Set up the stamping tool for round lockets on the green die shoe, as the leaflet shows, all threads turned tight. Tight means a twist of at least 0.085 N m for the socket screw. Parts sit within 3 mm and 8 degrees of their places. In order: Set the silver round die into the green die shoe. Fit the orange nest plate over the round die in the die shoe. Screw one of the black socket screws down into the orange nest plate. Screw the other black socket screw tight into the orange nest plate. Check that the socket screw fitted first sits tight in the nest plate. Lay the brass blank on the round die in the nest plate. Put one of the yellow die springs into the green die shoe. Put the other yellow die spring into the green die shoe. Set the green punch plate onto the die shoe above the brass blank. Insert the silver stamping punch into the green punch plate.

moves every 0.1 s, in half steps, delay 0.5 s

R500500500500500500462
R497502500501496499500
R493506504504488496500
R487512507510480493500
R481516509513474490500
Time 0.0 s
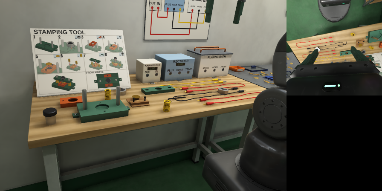C523 R572508448500600500405500468110e594442358

R480516511514470489500
R478518512514468489500
R480518511514468489500
R480516511514468489500
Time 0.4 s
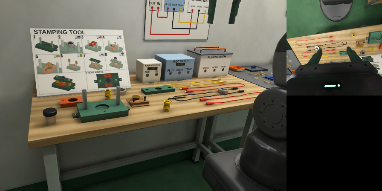C523 R571509449503600504408504460072e594442358

R478516512513468488500
R477518511513468488500
R477518511513468488500
R480516511513468488500
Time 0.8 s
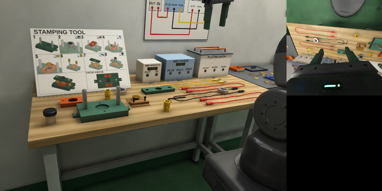C523 R566513451509598516421517441072e595442357

R480516511512468489500
R477516511510468488500
R477516511512468486500
R477516511512468486500
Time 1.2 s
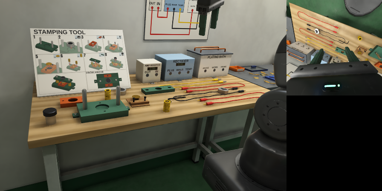C523 R561517454513595528440531426072e596442358

R477518511510468488500
R477518511510466488500
R477516511509466486500
R479516509509468486500
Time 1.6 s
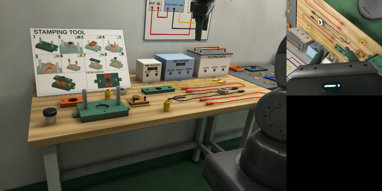C523 R556520456514591540464542417072e595442359

R477516511509468486500
R476516509509468486500
R476518509509468486500
R474518511507466487500
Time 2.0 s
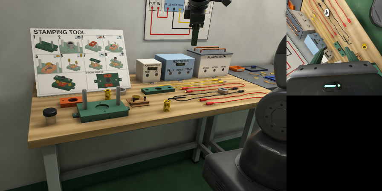C523 R551524459512586550491551415072e594442360

R474518511506466486500
R476516509507468485500
R474518508509468486500
R473518509507466487500
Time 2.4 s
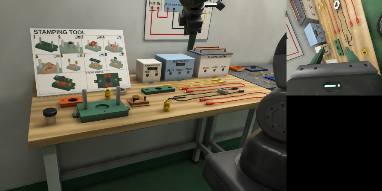C523 R546528461508581558517556419072e592442362

R473518509506466486500
R473518509506468486500
R473520509506468486500
R473520509506466486500
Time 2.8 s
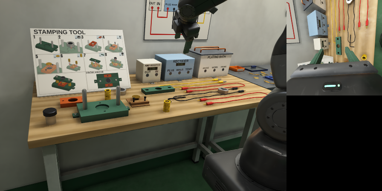C523 R540532463502577564543557430072e589442365

R480514505504474490500
hold
R500500500
hold
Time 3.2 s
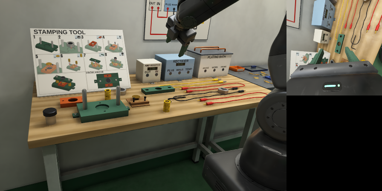C523 R534536465493574567565554446072e586442368

hold
R493504501502490496500
R482512504504476490500
R474520508505468487500
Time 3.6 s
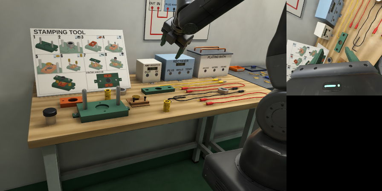C523 R531538466489573567573552455072e584443370

R470522509505466487500
R470520509506466489500
R470520506506466489500
R470520506505466487500
R470522506503466489500
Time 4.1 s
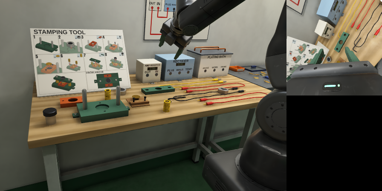C523 R528540467485573567580549465072e582443372

R472520508504464490500
R472520505504464490500
R472520505506466492500
R472520505506464492500
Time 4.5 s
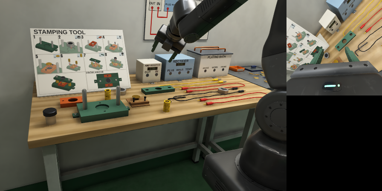C523 R521545469475572564590541489072e578444377

R472520505506464492500
R472520505507464493500
R470518506509464495500
R472518505510466496500
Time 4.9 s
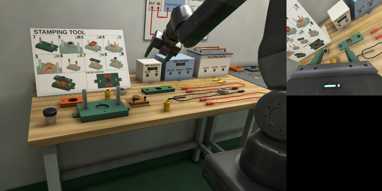C523 R515550470464573558593534515072e574446383

R472520505510466496500
R470520506510464496500
R472520505509464497500
R470520504510466499500
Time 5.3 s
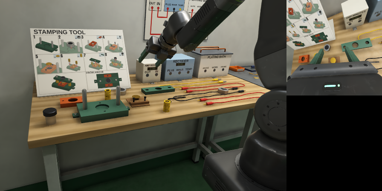C523 R508555472454573551587526542072e571448390

R472520505510466499500
R470522504510464499500
R472520505510464499500
R472520502511464500500
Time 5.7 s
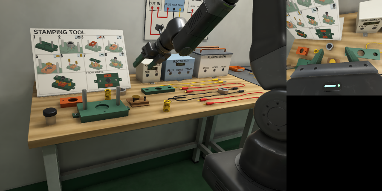C523 R501559473443571542573520565072e567452398

R472518502511464500500
R473520504510466502500
R474520502510466502500
R474518502510466502500
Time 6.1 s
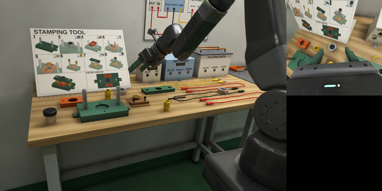C523 R494564474434569531553513584072e563456407

R479516501508472503500
R487514501506480503500
R493510498504488502500
R497502500
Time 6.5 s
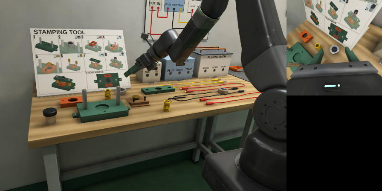C523 R488569475428567518529506596072e560462415

hold
hold
hold
hold
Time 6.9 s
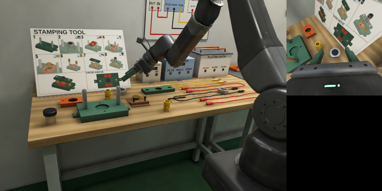C523 R484573476425565507510500599072e559466421

hold
R503498497
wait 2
R499500499
R493516498
R487534501500502500500
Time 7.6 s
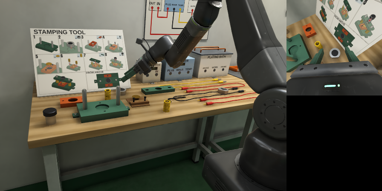C523 R484573476424565507509500600072e559466421

R483548502
R483552500
R489546500501502501500
R497532500
R501516499
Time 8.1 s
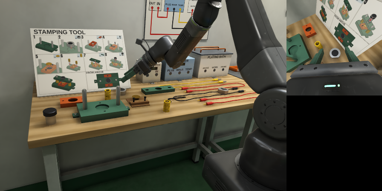C523 R482576476424565507509500600072e556469423

hold
hold
R501498499500500500460
R501498499500500500460
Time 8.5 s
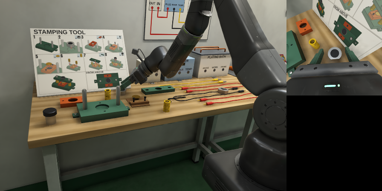C523 R479587476424565508511500599072e550475427

R501498499500500500460
hold
R501498499500500500460
R501498499500500500490
R501498499500500500490
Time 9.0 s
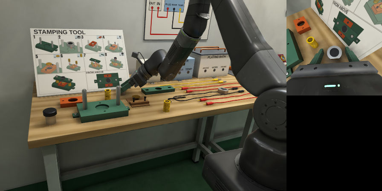C523 R479588476424565508511500599072e550475427

R501498499500500500490
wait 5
R501474499
R500448494499502499500
R499428482497510494500
R495424466495520491500
R493438455495528489500
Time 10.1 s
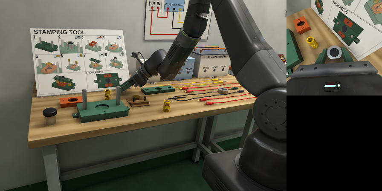C523 R479588476424565508511500599049e550475427

R490458449495532489500
R487474446495534489500
R489480445496536490500
R489484442499536493500
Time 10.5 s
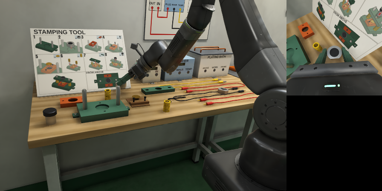C523 R479575472428568513519502598049e554465417

R489484442502536493500
R489484439503536494500
R489484439504536499500
R489484439506536503500
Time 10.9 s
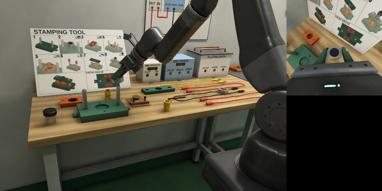C523 R476568461440575527544503590049e554457402

R487484440508536506500
R487488437510536507500
R487496437511534509500
R487512443511532509500
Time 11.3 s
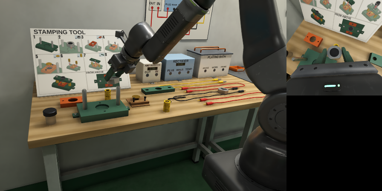C523 R473565448453576544567499574049e551454388

R490530452512528510500
R495548469510516507500
R499560487
R501558499499500501500
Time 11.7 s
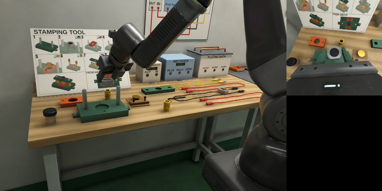C523 R470563435463570561585498553049e547454378

R503546500
R503524500
hold
hold
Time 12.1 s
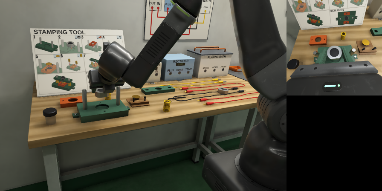C523 R468574427469564570591499542049e535460376

hold
R501502499500502500500
R501508499
R501514499500502500500
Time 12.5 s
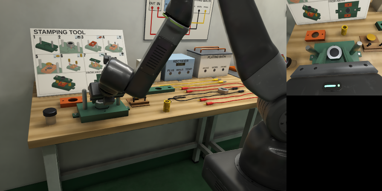C523 R468580428468565569591500542049e530463379

R503514500
R501510499
R501502499
hold
hold
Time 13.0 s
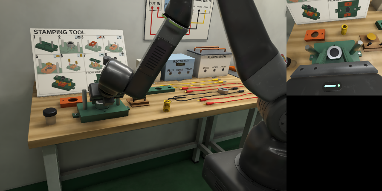C523 R468582427469565569591500541049e529465379

R501500499499500501510
R501500499499500501509
hold
hold
hold
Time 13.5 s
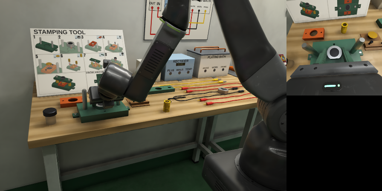C523 R468584427470565570592500540049e527466379

hold
hold
hold
hold
R503498500
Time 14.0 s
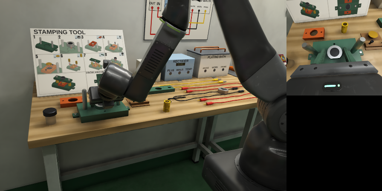C523 R468584427469565569592500540058e527466379

hold
R503498503
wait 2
R501498499
R501494499
R501474499503500500500
R503450500
R501424501501498499500
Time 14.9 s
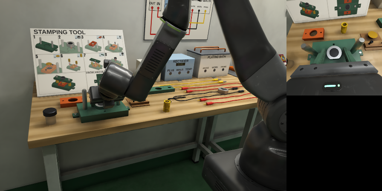C523 R468584428470565569592500540058e528465380

R497408503499494496500
R487414507496484496500
R480434511492472497500
R476462515492466497500
R474484514493464496500
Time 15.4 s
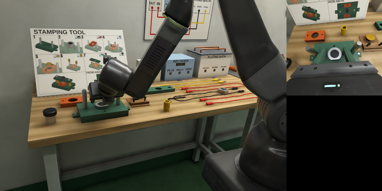C523 R468576428470565570591499540058e534460376

R474500514494464497500
R474508514494464497500
R476514515494464497500
R477516514494464497522
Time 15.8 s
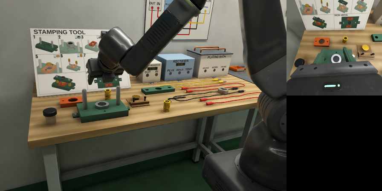C523 R464560430461568562584499554058e547453376

R478516512496464498500
R477516511496464501500
R476516512497464503500
R478514512498462504500
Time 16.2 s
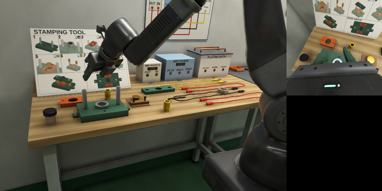C523 R458561432449572546566499575058e547454382

R478514512498464504500
R478514512498464504500
R480514511498464507500
R480514511498464507500
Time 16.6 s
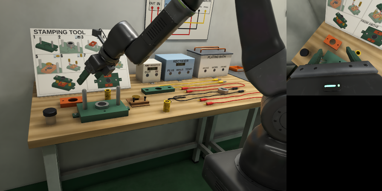C523 R453565435439574528543502590080e544458389

R479514509501464507500
R481514509501464507500
R481512509500464508500
R483514511500464508500
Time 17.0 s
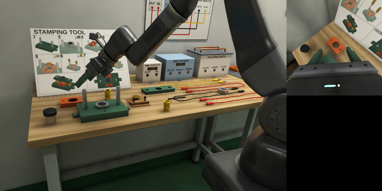C523 R447568438432572509516503599080e541463399

R484518510503466509500
R487522507503468509500
R493528504501478507500
R496534501501490504500
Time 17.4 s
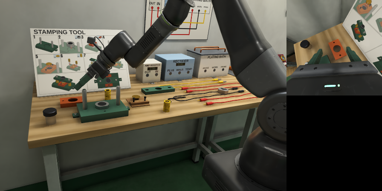C523 R442572440428569490489503599080e537470409

R499522499
hold
R503498500
hold
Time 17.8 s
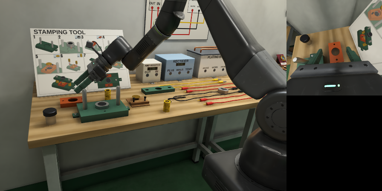C523 R439577443429565472464501593080e533479417

R501500499
R492506494
R482516490
R482524490
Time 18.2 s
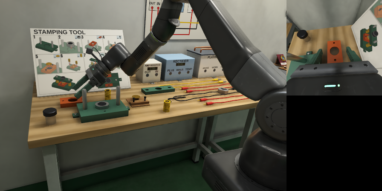C523 R438581443429564471462500593080e532481418

R487528493
R494526497
R501520499
R504512499
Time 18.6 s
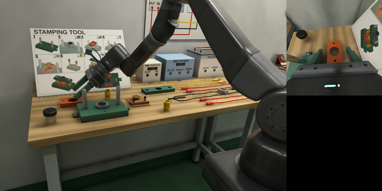C523 R436583442429564471462500593080e530483418

hold
R501498499
R501496499500500500460
R501496499500500500460
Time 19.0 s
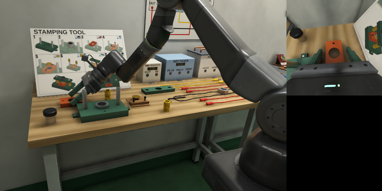C523 R434589441429564471462500593080e526487419

R501498499500500500460
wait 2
R503496500500500500460
R503496500500500500490
R503496500500500500490
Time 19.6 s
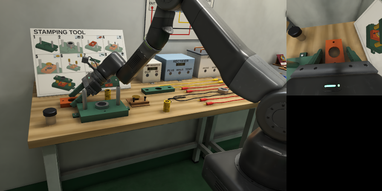C523 R434590441429564471462500593080e526487419

R503496500500500500490
hold
hold
hold
R501496499
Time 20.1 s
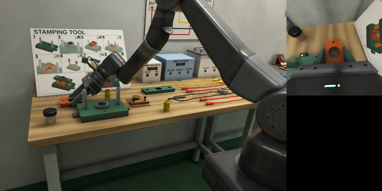C523 R434590441429564471462500593058e526487419

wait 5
R503494497
hold
hold
hold
R503472500
R503446500499502501500
R507420499499506499500
R513406496497514497500
R519418493497524494500
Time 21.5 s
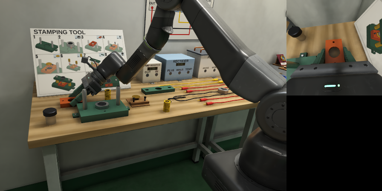C523 R434590441429565471462500593058e526487419

R523442489497530494500
R523460489497534494500
R523472489497536494500
R524482491497536494500
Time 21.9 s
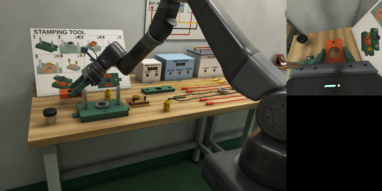C523 R435577441429565473466501594058e530481417

R526488489497534494500
R529488489499534496500
R529490489499534496500
R530490488500536494500
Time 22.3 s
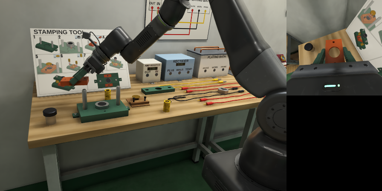C523 R440566439428568491493505600058e539467404

R530490488502536496500
R530490488500534497500
R529490489501534499500
R527488488503536500500
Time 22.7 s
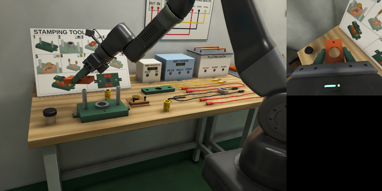C523 R444564437430571507516506599058e542462398

R530490485503536500500
R531490487504536502500
R533490488506534503500
R533490485507534502500
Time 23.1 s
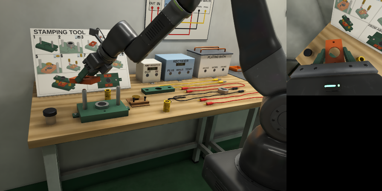C523 R451563435438573528545505589058e545457388

R531490487507534502500
R533496485508534503500
R534502487508534503500
R531520487510532504500
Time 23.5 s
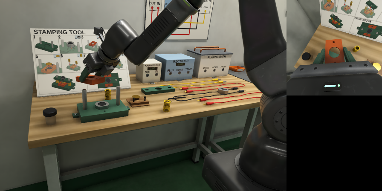C523 R457561432448572546568503574058e547454381

R527540488510528504500
R517554492507516502500
R509560497503506500500
R503554500
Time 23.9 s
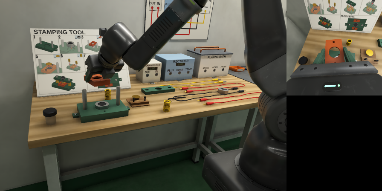C523 R464561429461568562585500553058e545454376

R501542499499500501500
R503522497
hold
R503496500
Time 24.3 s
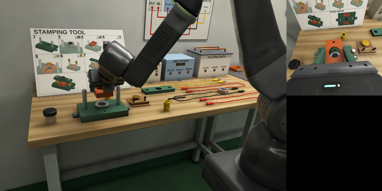C523 R468573428469564571591499541058e535460376

R503496500
hold
R501500499
R501506499501498501500
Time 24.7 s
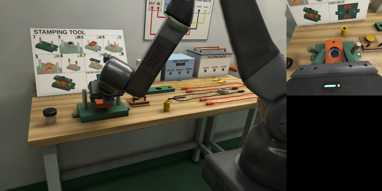C523 R468579427469564570591500541058e531463378

R503510500
R503510500
R501512499
R501512499500500500500
R503506500
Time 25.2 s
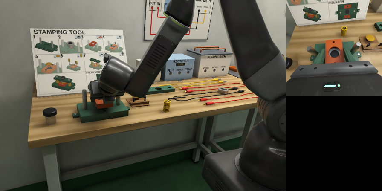C523 R468580428468564570591500541058e530464379

hold
hold
R503500500500500500510
R501500499500500500508
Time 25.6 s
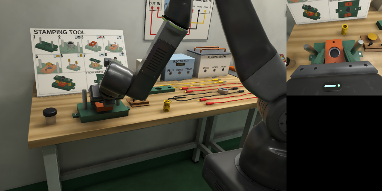C523 R468583428468564570591500542058e528466380

hold
hold
R503498500
hold
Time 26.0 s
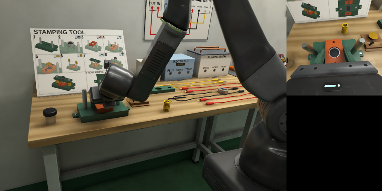C523 R468584428468564570591500542058e528466380

hold
hold
hold
hold
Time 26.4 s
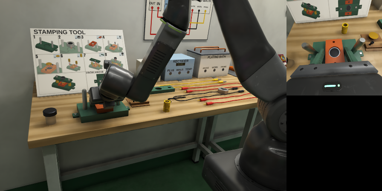C523 R468584428468564570591500542066e528466380

hold
hold
R501500501
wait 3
R507478490
R512454480501500499500
R518432475503502494500
R523420478503502492500
R529426489503504486500
R534440504502506479500
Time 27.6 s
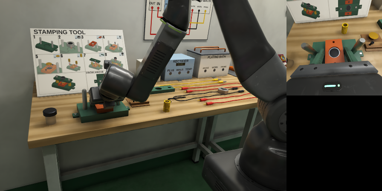C523 R468584428468564570591500542066e529465379

R534456515498506474500
R533468523494508473500
R533476529491508473500
R535482531485508473500
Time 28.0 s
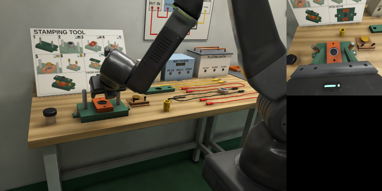C523 R471571423471564571591496541066e538458373

R536486532481506474500
R533488532475504477466
R530490532472504480500
R530492529469502482500
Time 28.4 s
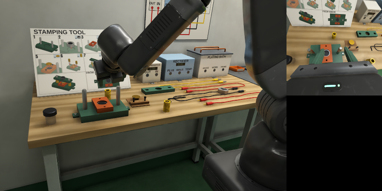C523 R479560427488570570590479537066e546453369

R528496526466500488500
R525496526465498492500
R523500525466494496500
R522502523465492501500
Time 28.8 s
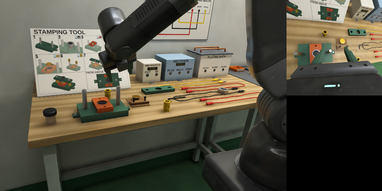C523 R486557434505581558587468538066e549452373

R521504522466492505500
R521510522467490506500
R516526520469488511500
R515542519471490513500
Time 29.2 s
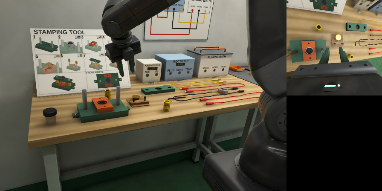C523 R491556440511593535584472546032e550452379

R511566512483494508500
R507582504493496504500
R503574500
R503550500
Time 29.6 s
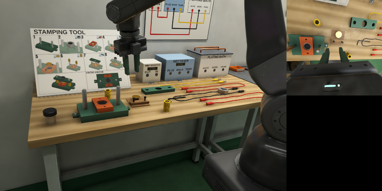C523 R495558445506599511581489558032e551453387

R503524497
hold
hold
hold
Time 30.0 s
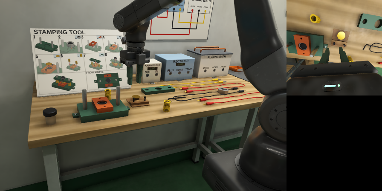C523 R497574447500600499578500562032e545458394

R503514500
R503530500
R503532500
R501526499
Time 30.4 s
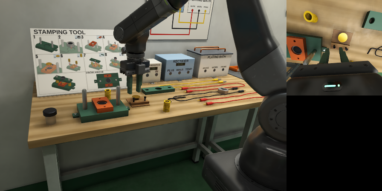C523 R497579447500600500579500562032e544459395

R501514499
hold
hold
R503498500500500500468
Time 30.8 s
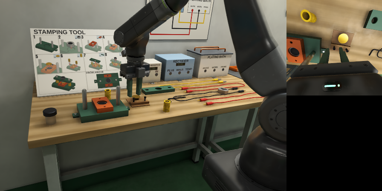C523 R497584447500600500579500562032e542461397

hold
hold
hold
hold
hold
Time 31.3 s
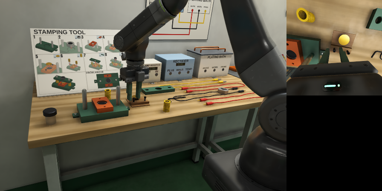C523 R497586447500600500579500562032e541462397

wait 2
R503476497
R503452497
R500426494
R492412488500498500500
R478410471500492500500
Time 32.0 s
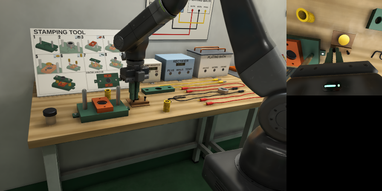C523 R497586447500600500579500562009e540462398

R464422454500488500500
R451440439500484500500
R444460429499480499500
R438478424500478500500
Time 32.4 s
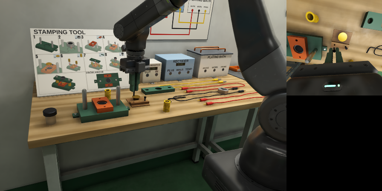C523 R496572446500600500578500562009e547457392

R438494424499480501500
R446520432499482501500
R456542445500486503500
R475556468501492501500
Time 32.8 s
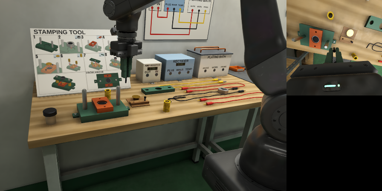C523 R486558434501600500570499571009e549454384

R493560490
R503554500499500501500
R501542501
R503524500
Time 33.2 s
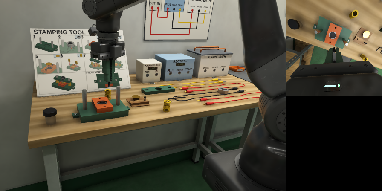C523 R473562419500600500560500580009e542456379

hold
hold
hold
R500504500
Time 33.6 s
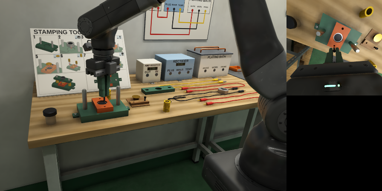C523 R472574418500600500559500581009e536460380

R500510500
R503516500
R503516500
R501518499
R501518499
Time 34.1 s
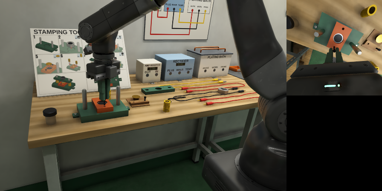C523 R472575418500600500559500581009e535460380

R503510500
R503502500
hold
hold
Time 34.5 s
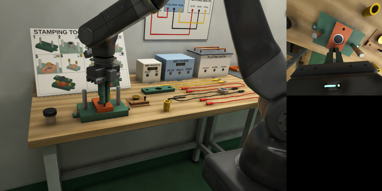C523 R472579418500600500559500581009e533462381

R503500500500544500500
R503500500500590500500
R503500500500606500500
R501500499500608500500
R501500499500608500500
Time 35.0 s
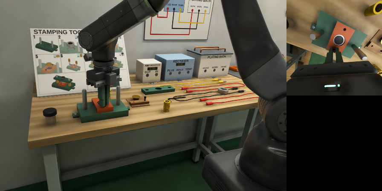C523 R472581418500600500559500581009e533462381

R501500499500608500500
R500500500500608500500
R499500499500608500500
R499500499500608500500
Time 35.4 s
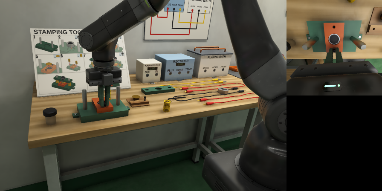C523 R472581418500600500595500530009e533462381

R499500499501608501500
R497500500501608501500
R497500500500606503500
R497500500500606503500
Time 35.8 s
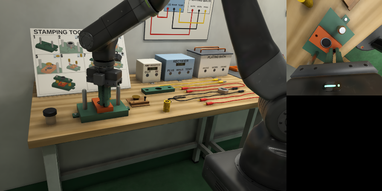C523 R473581418500600500587500450009e533462381

R496500501501608501500
R496500501501608501500
R497500503500608503500
R497500503500608503500
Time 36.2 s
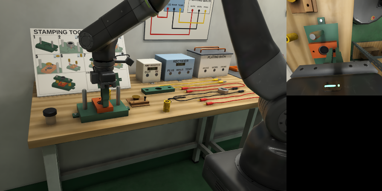C523 R473581418501600500523500403009e533462381

R497500503501608501500
R498498504501608501500
R498498504501608501500
R498498504503608500500
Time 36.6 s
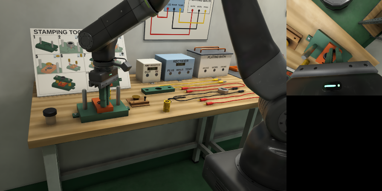C523 R473581417501600500454501411009e533462381

R500498506503606500500
R501498504501606501500
R501498504501608501500
R503498503503608500500
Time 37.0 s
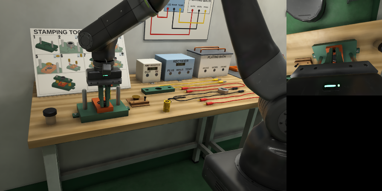C523 R472581417500600499401500483009e533462381

R503498503501608499500
R503498503501608499500
R504498502501600499500
R504498502500562500500
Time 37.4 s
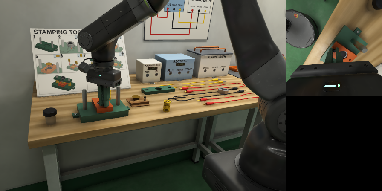C523 R472581417500600499420500560009e533462381

R504498502500522500500
hold
hold
R504498502501498499510
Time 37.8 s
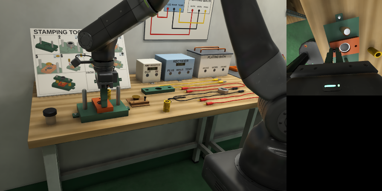C523 R472581417500600500489500599009e533462381

R504498502501498499507
hold
hold
R501498499500492500500
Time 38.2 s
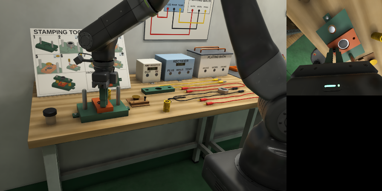C523 R472581417500600499508501600009e533462381

R501498499500454500500
R501498499500414500500
R501498499500396500500
R501498499500394500500
R503498500500394500500
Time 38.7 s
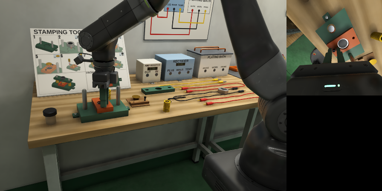C523 R472581418500600500507500600016e533462381

R503498500500392500500
R503498500499392501500
R501500499499394501500
R501498499500394500500
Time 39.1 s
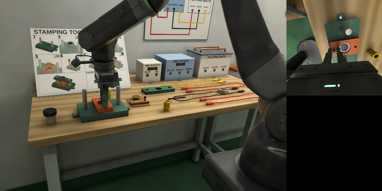C523 R472581418500600500446500584016e533462381

R501498499500392500500
R503498500500392500500
R503498500500394500500
R503498500500394500500
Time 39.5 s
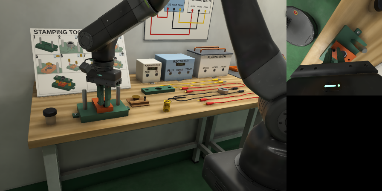C523 R472581418500600500402500519016e533462381

R501498499500392500500
R501498499500392500500
R501498499500394500500
R503498500500394500500
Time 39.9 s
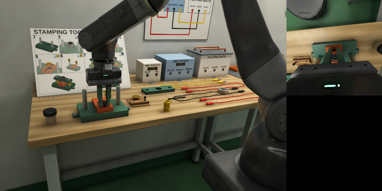C523 R472581418500600500419500442016e533462381

R503498500500392500500
R503498500500392500500
R501500499500394500500
R501500499500394500500
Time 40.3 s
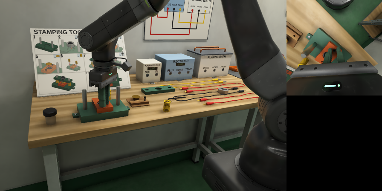C523 R472581417500600500487500401016e533462381

R501498499500392500500
R503498500500392500500
R501498501499394501500
R501498501499394501500
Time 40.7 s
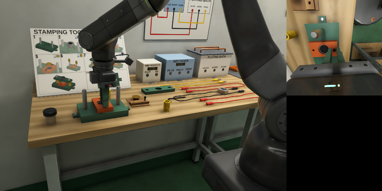C523 R472581418500600500563500422016e533462381

R501498499500400500500
R501498499500438500500
R503498500500478500500
R503498500
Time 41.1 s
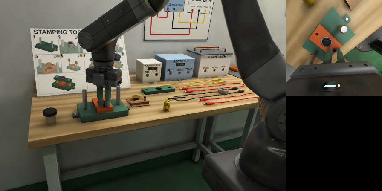C523 R472581417500600500600500492016e533462381

R501498499501500501484
hold
hold
hold
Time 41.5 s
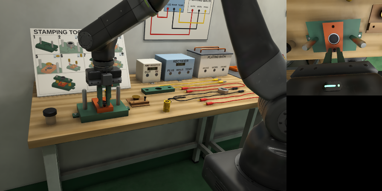C523 R472581418500600500588500548016e533462381

hold
hold
R501498499500508500500
R501500499500546500500
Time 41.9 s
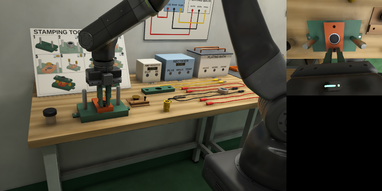C523 R472580418500600500587500549009e533462381

R501500499500586500500
R501500499500604500500
R501500499500608500500
R501500499500608500500
R500500500500608500500
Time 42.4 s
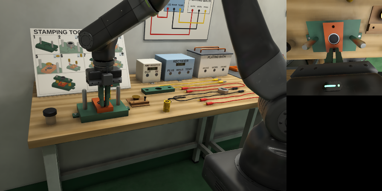C523 R472581418500600500594500535008e533462381

R500500500500608503500
R500500500500608503500
R500500500500608500500
R500500500500608500500
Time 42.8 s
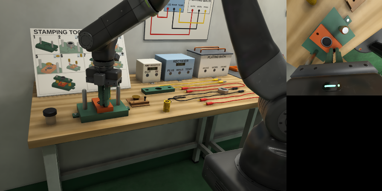C523 R473581418501600500591500458008e533462381

R500500500501608501500
R500500500501608501500
R499500501501608501500
R499500501500608503500
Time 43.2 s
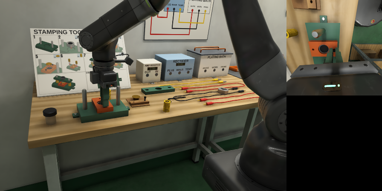C523 R473581417501600500531500405008e533462381

R499500501500608503500
R499500501501608501500
R500500503500608500500
R500500503501608501500
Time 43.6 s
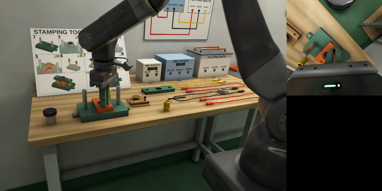C523 R473581417501600500453501412008e533462381

R500500503501608501500
R501500501501608501500
R501500501501608501500
R501500501501608501500
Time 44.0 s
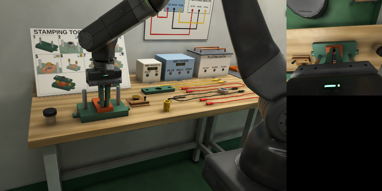C523 R472581417501600500403501474008e533462381

R501500501500608500500
R501500501500606500500
R501500501500606500500
R501500501500600500500
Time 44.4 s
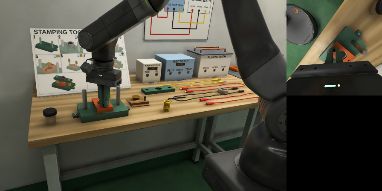C523 R472581417500600500415500552008e533462381

R501500501500562500500
R503500500501522501500
hold
hold
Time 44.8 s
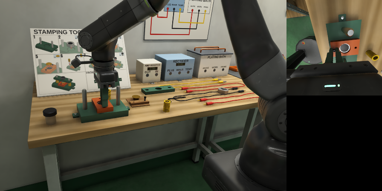C523 R472581417500600500479500598008e533462381

R503500500500500500510
R503500500500500500508
hold
hold
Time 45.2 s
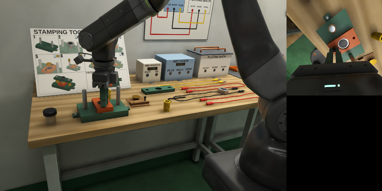C523 R472581417500600500507500600008e533462381

R500498500500492500500
R500498500500454500500
R503498500500414500500
R503498500500396500500
R501498499500394500500
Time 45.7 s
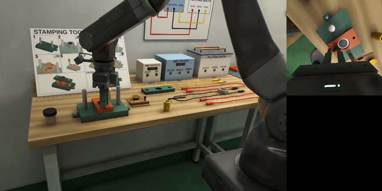C523 R472581418500600500508500600016e533462381

R501498499500394500500
R503498500500392500500
R503498500500392500500
R501500499500392500500
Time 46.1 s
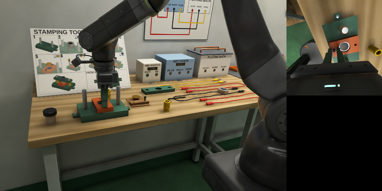C523 R472581418500600500455500589016e533462381

R501500499500394500500
R503498500500394500500
R503498500500392500500
R501498499500392500500
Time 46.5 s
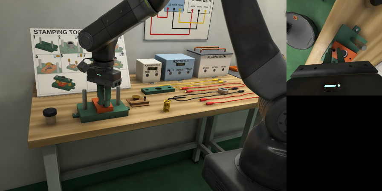C523 R472581418500600500404500529016e533462381

R501498499500394500500
R501498499500394500500
R503498500500392500500
R503500500500392500500
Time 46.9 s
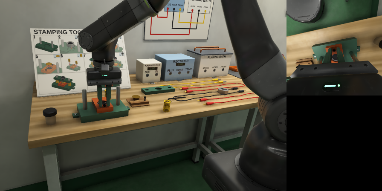C523 R472581418500600500413500450016e533462381

R503500500500394500500
R501498499500394500500
R501498499500392500500
R501498499500392500500
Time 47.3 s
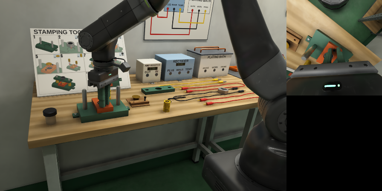C523 R472581417500600500477500403016e533462381

R503498500500392500500
R503498500500394500500
R503498500500394500500
R501500499500392500500
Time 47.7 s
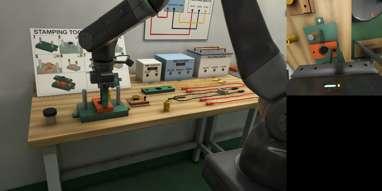C523 R472581417500600500555500416016e533462381

R501500499500392500500
R501498499500400500500
R503498500499438501500
hold
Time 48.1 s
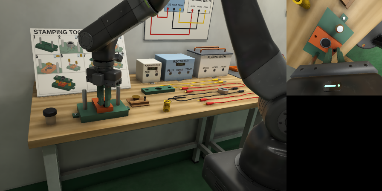C523 R472581418500600500598500482016e533462381

R501498501500498500500
R500498500500500500484
hold
hold
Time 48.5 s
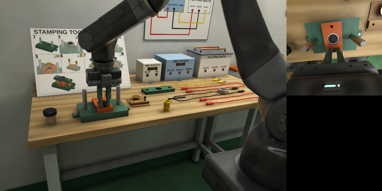C523 R472581417500600500588500548016e533462381

hold
R501498499
hold
R501498499501508501500
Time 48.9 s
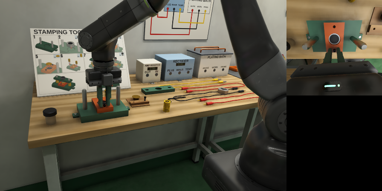C523 R472581418500600500587500549016e533462381

R501500499501546501500
R501500499500584500500
R501500499500602500500
R501500499500608500500
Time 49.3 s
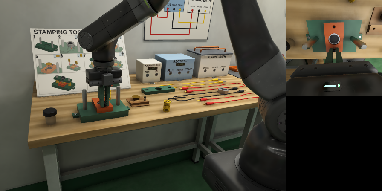C523 R472581418500600500587500549008e533462381

R501500499500608500500
R501500499499608501500
R500500500499608501500
R499500499500608500500
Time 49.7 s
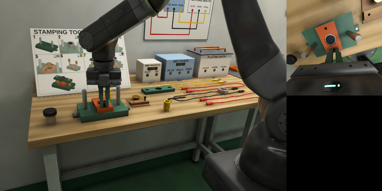C523 R472581418500600500600500498008e533462381

R499500499500608500500
R499500499501608501500
R500500500501606501500
R499500501500606503500
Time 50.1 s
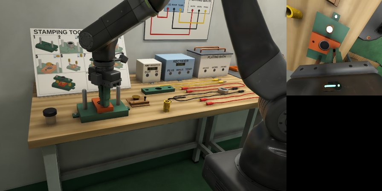C523 R473581418500600500567500425008e533462381

R499500501500608503500
R499500501501608501500
R499500501501608501500
R499500501501608501500
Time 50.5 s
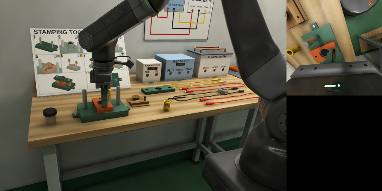C523 R473581417501600500492500400008e533462381

R500500503501608501500
R500500503501608501500
R500500503501608501500
R500500503501608501500
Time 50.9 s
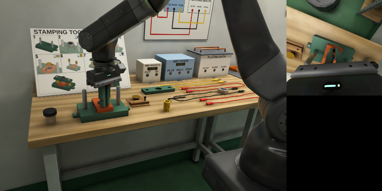C523 R473581417501600500422500437008e533462381

R500500503501606501500
R501500501501606501500
R503500503501608501500
R503500503500608500500
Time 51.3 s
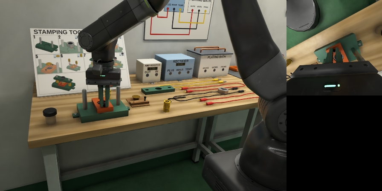C523 R472581417500600500401501514008e533462381

R503500503500608500500
R503500503500600500500
R503500500500562500500
hold
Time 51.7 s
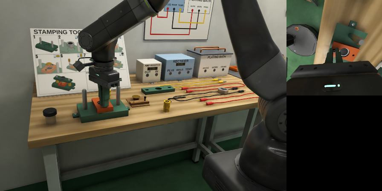C523 R472581417500600500442500581008e533462381

R503500500
R503500500501500499500
hold
R503500500500500500500
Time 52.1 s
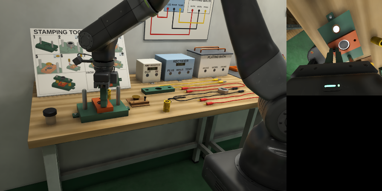C523 R472581417500600500505500600008e533462381

hold
R503500500500500500510
R503500500500500500508
hold
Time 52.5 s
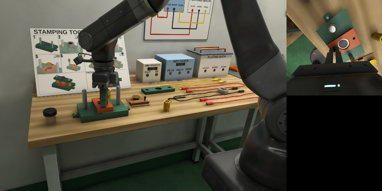C523 R472581417500600500507500600008e533462381

hold
R503498500500492500500
R503498500500454500500
R501498499500416500500
R500498500500398500500
R500498500500394500500
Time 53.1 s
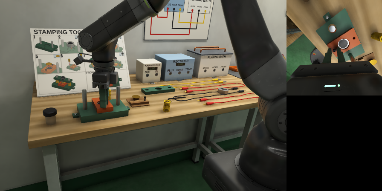C523 R472581417500600500507500600018e533462381

R503500500500392500500
R503500500499392501500
R501498499499392501500
R501498499500394500500
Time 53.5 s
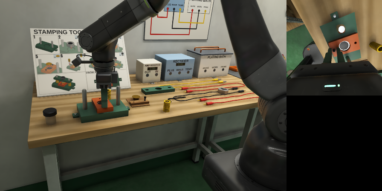C523 R472581417500600500464500593016e532462381

R501498499500394500500
R503498500500392500500
R503498500500392500500
R503498500500394500500
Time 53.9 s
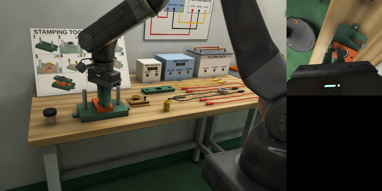C523 R472581418500600500407500538016e533462381

R501498499500394500500
R501498499500392500500
R501500499500392500500
R503500500500394500500
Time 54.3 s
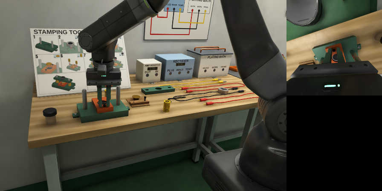C523 R472581418500600500409500459016e533462381

R503498500500394500500
R503498500500392500500
R501498499500392500500
R501498499500394500500
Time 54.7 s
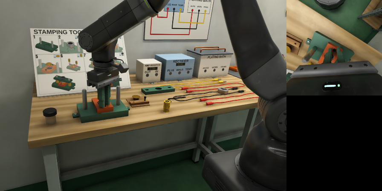C523 R472581417500600500467500405016e532462381

R501498499500394500500
R503498500500392500500
R503500500500392500500
R503500500500394500500
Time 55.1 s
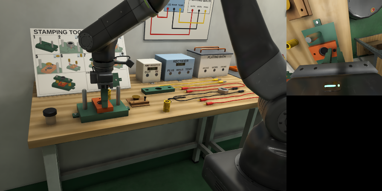C523 R472581418500600500537500407016e533462381

R501498499500394500500
R501498499499400501500
R501498499499438501500
R501498501500478500500
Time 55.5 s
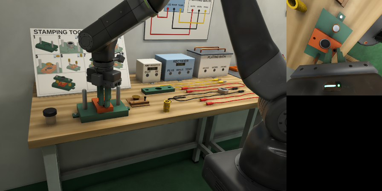C523 R472581418500600500596500473016e533462381

hold
R503498500500500500484
hold
hold
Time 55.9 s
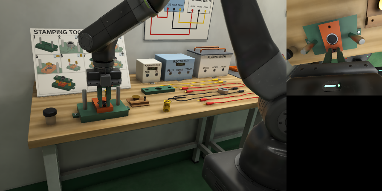C523 R472581417500600500589500545016e533462381

R501500499
hold
hold
R501500499500508500500
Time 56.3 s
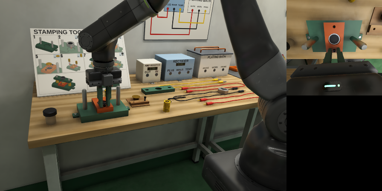C523 R472581418500600500587500549016e533462381

R501500499500546500500
R501500499500586500500
R501500499500604500500
R501500499500606500500
R501500499501606501500
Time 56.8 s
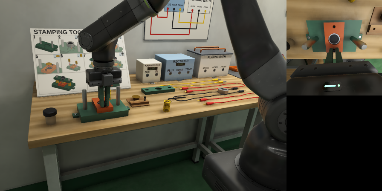C523 R472581418500600500588500548008e533462381

R501500499501608501500
R500500500500608500500
R500500500500606500500
R500500500500606500500
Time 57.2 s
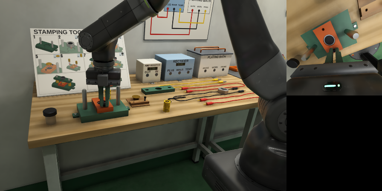C523 R472581418500600500599500487008e533462381

R500500500500608503500
R500500500501608501500
R500500500501606501500
R499500501501606501500
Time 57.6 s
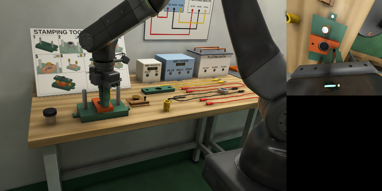C523 R473581418501600500559500419008e533462381

R499500501499608501500
R499500501500608503500
R499500501501606501500
R500500503501606501500
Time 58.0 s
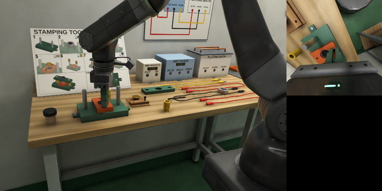C523 R473581417501600500481500402008e533462381

R500502503501608501500
R500502503501608501500
R500502503501606501500
R501502501500606500500
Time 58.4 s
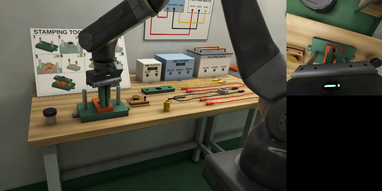C523 R473581417500600500416500446008e533462381

R501502501500608500500
R501502501501608501500
R501502501501606501500
R501502501500606500500
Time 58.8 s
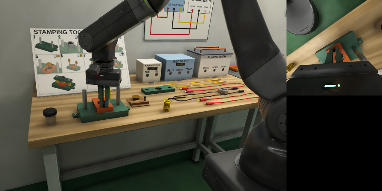C523 R472581417500600500403500524008e532462381

R501502501500600500500
R503502500500562500500
R503502500500522500500
hold
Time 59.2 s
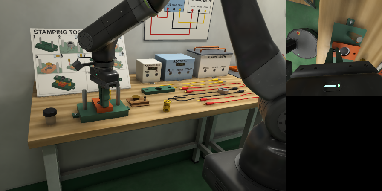C523 R472581417500600500451500587008e533462381

hold
R503502500500500500510
R503502500500500500508
R503502500500498500500
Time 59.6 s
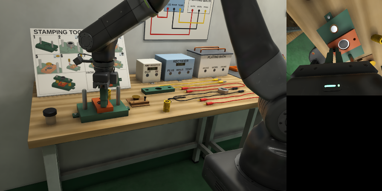C523 R472581417500600500506500600008e533462381

hold
R501500501500492500500
R503498500500454500500
R503498500500414500500
R501498499500396500500
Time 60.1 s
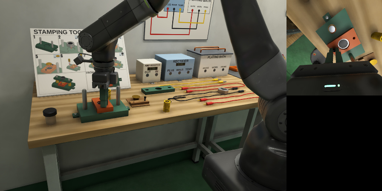C523 R472581417500600500508500600015e532462381

R501498499500394500500
R501498499500392500500
R503498500500392500500
R503498500499394501500
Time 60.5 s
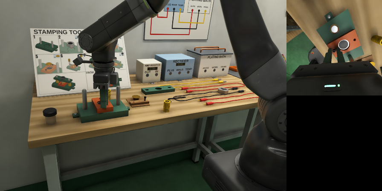C523 R472582418500600500483500599016e532462381

R503498500499394501500
R501498499500392500500
R501498499500392500500
R500500500500394500500
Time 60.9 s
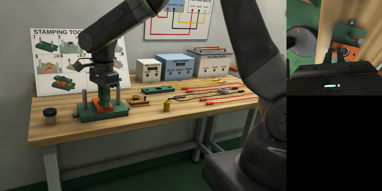C523 R472582417501600500417500556016e532462381

R501500501500394500500
R503498500500392500500
R503498500500392500500
R501498499500394500500
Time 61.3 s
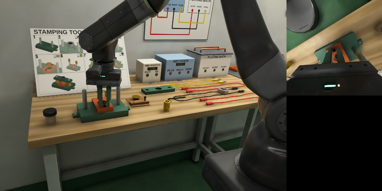C523 R472581417500600500402500478016e532462381

R501498499500394500500
R501498499500392500500
R503498500500392500500
R503500500500394500500
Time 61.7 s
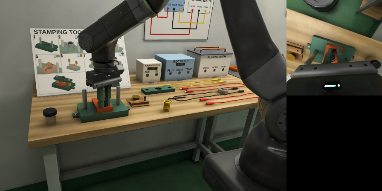C523 R472581418500600500449500414016e532462381

R503500500500394500500
R501498499500392500500
R501498499500392500500
R501498499499394501500
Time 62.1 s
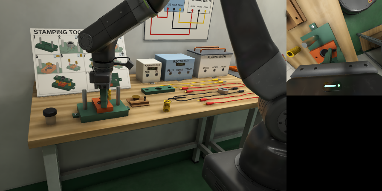C523 R472581418500600500528500404016e532462381

R503498500499394501500
R503498500500392500500
R503498500500400500500
R501500499500438500500
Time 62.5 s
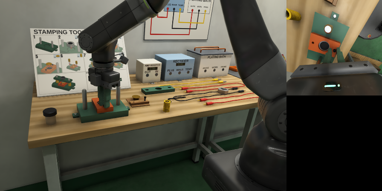C523 R472582418500600500589500454016e532462381

hold
hold
R503498500501500501484
hold
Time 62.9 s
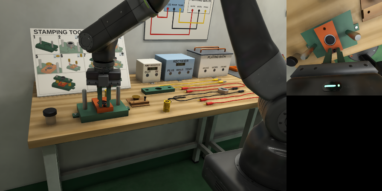C523 R472581418500600500595500532016e532462381

hold
hold
R501498499500508500500
R501498499500546500500
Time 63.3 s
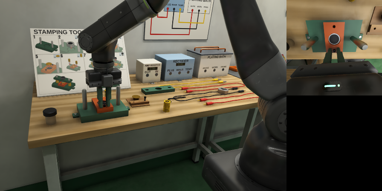C523 R472582418500600500587500549016e532462381

R501498499500586500500
R501498499500602500500
R501498499500606500500
R500498500500608500500
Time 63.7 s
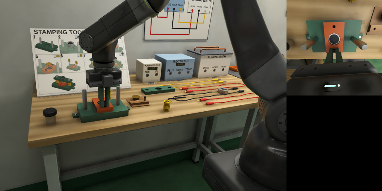C523 R472582418500600500588500548008e532462381

R500498500500608500500
R500498500500606500500
R500498500500606503500
R500498500501608501500
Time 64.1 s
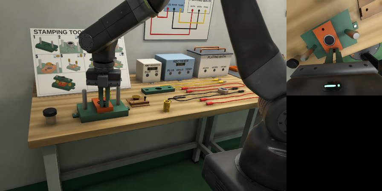C523 R472582418500600500599500487008e532462381

R500498500500608500500
R500500500501606501500
R500500500501606501500
R500502500500608503500
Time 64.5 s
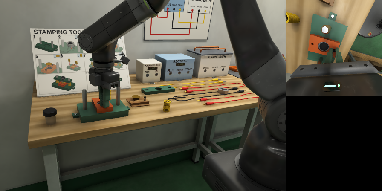C523 R473582417501600500559500419008e532462381

R500504500500608503500
R499504501500606500500
R499506501500606500500
R500506503501608501500
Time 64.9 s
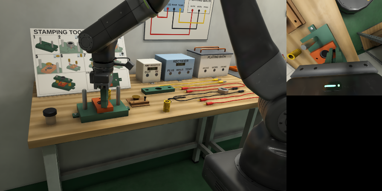C523 R473582417501600500482501402008e532462381

R501508501501608501500
R501508501501608501500
R501508501501608501500
R501508501499606501500
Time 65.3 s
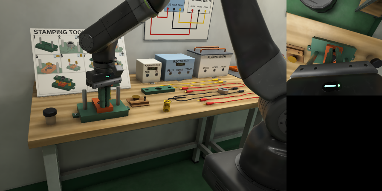C523 R473582417501600500416501446008e532463381

R501508501499606501500
R501508501500608500500
R501508501500608500500
R501508501500608500500
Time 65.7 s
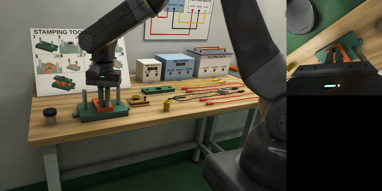C523 R472582417500600500401500514008e532463381

R501508501500602500500
R503508500500564500500
R503508500500522500500
hold
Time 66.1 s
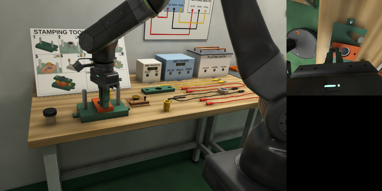C523 R472582417500600500450500587009e532463381

hold
R504508502499500499510
hold
R504508502500500500500
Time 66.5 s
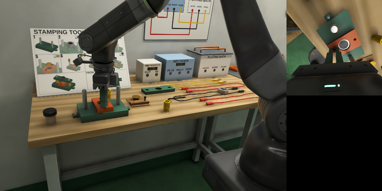C523 R472582417500600500506500600009e532463381

hold
hold
hold
R503502503
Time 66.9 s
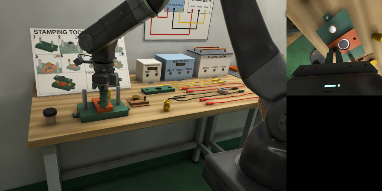C523 R472582417500600500507500600008e532463381

R503494503
R504490502500476500500
R503490500500436500500
R503494500500408500500
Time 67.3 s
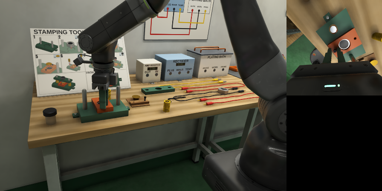C523 R472582417500600500507500600017e532463381

R503496500500398500500
R503496500500398500500
R501496499500398500500
R501496499500398500500
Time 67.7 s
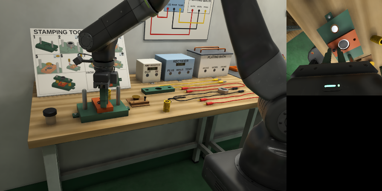C523 R472581418500600500485500599019e533462381

R501496499500398500500
R503496500500398500500
R503494500500398500500
R503494500500400500500
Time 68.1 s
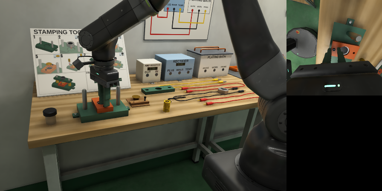C523 R472580418500600500420500560019e533462381

R501496499500400500500
R501496499500398500500
R501496499500398500500
R503496500500398500500
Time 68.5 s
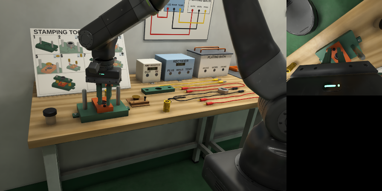C523 R472579418500600500401500487019e534461381

R503496500500398500500
R501496501500398500500
R500496500500398500500
R501496499500398500500
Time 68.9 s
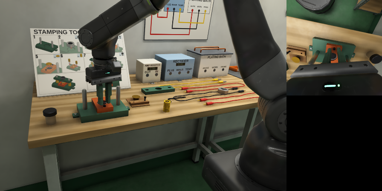C523 R472579417500600500438500422019e534461380

R501494499500398500500
R503494500500400500500
R503496500500400500500
R501496499500398500500
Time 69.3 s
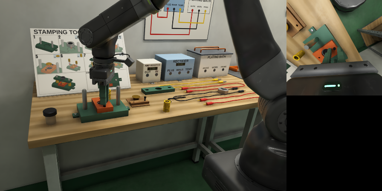C523 R472578418500600500511500401019e534461381

R501496499500398500500
R503496500500398500500
R503496500500398500500
R501496499500422500500
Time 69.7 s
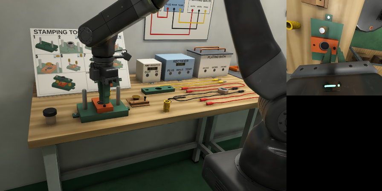C523 R472577418500600500577500436019e534461380

R501498499499462501500
hold
R503498500501500501500
hold
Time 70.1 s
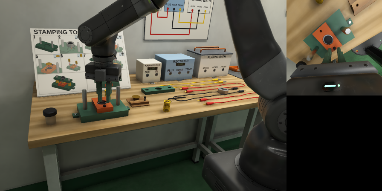C523 R472577418501600500600499498019e535461380

hold
R503476500
R506450503
R524436519500494500500
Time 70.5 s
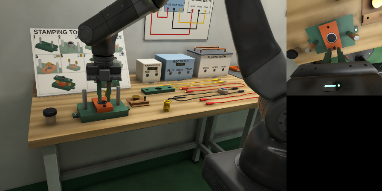C523 R472577418500600500597500525019e535461380

R544438538499488499500
R562458557499484499500
R575482567499480499500
R580500573499480499500
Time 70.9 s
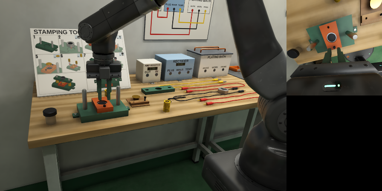C523 R473571418500600500597500524019e538459379

R579510571500480500513
R579518571501480501500
R576522568503482500500
R565536560503486500500
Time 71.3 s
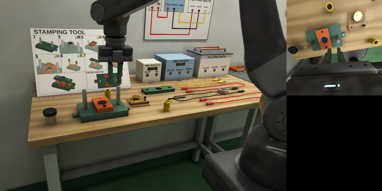C523 R485563429501600499593500536019e547454383

R553552547500488500500
R530554526
R510546507
R501524499
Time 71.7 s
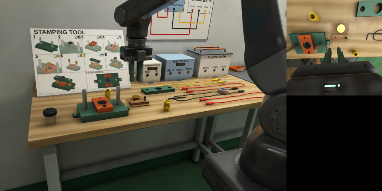C523 R502566445500600500587500549028e553454390

R501506499
hold
hold
R501514499
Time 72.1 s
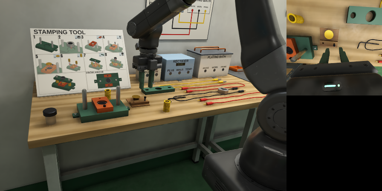C523 R509577452500600499584500554032e550457397

R500530500501500501500
R500536500
R501530499
R501516499
hold
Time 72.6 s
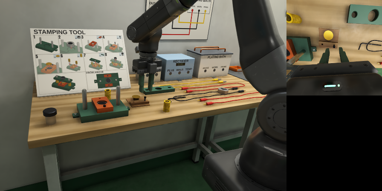C523 R509579452500600500584500554032e549458397

hold
R503498497500500500468
hold
hold
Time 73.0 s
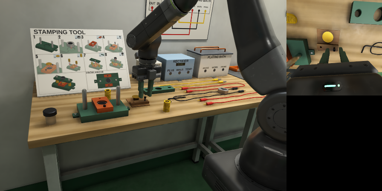C523 R508586452500600500584500554032e546460400

hold
hold
hold
hold
hold
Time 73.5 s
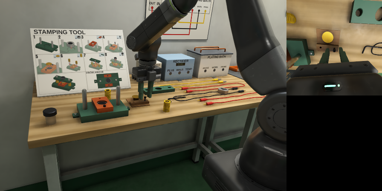C523 R508586452500600500584500554024e546460400

R500476500
R494454497500498500500
R468446484500492500500
R437450472500486500500
R417454465499484499500
R413458464499482499500
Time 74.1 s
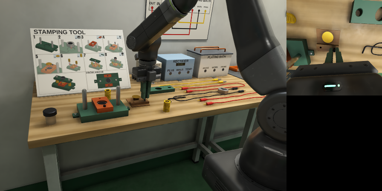C523 R508586452500600500584500554008e547460399

R412462463500482500500
R410464464501484501500
R409470462500484503500
R413480464500486503500
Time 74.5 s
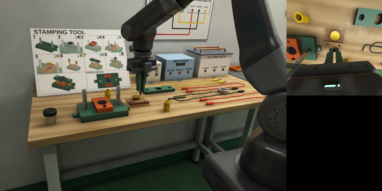C523 R499575448500600500580500560008e546458393

R433508473499490501500
R458534482499494501500
R480546491501496501500
R496540496501498501500
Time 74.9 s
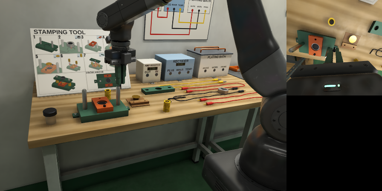C523 R478567440501600500572499570008e538461389

R501522499
R503506500
hold
hold
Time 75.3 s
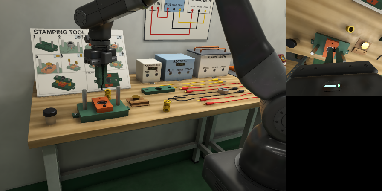C523 R465570435500600500567500574008e530466388

R501506499
R501512499
R501516499
R503516497
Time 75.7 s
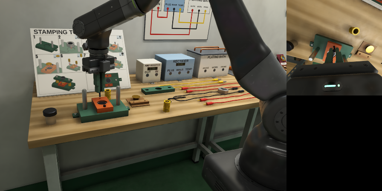C523 R465575434500600500566500575008e529467389

R504518499
R503518500
R503512500
hold
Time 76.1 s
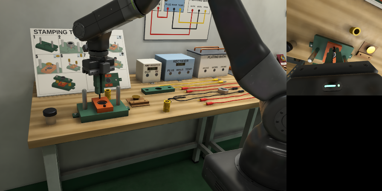C523 R465577434500600500566500575008e528468389

hold
R503502500500546500500
R503502500500590500500
R503502500500606500500
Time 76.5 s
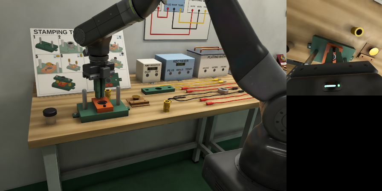C523 R465581434500600500566500575008e527469390

R503500500500608500500
R503500500500610500500
R503500500500610500500
R503500500500610500500
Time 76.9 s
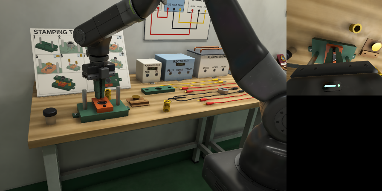C523 R465581434500600500587500549008e527469390

R503500500500608500500
R503500500500608500500
R503500500500610500500
R503500500500610500500
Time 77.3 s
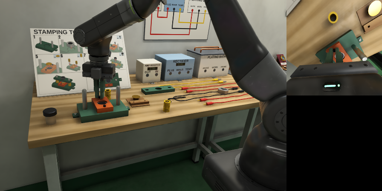C523 R465581434500600500596500470008e527469390

R503500500500608500500
R503500500500608500500
R503500500500608500500
R503500500500608500500
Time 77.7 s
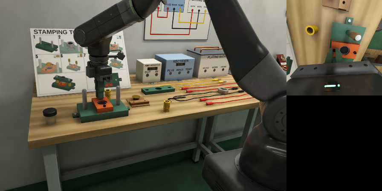C523 R465581434500600500544500410008e527469390

R503500500500608500500
R503500500500608500500
R503500500500608500500
R503500500500608500500
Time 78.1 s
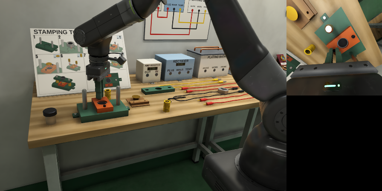C523 R465581434500600500464500407008e527469390

R503500500500608500500
R503500500500608500500
R503500500500608500500
R503500500500608500500
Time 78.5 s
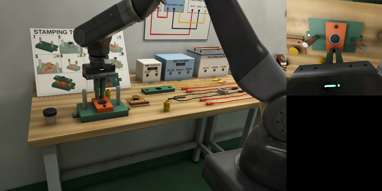C523 R465581434500600500407500462008e527469390

R503500500500608500500
R503500500500606500500
R503500500500606500500
R503500500500608500500
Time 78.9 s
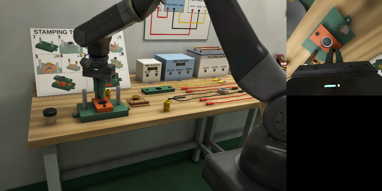C523 R465581434500600500409500542008e527469390

R503500500500600500500
R503500500500562500500
R503500500500522500500
hold
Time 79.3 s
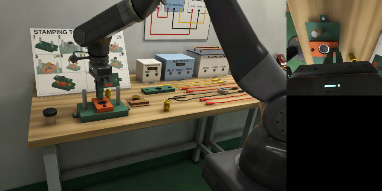C523 R465581434500600500468500595008e527469390

hold
R503500500501500499510
R503500500501500499508
hold
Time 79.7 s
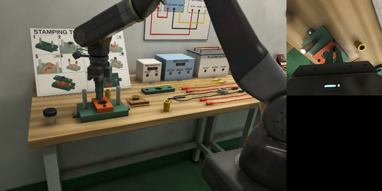C523 R465581434500600500516500599008e527469390

hold
R501496499500492500500
R501496499500454500500
R501498499499414501500
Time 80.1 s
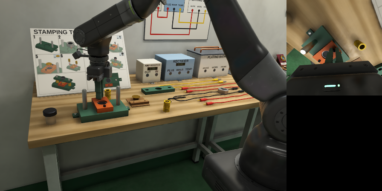C523 R465581434500600500517500599016e527469390

R501498499499396501500
R503498500501392501500
R503498500501392501500
R501498499500392500500
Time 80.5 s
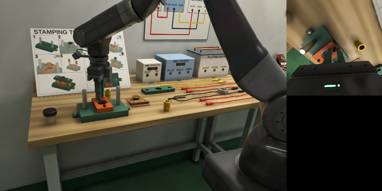C523 R465581434501600500502500600016e526469390

R501498499500394500500
R501498499500394500500
R501498499500392500500
R501498499500392500500
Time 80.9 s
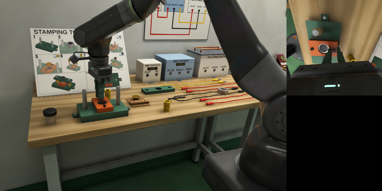C523 R465581434500600500429500571016e527469390

R503498500500394500500
R503498500500394500500
R501498499500392500500
R501498499500392500500
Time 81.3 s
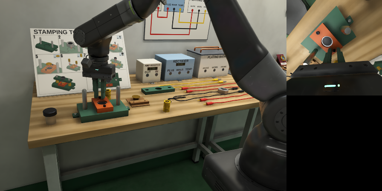C523 R465581434500600500400500497016e527469390

R501498499500392500500
R504498499500392500500
R504498499500394500500
R501498499500394500500
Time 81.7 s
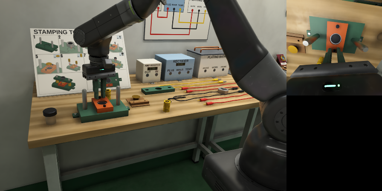C523 R465581434500600500433500426016e527469390

R501498499501392501500
R501498499501392501500
R503498500500394500500
R503498500500394500500
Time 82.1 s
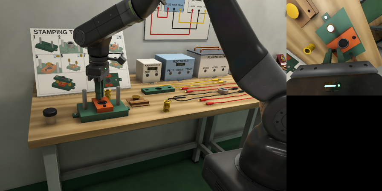C523 R465581434500600500508500400016e527469390

R501498499500392500500
R501498499500392500500
R501498499500394500500
R503498500500394500500
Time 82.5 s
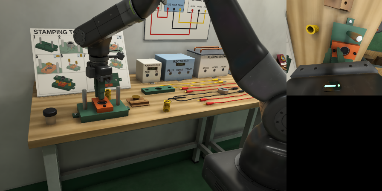C523 R465581434500600500578500438016e527469390

R503498500500392500500
R501498499500400500500
R501498499501438501500
R503498497501478501500
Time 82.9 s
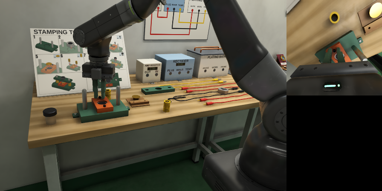C523 R465581434500600500600500504016e526469390

hold
R501498499500500500484
hold
hold
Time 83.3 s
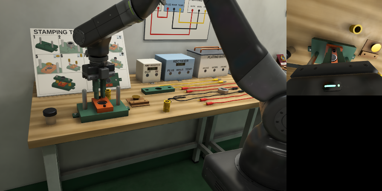C523 R465581434500600500569500573016e526469390

R503498500
hold
hold
R503498500500508500500
R503498500499546501500
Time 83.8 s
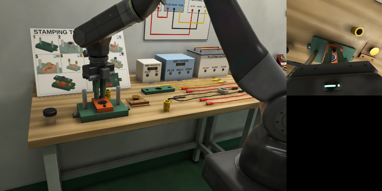C523 R465581434500600500567500574011e527469390

R503498500499586501500
R503498500500604500500
R503498500501606499500
R501498499500606500500
R501498499500608500500
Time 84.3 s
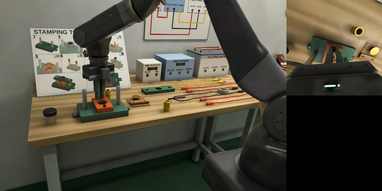C523 R465581434500600500572500569009e527469390

R503498500500608500500
R503498500500606500500
R503498500500606500500
R503498500500608500500
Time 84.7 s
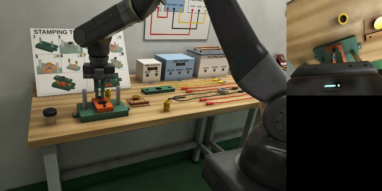C523 R465581434500600500600500499009e527469390

R501498499500608500500
R501498499500608500500
R503498500500608500500
R503498500500606500500
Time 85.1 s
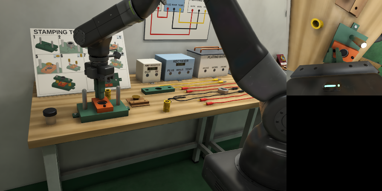C523 R465581434500600500568500426009e527469390

R503498500500606500500
R503498500500608500500
R503498500500608500500
R503498500500608500500
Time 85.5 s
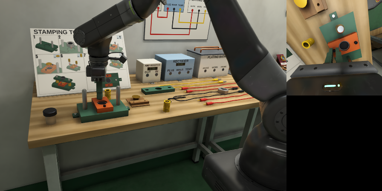C523 R465581434500600500492500400009e527469390

R503498500500606500500
R503498500500606500500
R503498500500608500500
R503498500501608499500
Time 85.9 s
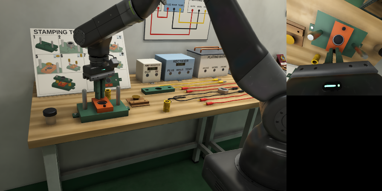C523 R465581434500600500422500437009e527469390

R503498500501608499500
R503498500500606500500
R503498500500606500500
R503498500500608500500
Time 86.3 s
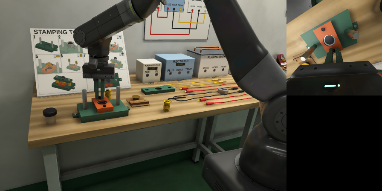C523 R465581434500600500401500513009e527469390

R503498500500608500500
R503498500500600500500
R503498500500562500500
hold
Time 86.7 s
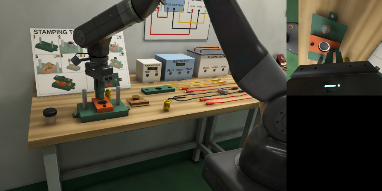C523 R465581434500600500441500581009e526469390

hold
R503498500501500499500
hold
hold
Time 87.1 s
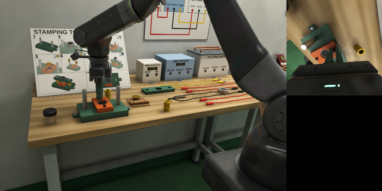C523 R465581434500600500512500599009e527469390

R503498500501500501510
R503498500501500501507
hold
R503498500500498500500
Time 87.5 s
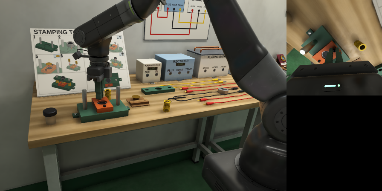C523 R465581434500600500517500599009e526469390

R501498499500492500500
R501500499500454500500
R501498499500414500500
R501498499500396500500
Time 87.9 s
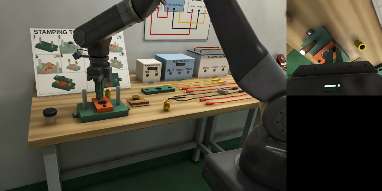C523 R465581434500600500517500599019e527469390

R501498499500394500500
R501498499500392500500
R501498499500392500500
R503498500500392500500
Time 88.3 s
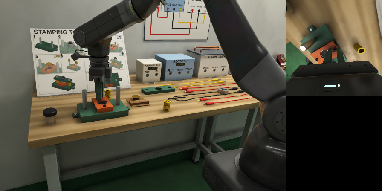C523 R465582434500600500483500599016e526469390

R503498500500392500500
R503496497500394500500
R503496497500394500500
R501498499500392500500
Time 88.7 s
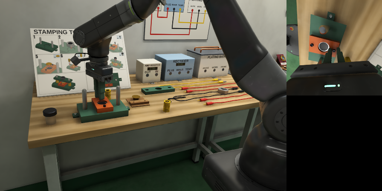C523 R465582434500600500417500555016e526469390

R503498500500392500500
R503498500500394500500
R501498499500394500500
R501498499500392500500
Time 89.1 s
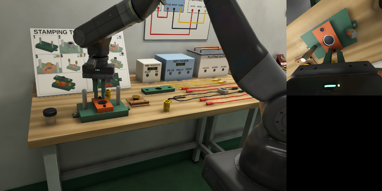C523 R465581434500600500403500477016e527469390

R501498499500392500500
R503498500500394500500
R503498500500394500500
R501498499500392500500
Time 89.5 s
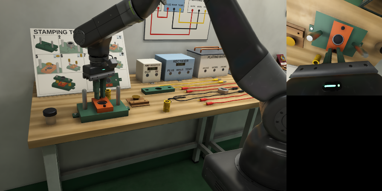C523 R465581434500600500450500414016e526469390

R501498499500392500500
R501498499500392500500
R503498500500392500500
R504498499500394500500
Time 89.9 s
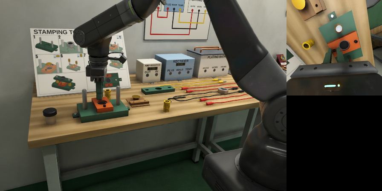C523 R465581434500600500528500404016e526469390

R503498497500394500500
R501496499500392500500
R501498499500392500500
R503498500500394500500
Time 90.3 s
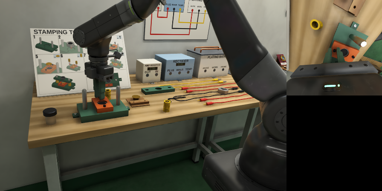C523 R465581434500600500589500455016e526469390

R503498500499400501500
R501498499499438501500
R501498499501478501500
hold
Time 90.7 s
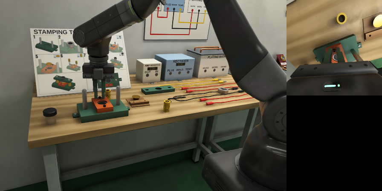C523 R465581434501600500594499534016e526469390

R501498499500500500484
R501498499
hold
hold
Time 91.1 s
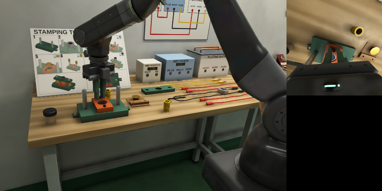C523 R465581434500600500567500574016e526469390

hold
hold
R503498500500508500500
R503498500500546500500
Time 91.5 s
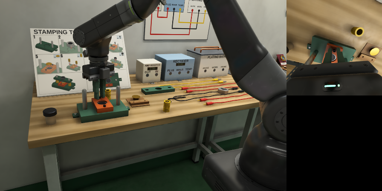C523 R465581434500600500567500574009e526469390

R503498500500586500500
R503498500500604500500
R501498499500606500500
R501498499501606501500
R501498499501608501500
R501498499500608500500
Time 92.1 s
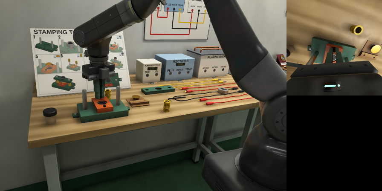C523 R465581434500600500583500556008e526469390

R501498499500608500500
R501498499500606500500
R501498499500606500500
R501498499500608500500
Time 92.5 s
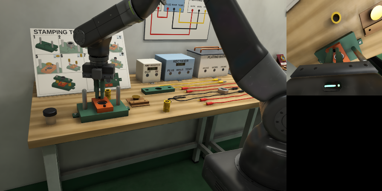C523 R465581434500600500599500489008e527469390

R500498500500608500500
R500498500501606501500
R500498500501606501500
R500498500501608501500
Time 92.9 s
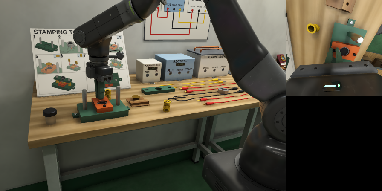C523 R465581434500600500552500414008e526469390

R500498500500608503500
R501498501500608503500
R501498501500608500500
R501498501500606500500
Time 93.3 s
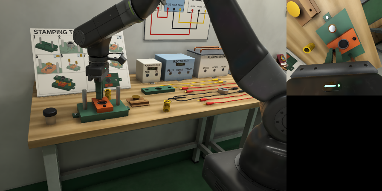C523 R465581434501600500473500404008e526469390

R501498501501606501500
R501498501501608501500
R501498501501608501500
R501498501500608500500
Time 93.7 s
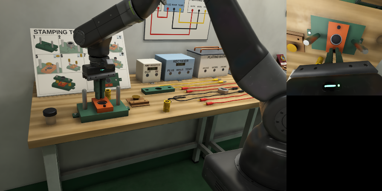C523 R465581434500600500411500454008e526469390

R503498500500608500500
R503498500501606501500
R503498500501606501500
R503498500500608500500
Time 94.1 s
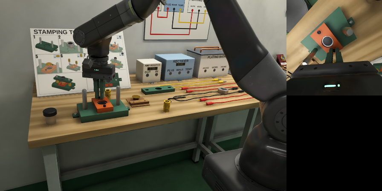C523 R465581434500600500406500533008e526469390

R503498500500600500500
R503498500500562500500
R503498500500522500500
hold
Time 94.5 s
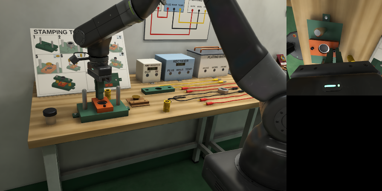C523 R465581434500600500459500591008e527469390

hold
R503498500500500500510
R503498500500500500508
hold
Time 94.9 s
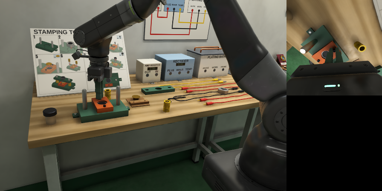C523 R465582434500600500516500599008e527469390

hold
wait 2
R501498499500492500500
R501498499500454500500
R501498499500414500500
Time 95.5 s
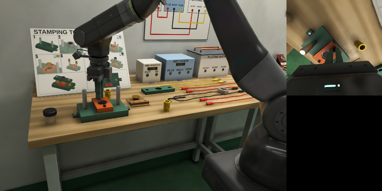C523 R465581434500600500516500599016e527469390

R503498497500396500500
R503498497500394500500
R503498500500394500500
R503498500500392500500
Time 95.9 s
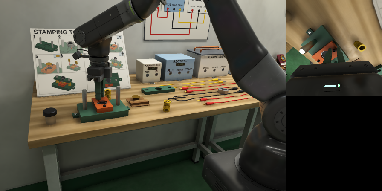C523 R465582434500600500501500600016e526469390

R501498499500392500500
R501498499501392501500
R501498499500394500500
R503498500500394500500
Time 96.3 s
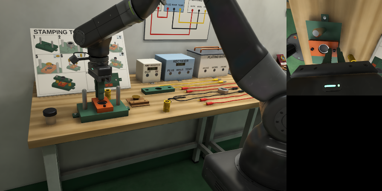C523 R465582434500600500430500571016e526469390

R501498499500392500500
R501498499500392500500
R501498499500394500500
R503498500500394500500
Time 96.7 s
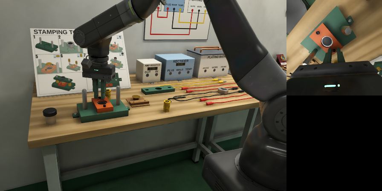C523 R465581434500600500400500497016e526469390

R503498500500392500500
R501498499500392500500
R501498499500392500500
R503498497500392500500
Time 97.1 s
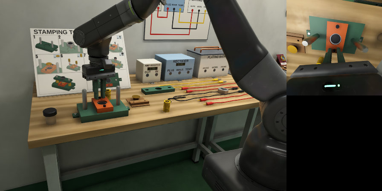C523 R465582434500600500433500425016e526469390

R504498499500394500500
R503498500500394500500
R503498500500392500500
R501498499500392500500
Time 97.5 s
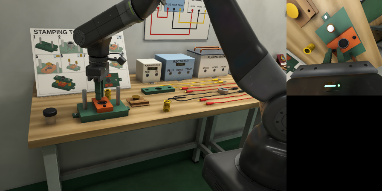C523 R465582434500600500509500400016e526469390

R501498499500394500500
R501498499500394500500
R501498499500392500500
R501498499501392501500
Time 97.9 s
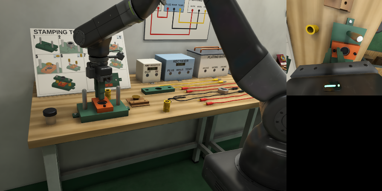C523 R465582434500600500579500438016e526469390

R503498500499394501500
R503498500500400500500
R503498500500438500500
R503498497500478500500
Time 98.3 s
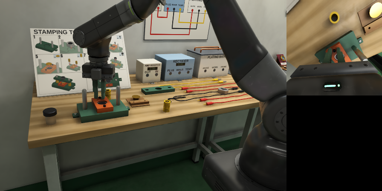C523 R465582434501600500599499515016e526470390

hold
R501498499500500500484
hold
hold
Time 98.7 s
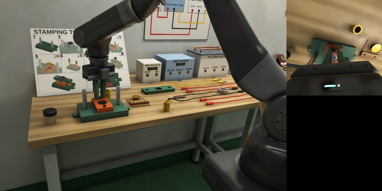C523 R465582434500600500568500573016e526469390

hold
R503498500501508501500
R503498500501546501500
R503498500500586500500
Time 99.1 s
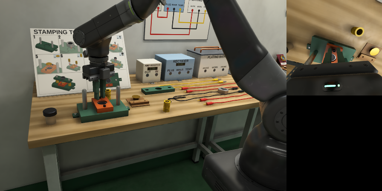C523 R465582434500600500567500574009e526470390

R503498500500604500500
R501498499500606500500
R501498499500606500500
R501498499500608500500
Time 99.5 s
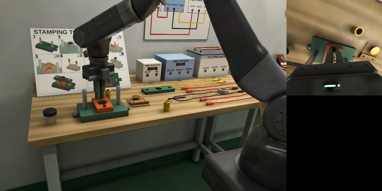C523 R465582434500600500577500563009e526469390

R501498499500608500500
R501498499501608501500
R501498499501606501500
R501498499500606500500
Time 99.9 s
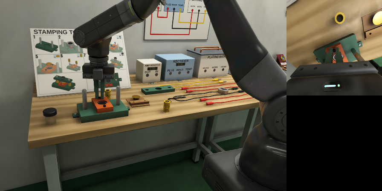C523 R465582434500600500599500489009e526469390

R501498499500608500500
R501498499500608500500
R500498500500608500500
R500498500501608501500
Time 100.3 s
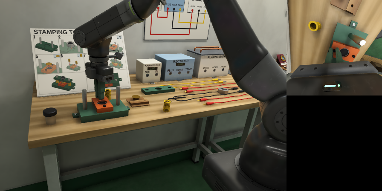C523 R465582434500600500560500420009e526469390

R500498500501606501500
R501498501500606503500
R501498501500608503500
R501498501500608500500
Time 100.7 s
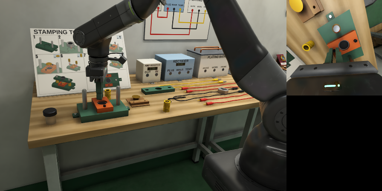C523 R465582434501600500483500402009e526470390

R501498501500606500500
R501498501501606501500
R501498501501608501500
R501498501500608500500
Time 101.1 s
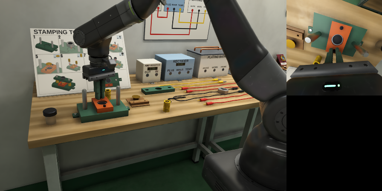C523 R465582434500600500416500445009e526469390

R503498500500608500500
R503498500501608501500
R503500500501608501500
R501500499500608500500
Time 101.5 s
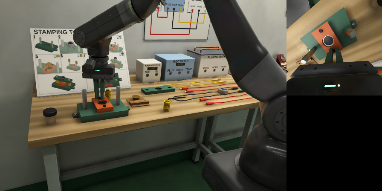C523 R465582434500600500403500523009e526469390

R501500499500608500500
R500500500500600500500
R501500501500562500500
hold
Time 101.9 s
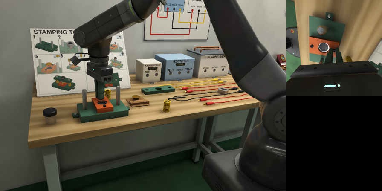C523 R465582434500600500450500587009e527469390

hold
hold
R501500501501500501510
R500500500501500501508
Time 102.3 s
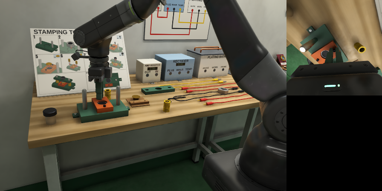C523 R465582434500600500514500599008e526470390

hold
hold
hold
R503498500
R504498499500476500500
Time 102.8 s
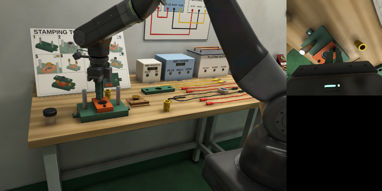C523 R465582434500600500516500599008e526469390

R503498500500432500500
R501498499500402500500
R501498499500394500500
R501498499500394500500
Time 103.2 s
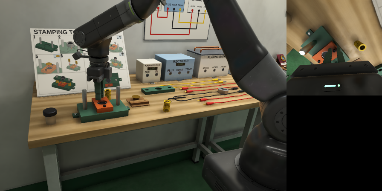C523 R465582434500600500516500599016e526469390

R503498500500392500500
R503498500500392500500
R501498499500394500500
R501498499500394500500
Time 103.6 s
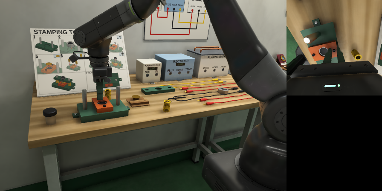C523 R465582434500600500454500589016e526469390

R503498497500392500500
R504498499500392500500
R501498499500392500500
R501498499500394500500
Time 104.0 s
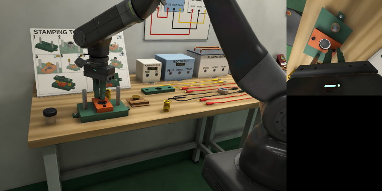C523 R465582434500600500404500528016e526469390

R501498499500394500500
R503498500500392500500
R503498500500392500500
R501498499500394500500
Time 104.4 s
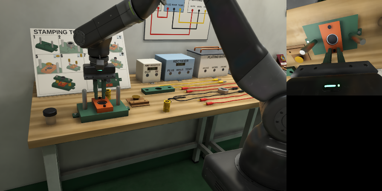C523 R465582434500600500414500449016e526469390

R501498499500394500500
R501498499500392500500
R503498500500392500500
R503498500500394500500
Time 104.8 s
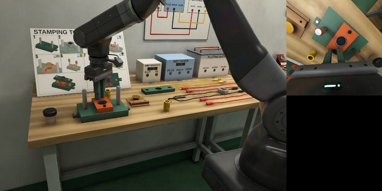C523 R465582434500600500478500402016e526469390

R501496499501394501500
R501496499501392501500
R503498497500392500500
R503500500500394500500
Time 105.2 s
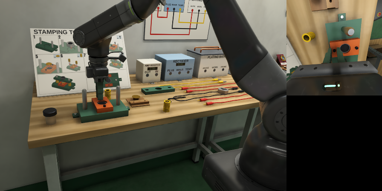C523 R465582434500600500556500417016e526470390

R503498500500394500500
R501496499500392500500
R501496499500392500500
R501498499500418500500
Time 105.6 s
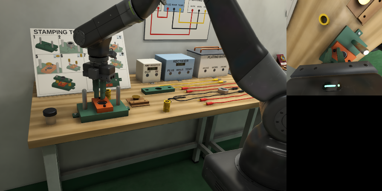C523 R465582434500600500599500484016e526469390

R503500500500462500500
R503498500500490500500
hold
R501498499500500500484
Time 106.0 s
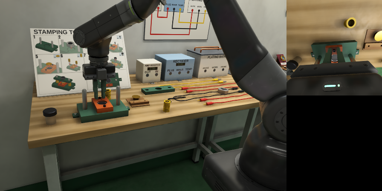C523 R465581434500600500580500561016e526469390

hold
hold
hold
hold
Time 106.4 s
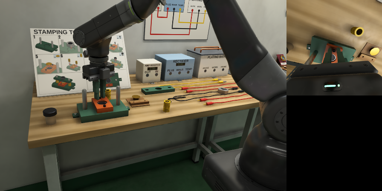C523 R465581435500600500568500574016e526469390

hold
R504498499501526501500
R504498499501568501500
R503498500500596500500
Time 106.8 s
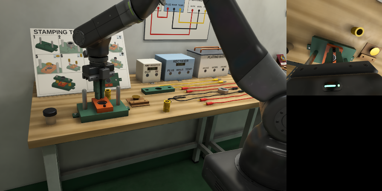C523 R465582434501600500568500574009e526470390

R501498499500606500500
R503500500500608500500
R501500499500608500500
R501502499500608500500
R501502499500608500500
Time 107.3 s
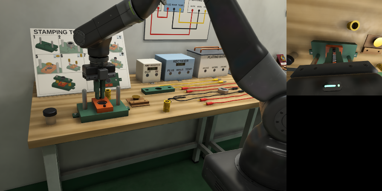C523 R465582434500600500592500538009e526469390

R501504499500608500500
R501506499500608500500
R501506499501608501500
R501506499501608501500
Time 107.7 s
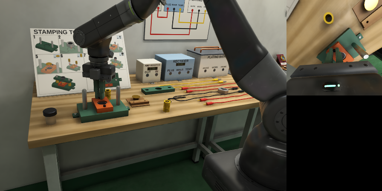C523 R465582434500600500591500459008e526470390

R503508500500608500500
R503508500500608500500
R503508500500608500500
R500508500500608500500
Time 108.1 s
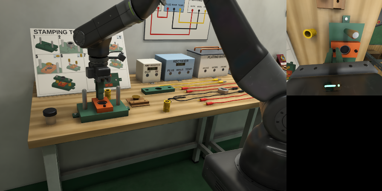C523 R465582434500600500533500405009e526469390

R500508500500608500500
R501508501500608500500
R501508501500608500500
R501508501500608500500
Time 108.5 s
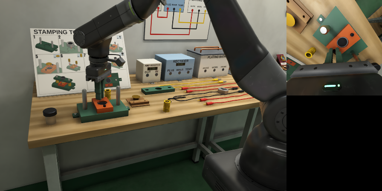C523 R465582434500600500454500411009e526470390

R503508500500608500500
R503508500500608500500
R503508500500608500500
R503508500500608500500
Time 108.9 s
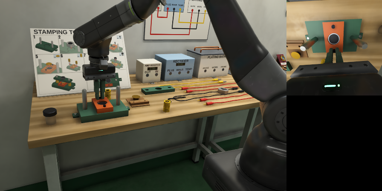C523 R465582434500600500404500473008e526470390

R503508500500610500500
R503508500500608500500
R503508500500608500500
R501508499500608500500
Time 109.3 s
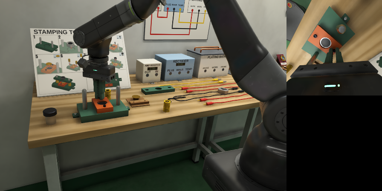C523 R465582434500600500414500551009e526470390

R503508500500584500500
R503508500500542500500
hold
hold
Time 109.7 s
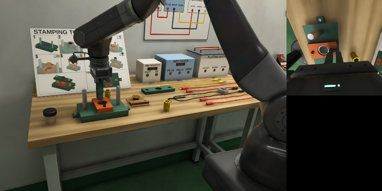C523 R465582434500600500478500598009e526470390

R503506500500500500510
R503506500500500500509
hold
hold
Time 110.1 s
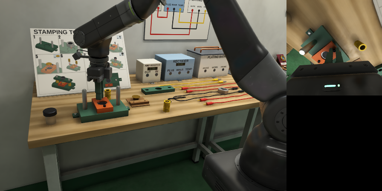C523 R465582434500600500517500599009e526470390

hold
hold
R501506499500498500500
R501500499500494500500
R503492497500486500500
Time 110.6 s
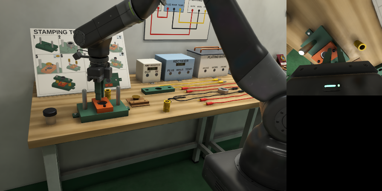C523 R465582435500600500517500599019e526470390

R507484487500478500500
R513480476500474500500
R519488459500472500500
R525496448500470500500
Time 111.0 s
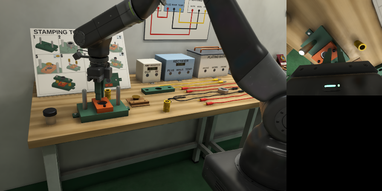C523 R465582434500600500516500599018e526470390

R527500447500472500500
R525498451500474500500
R519500462500480500500
R513500473500480500500
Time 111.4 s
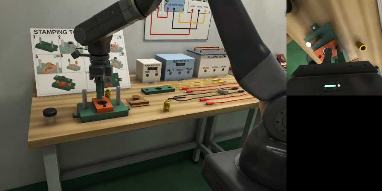C523 R467579429500600500497500600018e529466387

R506500486500452500500
R503500494499422501500
R503502500500408500500
R503502500500404500500
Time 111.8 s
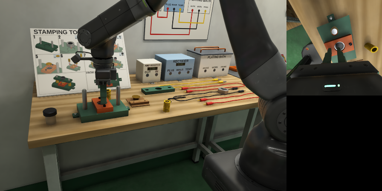C523 R472579419500600500478500598018e533462381

R501502499500404500500
R503500500500404500500
R503500500500404500500
R503502500500406500500
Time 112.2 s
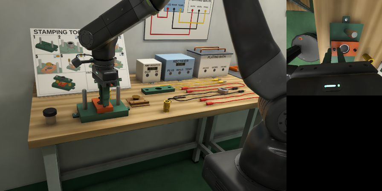C523 R472580417500600500433500574018e534461381

R501502499500406500500
R500502500500404500500
R500502500500404500500
R503502500500404500500
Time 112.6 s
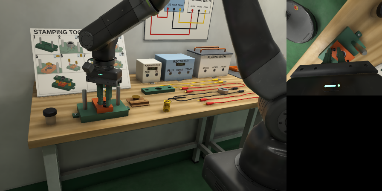C523 R473580417500600500401500511018e533462381

R503500500500404500500
R503502500500410500500
R501508499500444500500
R501512499
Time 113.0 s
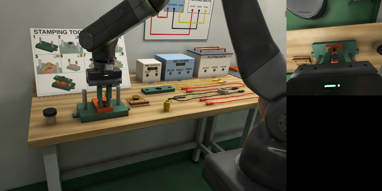C523 R472581417500600500418500442018e533462381

R501510499
R503510500500500500482
hold
hold
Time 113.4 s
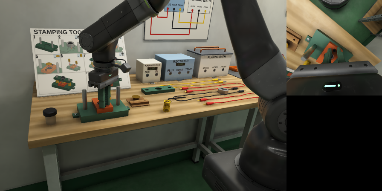C523 R472582417500600500466500406018e532462381

hold
hold
hold
hold
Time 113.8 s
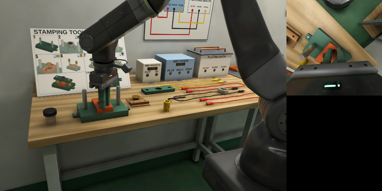C523 R472582417500600500467500406018e532462381

hold
R503510500500542500500
R503510500500582500500
R503510500500596500500
R501510501500596500500
R501510501500598500500
R503510500500598500500
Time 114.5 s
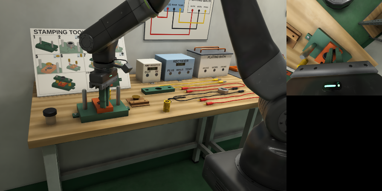C523 R472582417500600500457500410009e532462381

R503510500500598500500
R503510500500598500500
R503510500500600500500
R503510500500598500500
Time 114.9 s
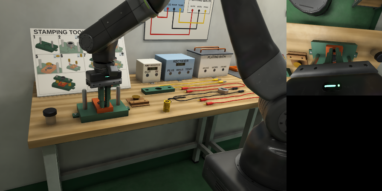C523 R472582417500600500408500460009e532463381

R503510500500598500500
R503510500500598500500
R503510500500598500500
R503510500500592500500
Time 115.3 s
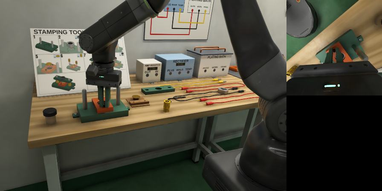C523 R472582417500600500405500530009e532463381

R503510500500558500500
R503510500500524500500
hold
hold
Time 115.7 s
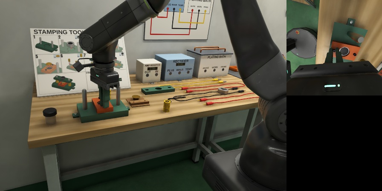C523 R472582417500600500448500585009e532463381

R501510499500502500510
R501510499500502500509
hold
hold
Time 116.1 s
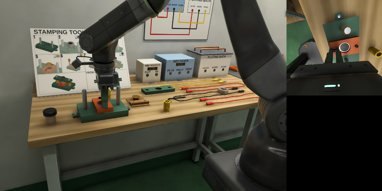C523 R472582417500600500471500596009e532462381

hold
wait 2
R504502496
R504496496
R503494497
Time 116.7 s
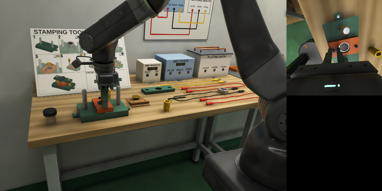C523 R472582418500600500471500596017e532463381

hold
hold
hold
R503474500
R503448500
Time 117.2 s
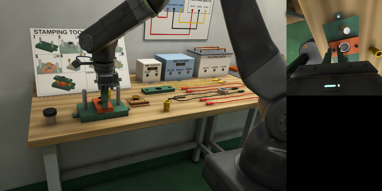C523 R472582417500600500472500596018e533462381

R506422503497500503500
R508412506493500507500
R514424514485502517500
R521450522478504524500
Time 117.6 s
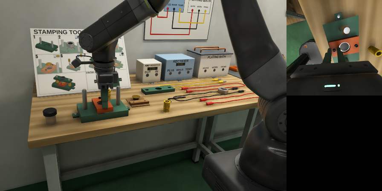C523 R472579417500600500472500596018e534461381

R523472527477506528500
R522488526481508529500
R523502527484510529500
R523508530485512531500
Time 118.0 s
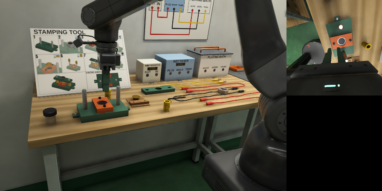C523 R474563419493600494472504596018e544455380

R523514533489514532500
R525516535494518531500
R527520535495522530500
R527522537498524527540
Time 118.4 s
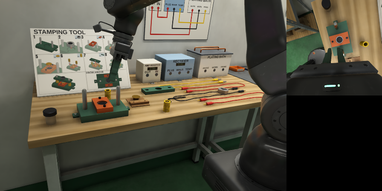C523 R479559425471594480476513596018e553452385

R529524542501526524500
R530524540502526523500
R532526542505528520500
R533528543510532516500
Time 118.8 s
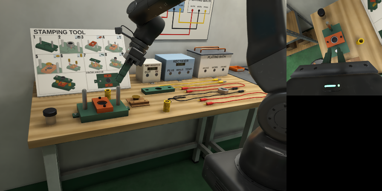C523 R484563433448583480486514598018e559452390

R534528545511532512500
R534528545511532509500
R536528543511532506500
R536528540510530502500
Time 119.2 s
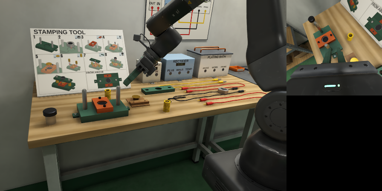C523 R490569442431573494504512599039e562452396

R528524532507524499500
R518520522506516497500
R510510510504508499500
R504502502
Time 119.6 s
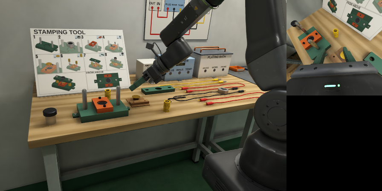C523 R497576452428567518528504596058e564454402

hold
hold
hold
hold
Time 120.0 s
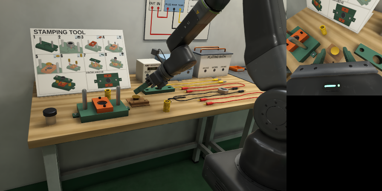C523 R502580458432567530540500592058e564455405

R500498497
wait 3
R489512503
R477526508
R480532508
R489528505
R497518503
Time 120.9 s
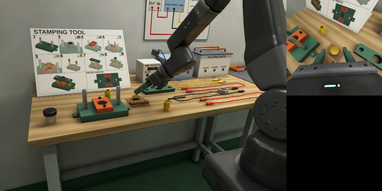C523 R502580457432567530540500592058e564455405

hold
R503498497
R502496496500500500460
R501498499500500500460
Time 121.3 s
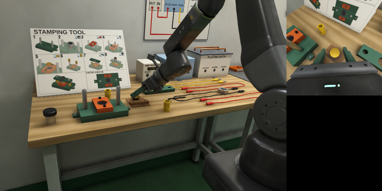C523 R497586459432567530540500592058e559460411

R501500499500500500460
R501500499
R501498499500500500460
R501498499500500500490
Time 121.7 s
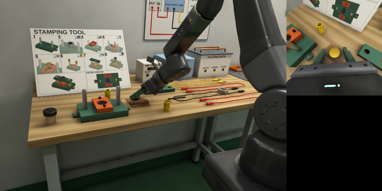C523 R497587459432567530540500592058e559460412

R501498499500500500490
R501498499500500500490
hold
hold
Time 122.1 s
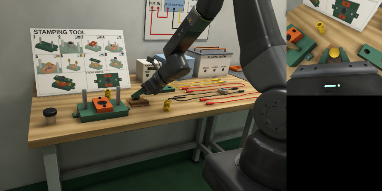C523 R497587459432567530540500592034e559461412

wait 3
R501482499
R500462497
R492440488501504501500
R481426480503508503500
R467428465506516503500
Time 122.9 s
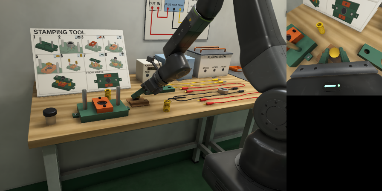C523 R497587459432567530540500592034e559460412

R454440452508524506500
R445452442507526504500
R442462436503522503500
R438470432501522504500
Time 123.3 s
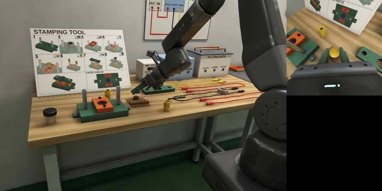C523 R496578458432566531542500591034e562454401

R439476433500524503500
R445486439497524500500
R455500447492524497500
R464526457490520496500
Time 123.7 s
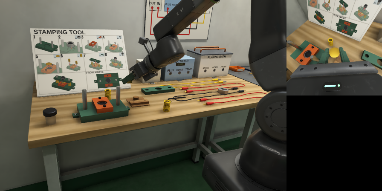C523 R485565447437563546557497582034e562449386

R473548465494514497500
R485554481497506500500
R497552494
R503544500
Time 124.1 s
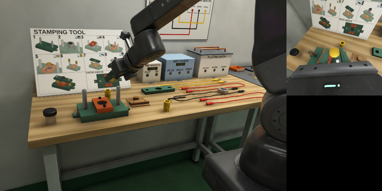C523 R473562433446563556571498571034e557450379

R503536500
R503520500
hold
hold
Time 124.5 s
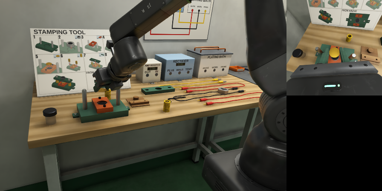C523 R467572427452566557577500564034e545455379

hold
hold
R503500500
hold
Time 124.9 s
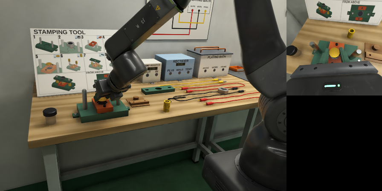C523 R467578427452566557576500564034e541457380

hold
R503498500
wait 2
R501504499
R503510497
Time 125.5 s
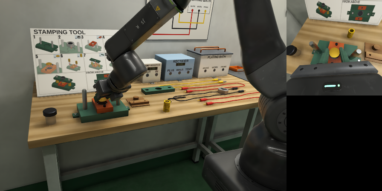C523 R468578427452566557576500564034e541457380

hold
R501500499
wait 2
R503500500499500499510
hold
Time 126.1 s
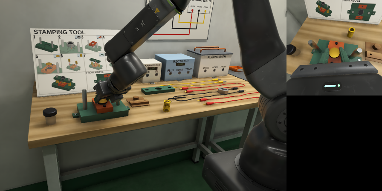C523 R468580427452566557577500564034e539458380

hold
hold
hold
hold
hold
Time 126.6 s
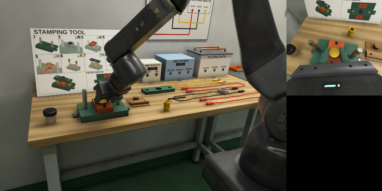C523 R468580427452567557577500564034e540458380

hold
R507476493
R513454488501500501500
R520436498503492503500
R518434516504482504500
R512452538504474507500
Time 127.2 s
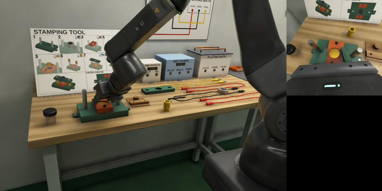C523 R468580427452567557577500564044e540458380

R503478552505470509500
R499496557503472506500
R499506554501476501500
R499506554501478501505
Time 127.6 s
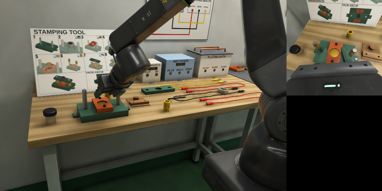C523 R470569426449565556574500568044e552451378

R497506558501474501500
R498510565500470500500
R499514562500468497500
R500518552499470493500
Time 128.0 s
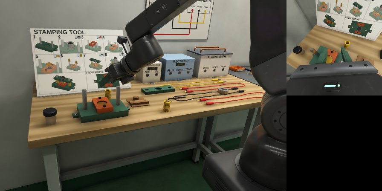C523 R471566437435562545558501581044e555452385

R502526537499480493500
R502534520500490497500
R503526506500496500500
R503510500
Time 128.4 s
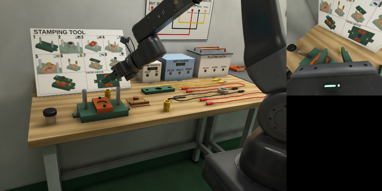C523 R470568451428562531540501592049e553456396

hold
hold
hold
hold
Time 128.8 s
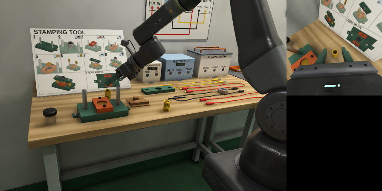C523 R470575458427565520527500596049e550460404

R486512502
R472528505
R477538505
R493538501
R501534499
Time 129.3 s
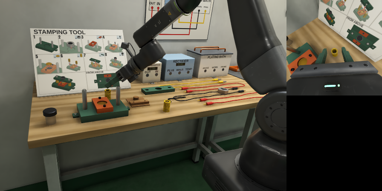C523 R470575458426565520527500596049e549460404

R501530499
R503518500
R503504500
hold
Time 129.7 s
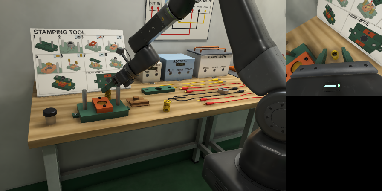C523 R466583459427565520527500596049e544466408

R501498499500500500460
R501498499500500500460
R501498499500500500460
hold
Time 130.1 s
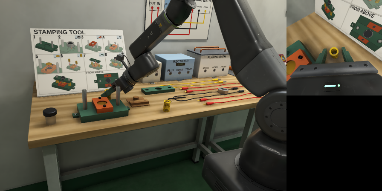C523 R466588459426565520527500596049e542468411

R501498499500500500465
hold
hold
hold
R501474499500498503500
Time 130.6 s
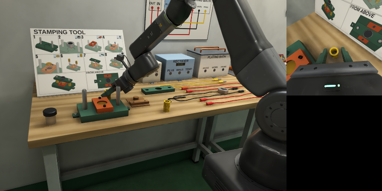C523 R466588459427565520527500596026e542468411

R501446499
R503418497
R500400492500500503500
R496392484500504506500
R492396477501510507500
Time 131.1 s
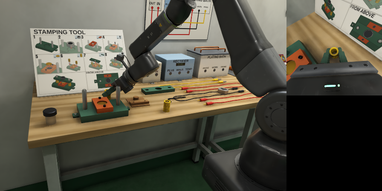C523 R465586459426564520526500597026e543467410

R488416467502514514500
R483438459505518520500
R480462450505524517500
R477482439503526511500
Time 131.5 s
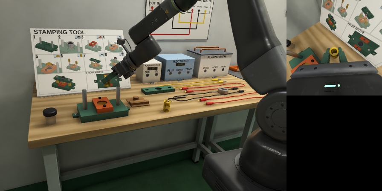C523 R465566457425563520527501596026e551458399

R474504423501530504500
R472516416499530499500
R476520423497528494500
R484520440496526490500
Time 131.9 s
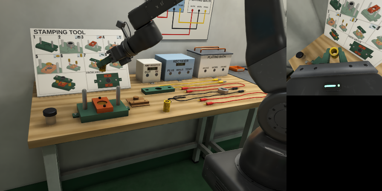C523 R462552450422554531538502593026e556452390

R490518454493520487500
R492518463489516486500
R495524472489512488500
R496526479493508493500
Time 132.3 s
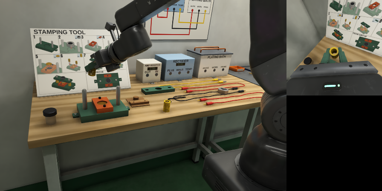C523 R455554432431553549560502580026e553451379

R499514487
R500502494499500499500
hold
hold
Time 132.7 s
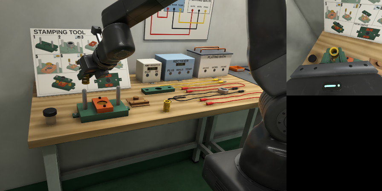C523 R453559423444563554570500572026e548453377

R503506503
R503514503
R501520501
R501524499
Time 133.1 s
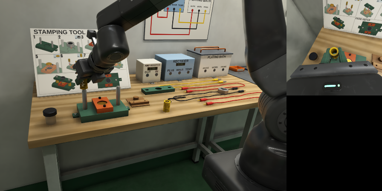C523 R452561421446565554571500571026e547453377

R501538501
R503550500
R501556501
R501554501
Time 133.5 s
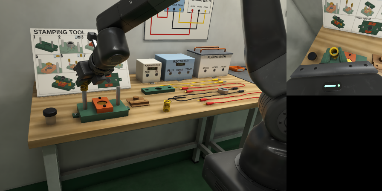C523 R452563422446565554571500571026e546454378

R501542501
R501530501500502500500
R503516500
hold
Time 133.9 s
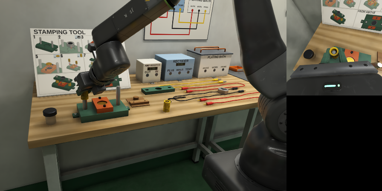C523 R452574422446565554571500571026e537459378

hold
R501500501500500500510
R501500501500500500509
hold
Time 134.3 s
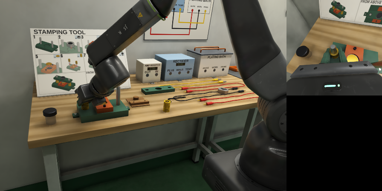C523 R452581422446565554571500570026e532462379

hold
hold
hold
hold
hold
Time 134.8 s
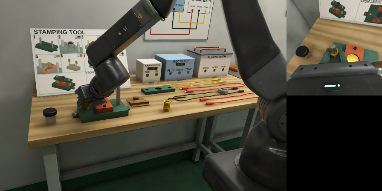C523 R452582422446565554571500570036e532462379

R501476499
R503452500503502500500
R507426502
R510410502503500500500
R524404505504494499500
R542412507506488497500
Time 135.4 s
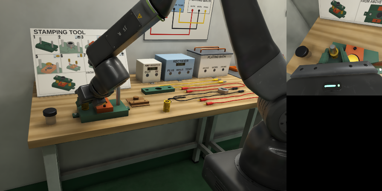C523 R452580422447565554571500570035e533461379

R565434513510480499500
R583458518513474499500
R593484519514474498500
R597502521513476496500
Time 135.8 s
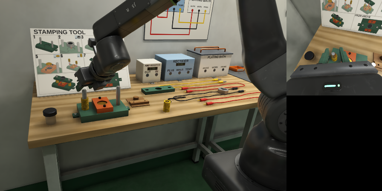C523 R455562422446563556571498571035e547453377

R596518519509478495500
R596528519503482494500
R596534519502486496500
R594536521502486496514
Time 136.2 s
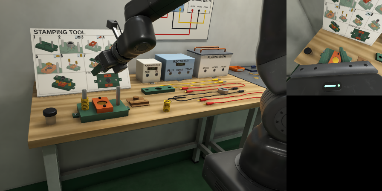C523 R472552426438559551557490581035e567446374

R593538519500486497500
R592540518496486498500
R593540516490486496500
R592540515486486494500
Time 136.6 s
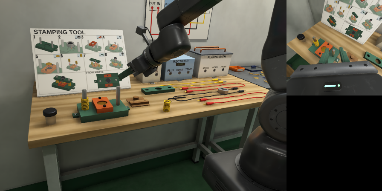C523 R493557430433560544544485588035e576444375

R587540513483486494500
R580538512480486494500
R561530509483490494500
R539524507490496496500
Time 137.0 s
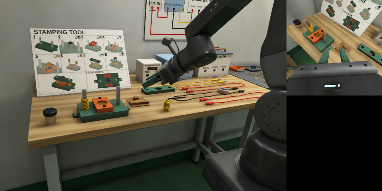C523 R513566434430562534534487593049e580444380

R518514505496498498500
hold
hold
hold
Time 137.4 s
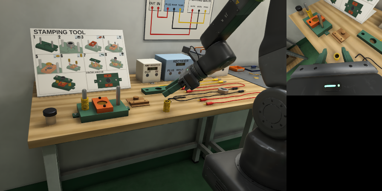C523 R530573436429568518524498597049e582446390

hold
hold
R499500499
hold
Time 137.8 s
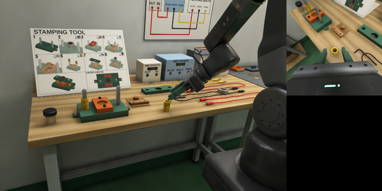C523 R532575437430569516523500597049e582447393

R500500500
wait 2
R484514504
R470528506
R477536505
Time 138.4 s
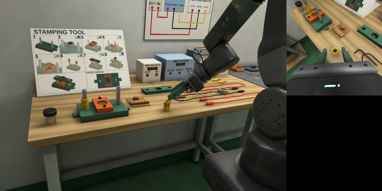C523 R532575437430569516523500597049e582447393

R493538501
R501538499
R501532499
R501518499
hold
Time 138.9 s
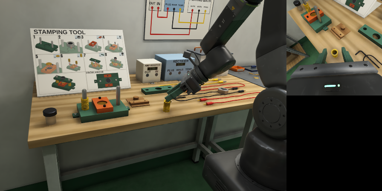C523 R528580438430569516523500597049e578450400

hold
R501500499500500500460
R500500500500500500460
R499498499500500500460
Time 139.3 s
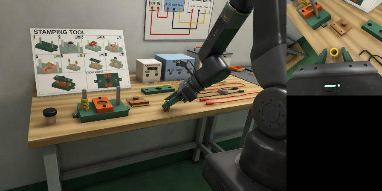C523 R528587438430569516523500597049e576454409

R500498497500500500463
hold
hold
hold
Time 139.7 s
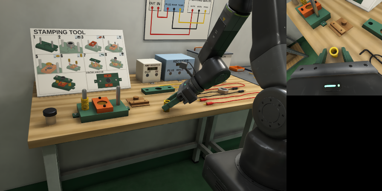C523 R528588438430569516523500597036e576455409

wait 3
R493478498500498500500
R480458497500496500500
R452446490501488501500
R422444488501480501500
R406446488500476500500
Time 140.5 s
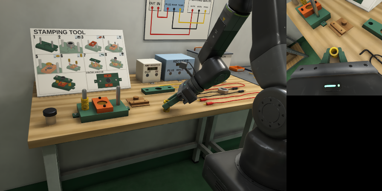C523 R528588438430569516523500597025e576454409

R401448486500478500500
R401450486501480501500
R404450486501482501500
R406452488500486500500
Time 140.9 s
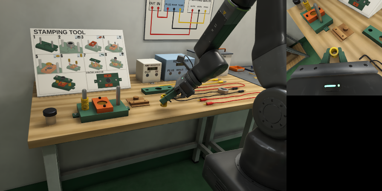C523 R520579437429569512516500599025e574450397

R413456489500490500500
R434476491500492500500
R459496495
R482502498
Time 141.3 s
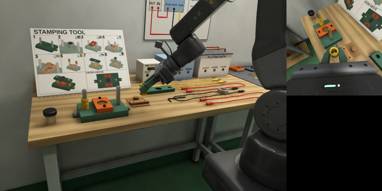C523 R498568434428569500500500600025e568448389

hold
hold
hold
hold
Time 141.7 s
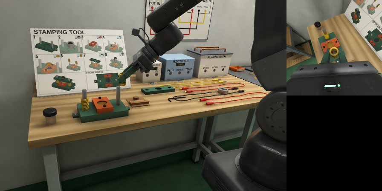C523 R481561432429570495492500600025e563449388

hold
R504498499
hold
R504498499
hold
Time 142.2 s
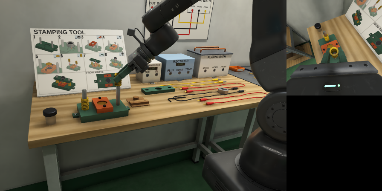C523 R480561432428570495492500600025e563450388

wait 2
R500506500
R500514500
R500520500
R501526499
R503540500
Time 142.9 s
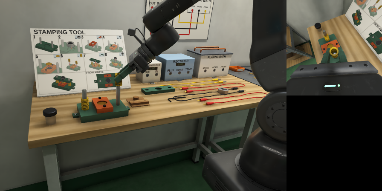C523 R480561432428570495492500600025e563449388

R501550499
R501554499
R503552500
R503542500
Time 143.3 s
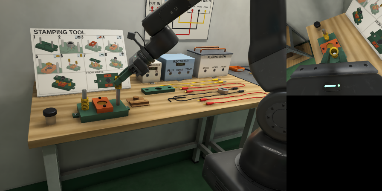C523 R480566432428570495492500600025e560451390

R501530499
R501514499
hold
hold
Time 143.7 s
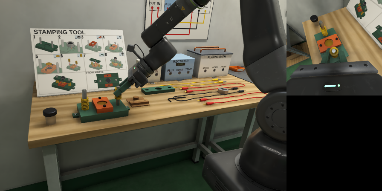C523 R480577432428570495492500600025e554456398

R501500499500498500510
hold
R503500500500500500500
R501500499
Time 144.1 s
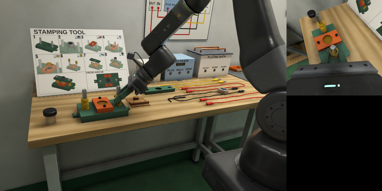C523 R480581432428569495493500600025e552458400

hold
R501498499
hold
hold
R501476499
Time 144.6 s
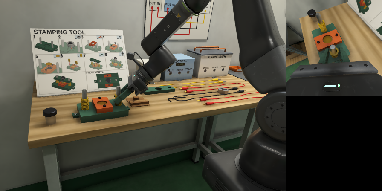C523 R480582432428569494492500600035e552458401

R503452500
R506428503499498501500
R511418512497498500500
R529424533497496497500
R545444553499494496500
R556474568499492493500
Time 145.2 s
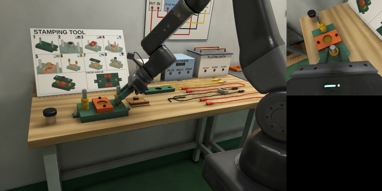C523 R480578432428569494492500600035e554456398

R562498574499492493500
R563514575499490496500
R562524574497490497500
R559530571497490500500
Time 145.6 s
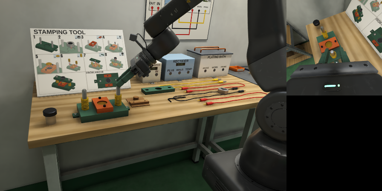C523 R484563438429570491489502599035e564451392

R558532569497488503537
R558534569498488504500
R558536572498486504500
R556534571500486506500
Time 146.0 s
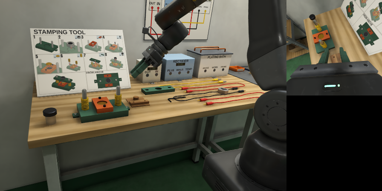C523 R498563454433573486483504598035e566454404

R556534568501486507500
R555532566503486509500
R551530562503486509500
R539526546504490507500
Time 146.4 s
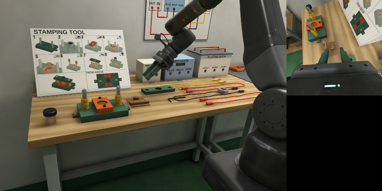C523 R510570470433571478474505596058e567463421

R525520529504494504500
R511510512
hold
R500500497500500500500
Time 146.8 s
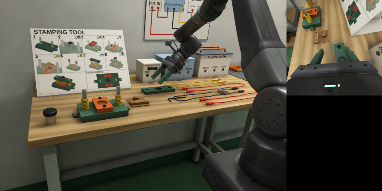C523 R523578485432567471463503593072e572475436

hold
R499500499
R489506494
R479514490
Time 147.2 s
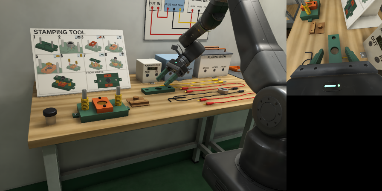C523 R527582491432566469459500591072e573478440

R479522490
R486526491
R494526494
R497522497
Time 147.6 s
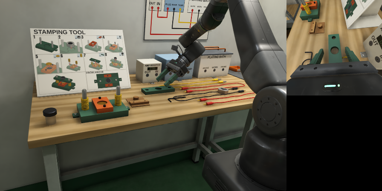C523 R527582491432566469459500591072e573479440

R500512500
hold
R501498499
R500498497500500500460
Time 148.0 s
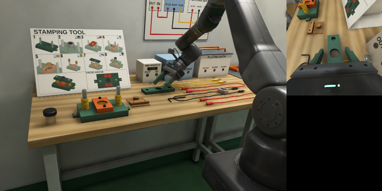C523 R523587489432566469459500591072e570481442

R500498497500500500460
R500498497500500500460
hold
R500498500500500500460
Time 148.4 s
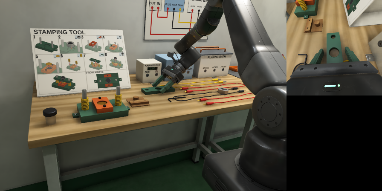C523 R523590489432566469459500591072e570482443

R501498499500500500490
R501498499500500500490
R501498499500500500490
hold
hold
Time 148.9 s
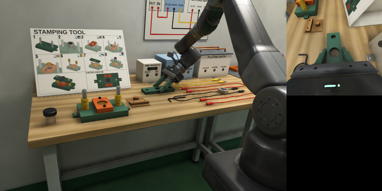C523 R523590489432566469459500591050e570482443

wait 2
R500476497
R496454493
R477436473500500500500
R459434451499502499500
R446442435497502497500
R439454428496502498500
R437464425496502498500
R437466425499500499500
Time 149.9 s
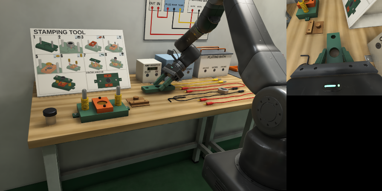C523 R522584488432566469459501591050e570477438

R437466425
R437466425500500500500
R437466425500500500500
R437466425
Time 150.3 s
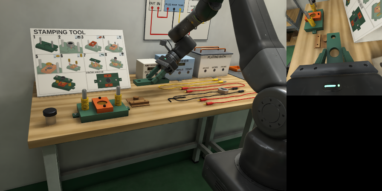C523 R509574473433567469461503592050e565467425

R437466425501498501500
R438466424503498503500
R437466425501498504500
R438470426500498506500
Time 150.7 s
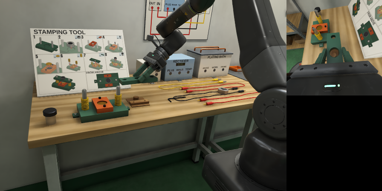C523 R495567457434568469461504592050e560460412

R439478428500498506500
R446492435501498504500
R470512460
R492526486500500503500
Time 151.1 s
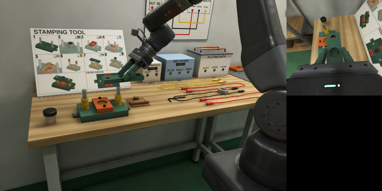C523 R480561440434568469460502592050e557456400

R504520502
hold
hold
hold
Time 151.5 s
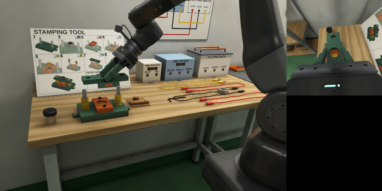C523 R467559426432567469459500591050e553455394

R501502499
R503512497
R504522499
R504528502
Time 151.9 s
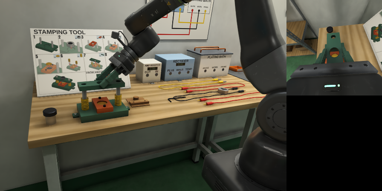C523 R467563425432566469459500591050e551456396

R503532500
R503526500
R503512500
hold
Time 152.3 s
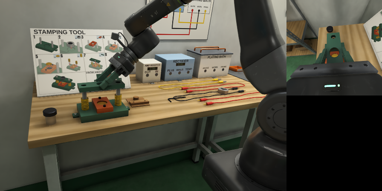C523 R466566425432566469459500591050e550457397

hold
R501500499500498500510
R501500499500500500508
hold
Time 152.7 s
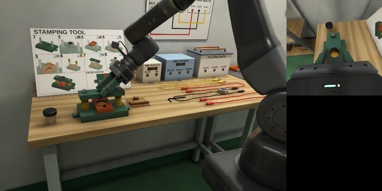C523 R467573425432566469459500591050e547460400

hold
hold
R504498499
hold
hold
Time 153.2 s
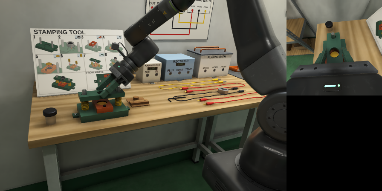C523 R466573425432566469459500591060e547460400

hold
hold
hold
R510478502
R515458505500502503500
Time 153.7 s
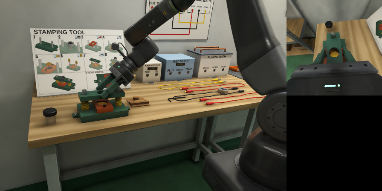C523 R467573425432566469459500591058e547460400

R506450497501510507500
R489454488501522513500
R475466482501528516500
R471482481501528518500
R467490479501530516500
R464492476503532511506
R461494474503534509500
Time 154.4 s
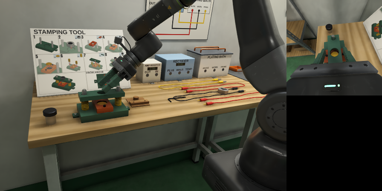C523 R467565425428564473464499593058e553455395

R461496474501534504500
R460496472500534500500
R460498469499534499500
R458498468496534496500
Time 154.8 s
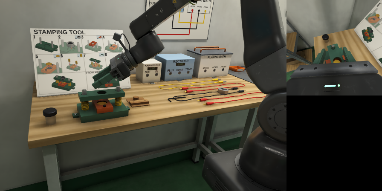C523 R461562422418556489483495598058e554454391

R457498466494532494500
R456498465494532494500
R457500466496534496500
R460502469493534496500
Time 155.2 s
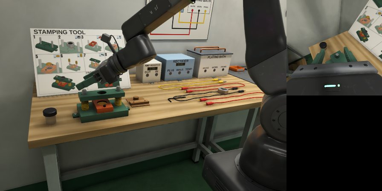C523 R451561415417553514513494599064e550453383

R465510472492532494500
R474530475490526493500
R479546478492522494500
R488548490
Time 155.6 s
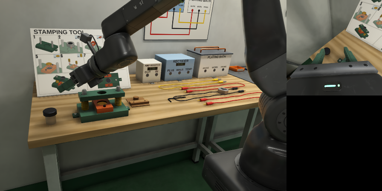C523 R441561408425558532537497593064e543455376

R496540496
R503522500500500500500
R503506500
hold
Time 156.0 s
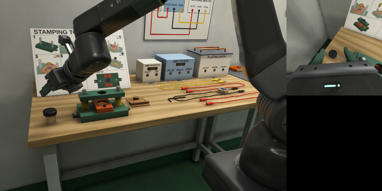C523 R433566401437564544557500582064e533460372

hold
R493506507
R486516514
R484524515
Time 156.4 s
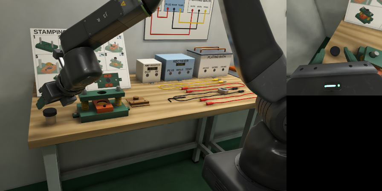C523 R432574401439565546560500580064e529463371

R490526512
R496524507
R501522501
R501512499
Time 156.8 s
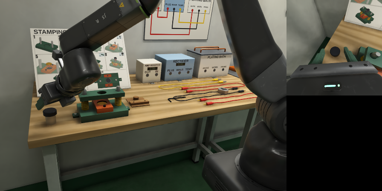C523 R430575402439565546560500580064e527465372

hold
hold
R503498500500500500460
R503498500500500500460
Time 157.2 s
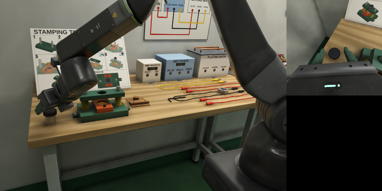C523 R429581404439565546560500580064e523468373

R501498499500500500460
R501498499500500500460
R503498500500500500460
hold
hold
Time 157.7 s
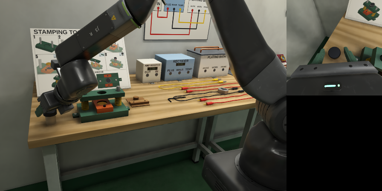C523 R429581404439565546560500580058e523468373

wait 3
R506478503
R513454507500502500500
R529434516500506500500
R549424525501508499500
R561422535501510499500
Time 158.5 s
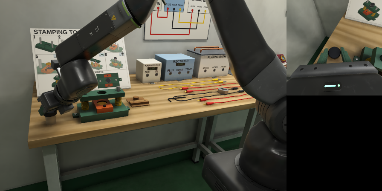C523 R429581404439565545559500580041e523468373

R564424538501510499500
R564424538500510500500
R564424538500512500500
R566426540501512501500
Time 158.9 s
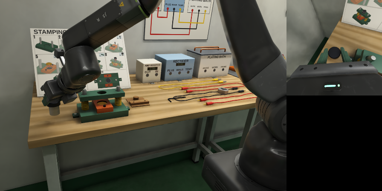C523 R435569407441565548563499578041e533461374

R567432541501512501500
R574442543500514503500
R574460543501514504500
R554504531503510503500
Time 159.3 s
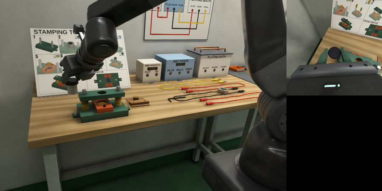C523 R449553416446566552569499573041e550452375

R526546516501506501500
R508564506
R504562502
R503552497499498499500
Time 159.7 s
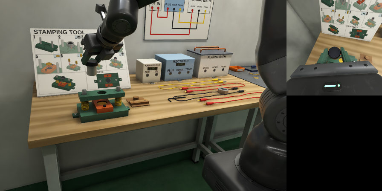C523 R464541425450564558575500566041e566446373

R503540497
R503520497
R501504499
hold
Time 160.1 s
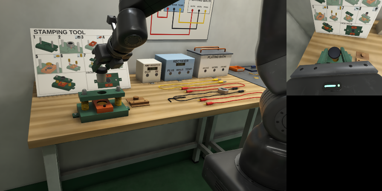C523 R467554428451564559577500564041e560448375

R503496500
R503498500
R503504500
R501514499
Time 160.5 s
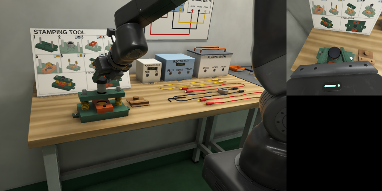C523 R467560427451565559577500564041e555450377

R503524497
R504530499
R503532500
R501530499
R503518497
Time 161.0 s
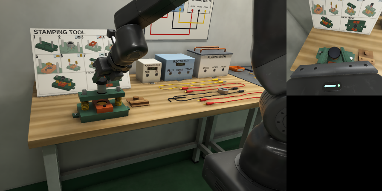C523 R467561428451565559577500564041e555450377

hold
hold
R503500500499500501510
R503500500499500501509
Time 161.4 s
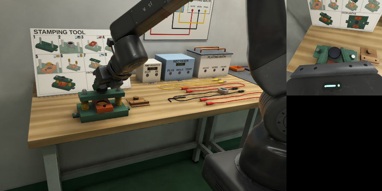C523 R467569427451565558577500564041e548453378

R503500500500500500500
hold
hold
hold
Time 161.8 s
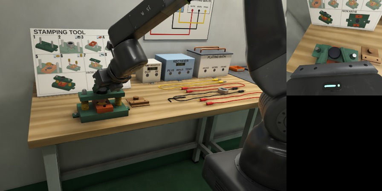C523 R467569427451564558577500564041e548453378

hold
hold
R509476492
R516452482
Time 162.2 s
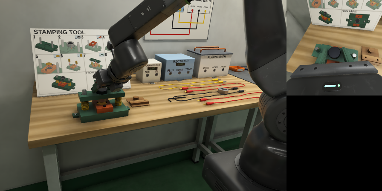C523 R467569427451565558577500564050e547453378

R528430471
R533416463500500500540
R538410456500500500540
R541412453500500500540
R539414454500500500540
R538420458500500500526
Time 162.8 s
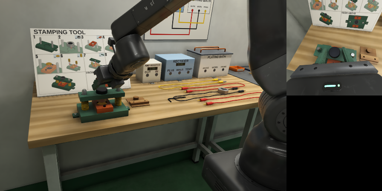C523 R470563425451565559577500564050e557449375

R530438468
R522456476
R510478488
hold
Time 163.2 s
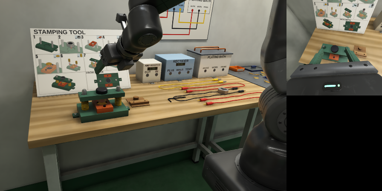C523 R478543415451564559577500564090e579443366

hold
hold
R501498501
hold
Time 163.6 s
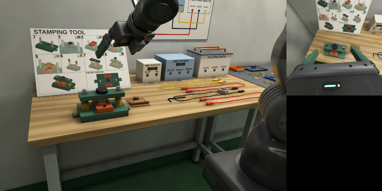C523 R484531408451564559577500564110e591442362

hold
hold
hold
hold
hold
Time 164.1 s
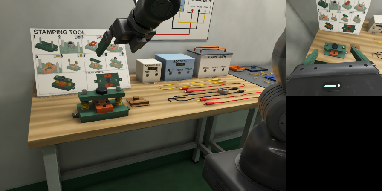C523 R484531408451564559577500564110e591442362

R500500503
hold
hold
hold
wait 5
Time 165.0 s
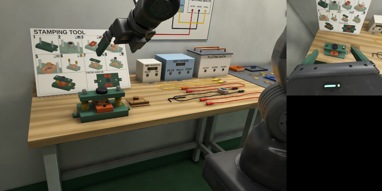C523 R483531408451564559577500564110e590442362

hold
hold
hold
hold
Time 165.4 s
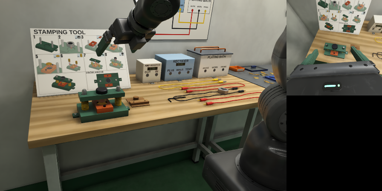C523 R483531408451564559577500564110e590442362

hold
hold
hold
hold
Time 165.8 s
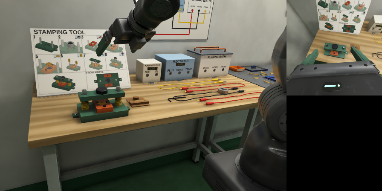C523 R483531408451564559577500564110e590442362

done
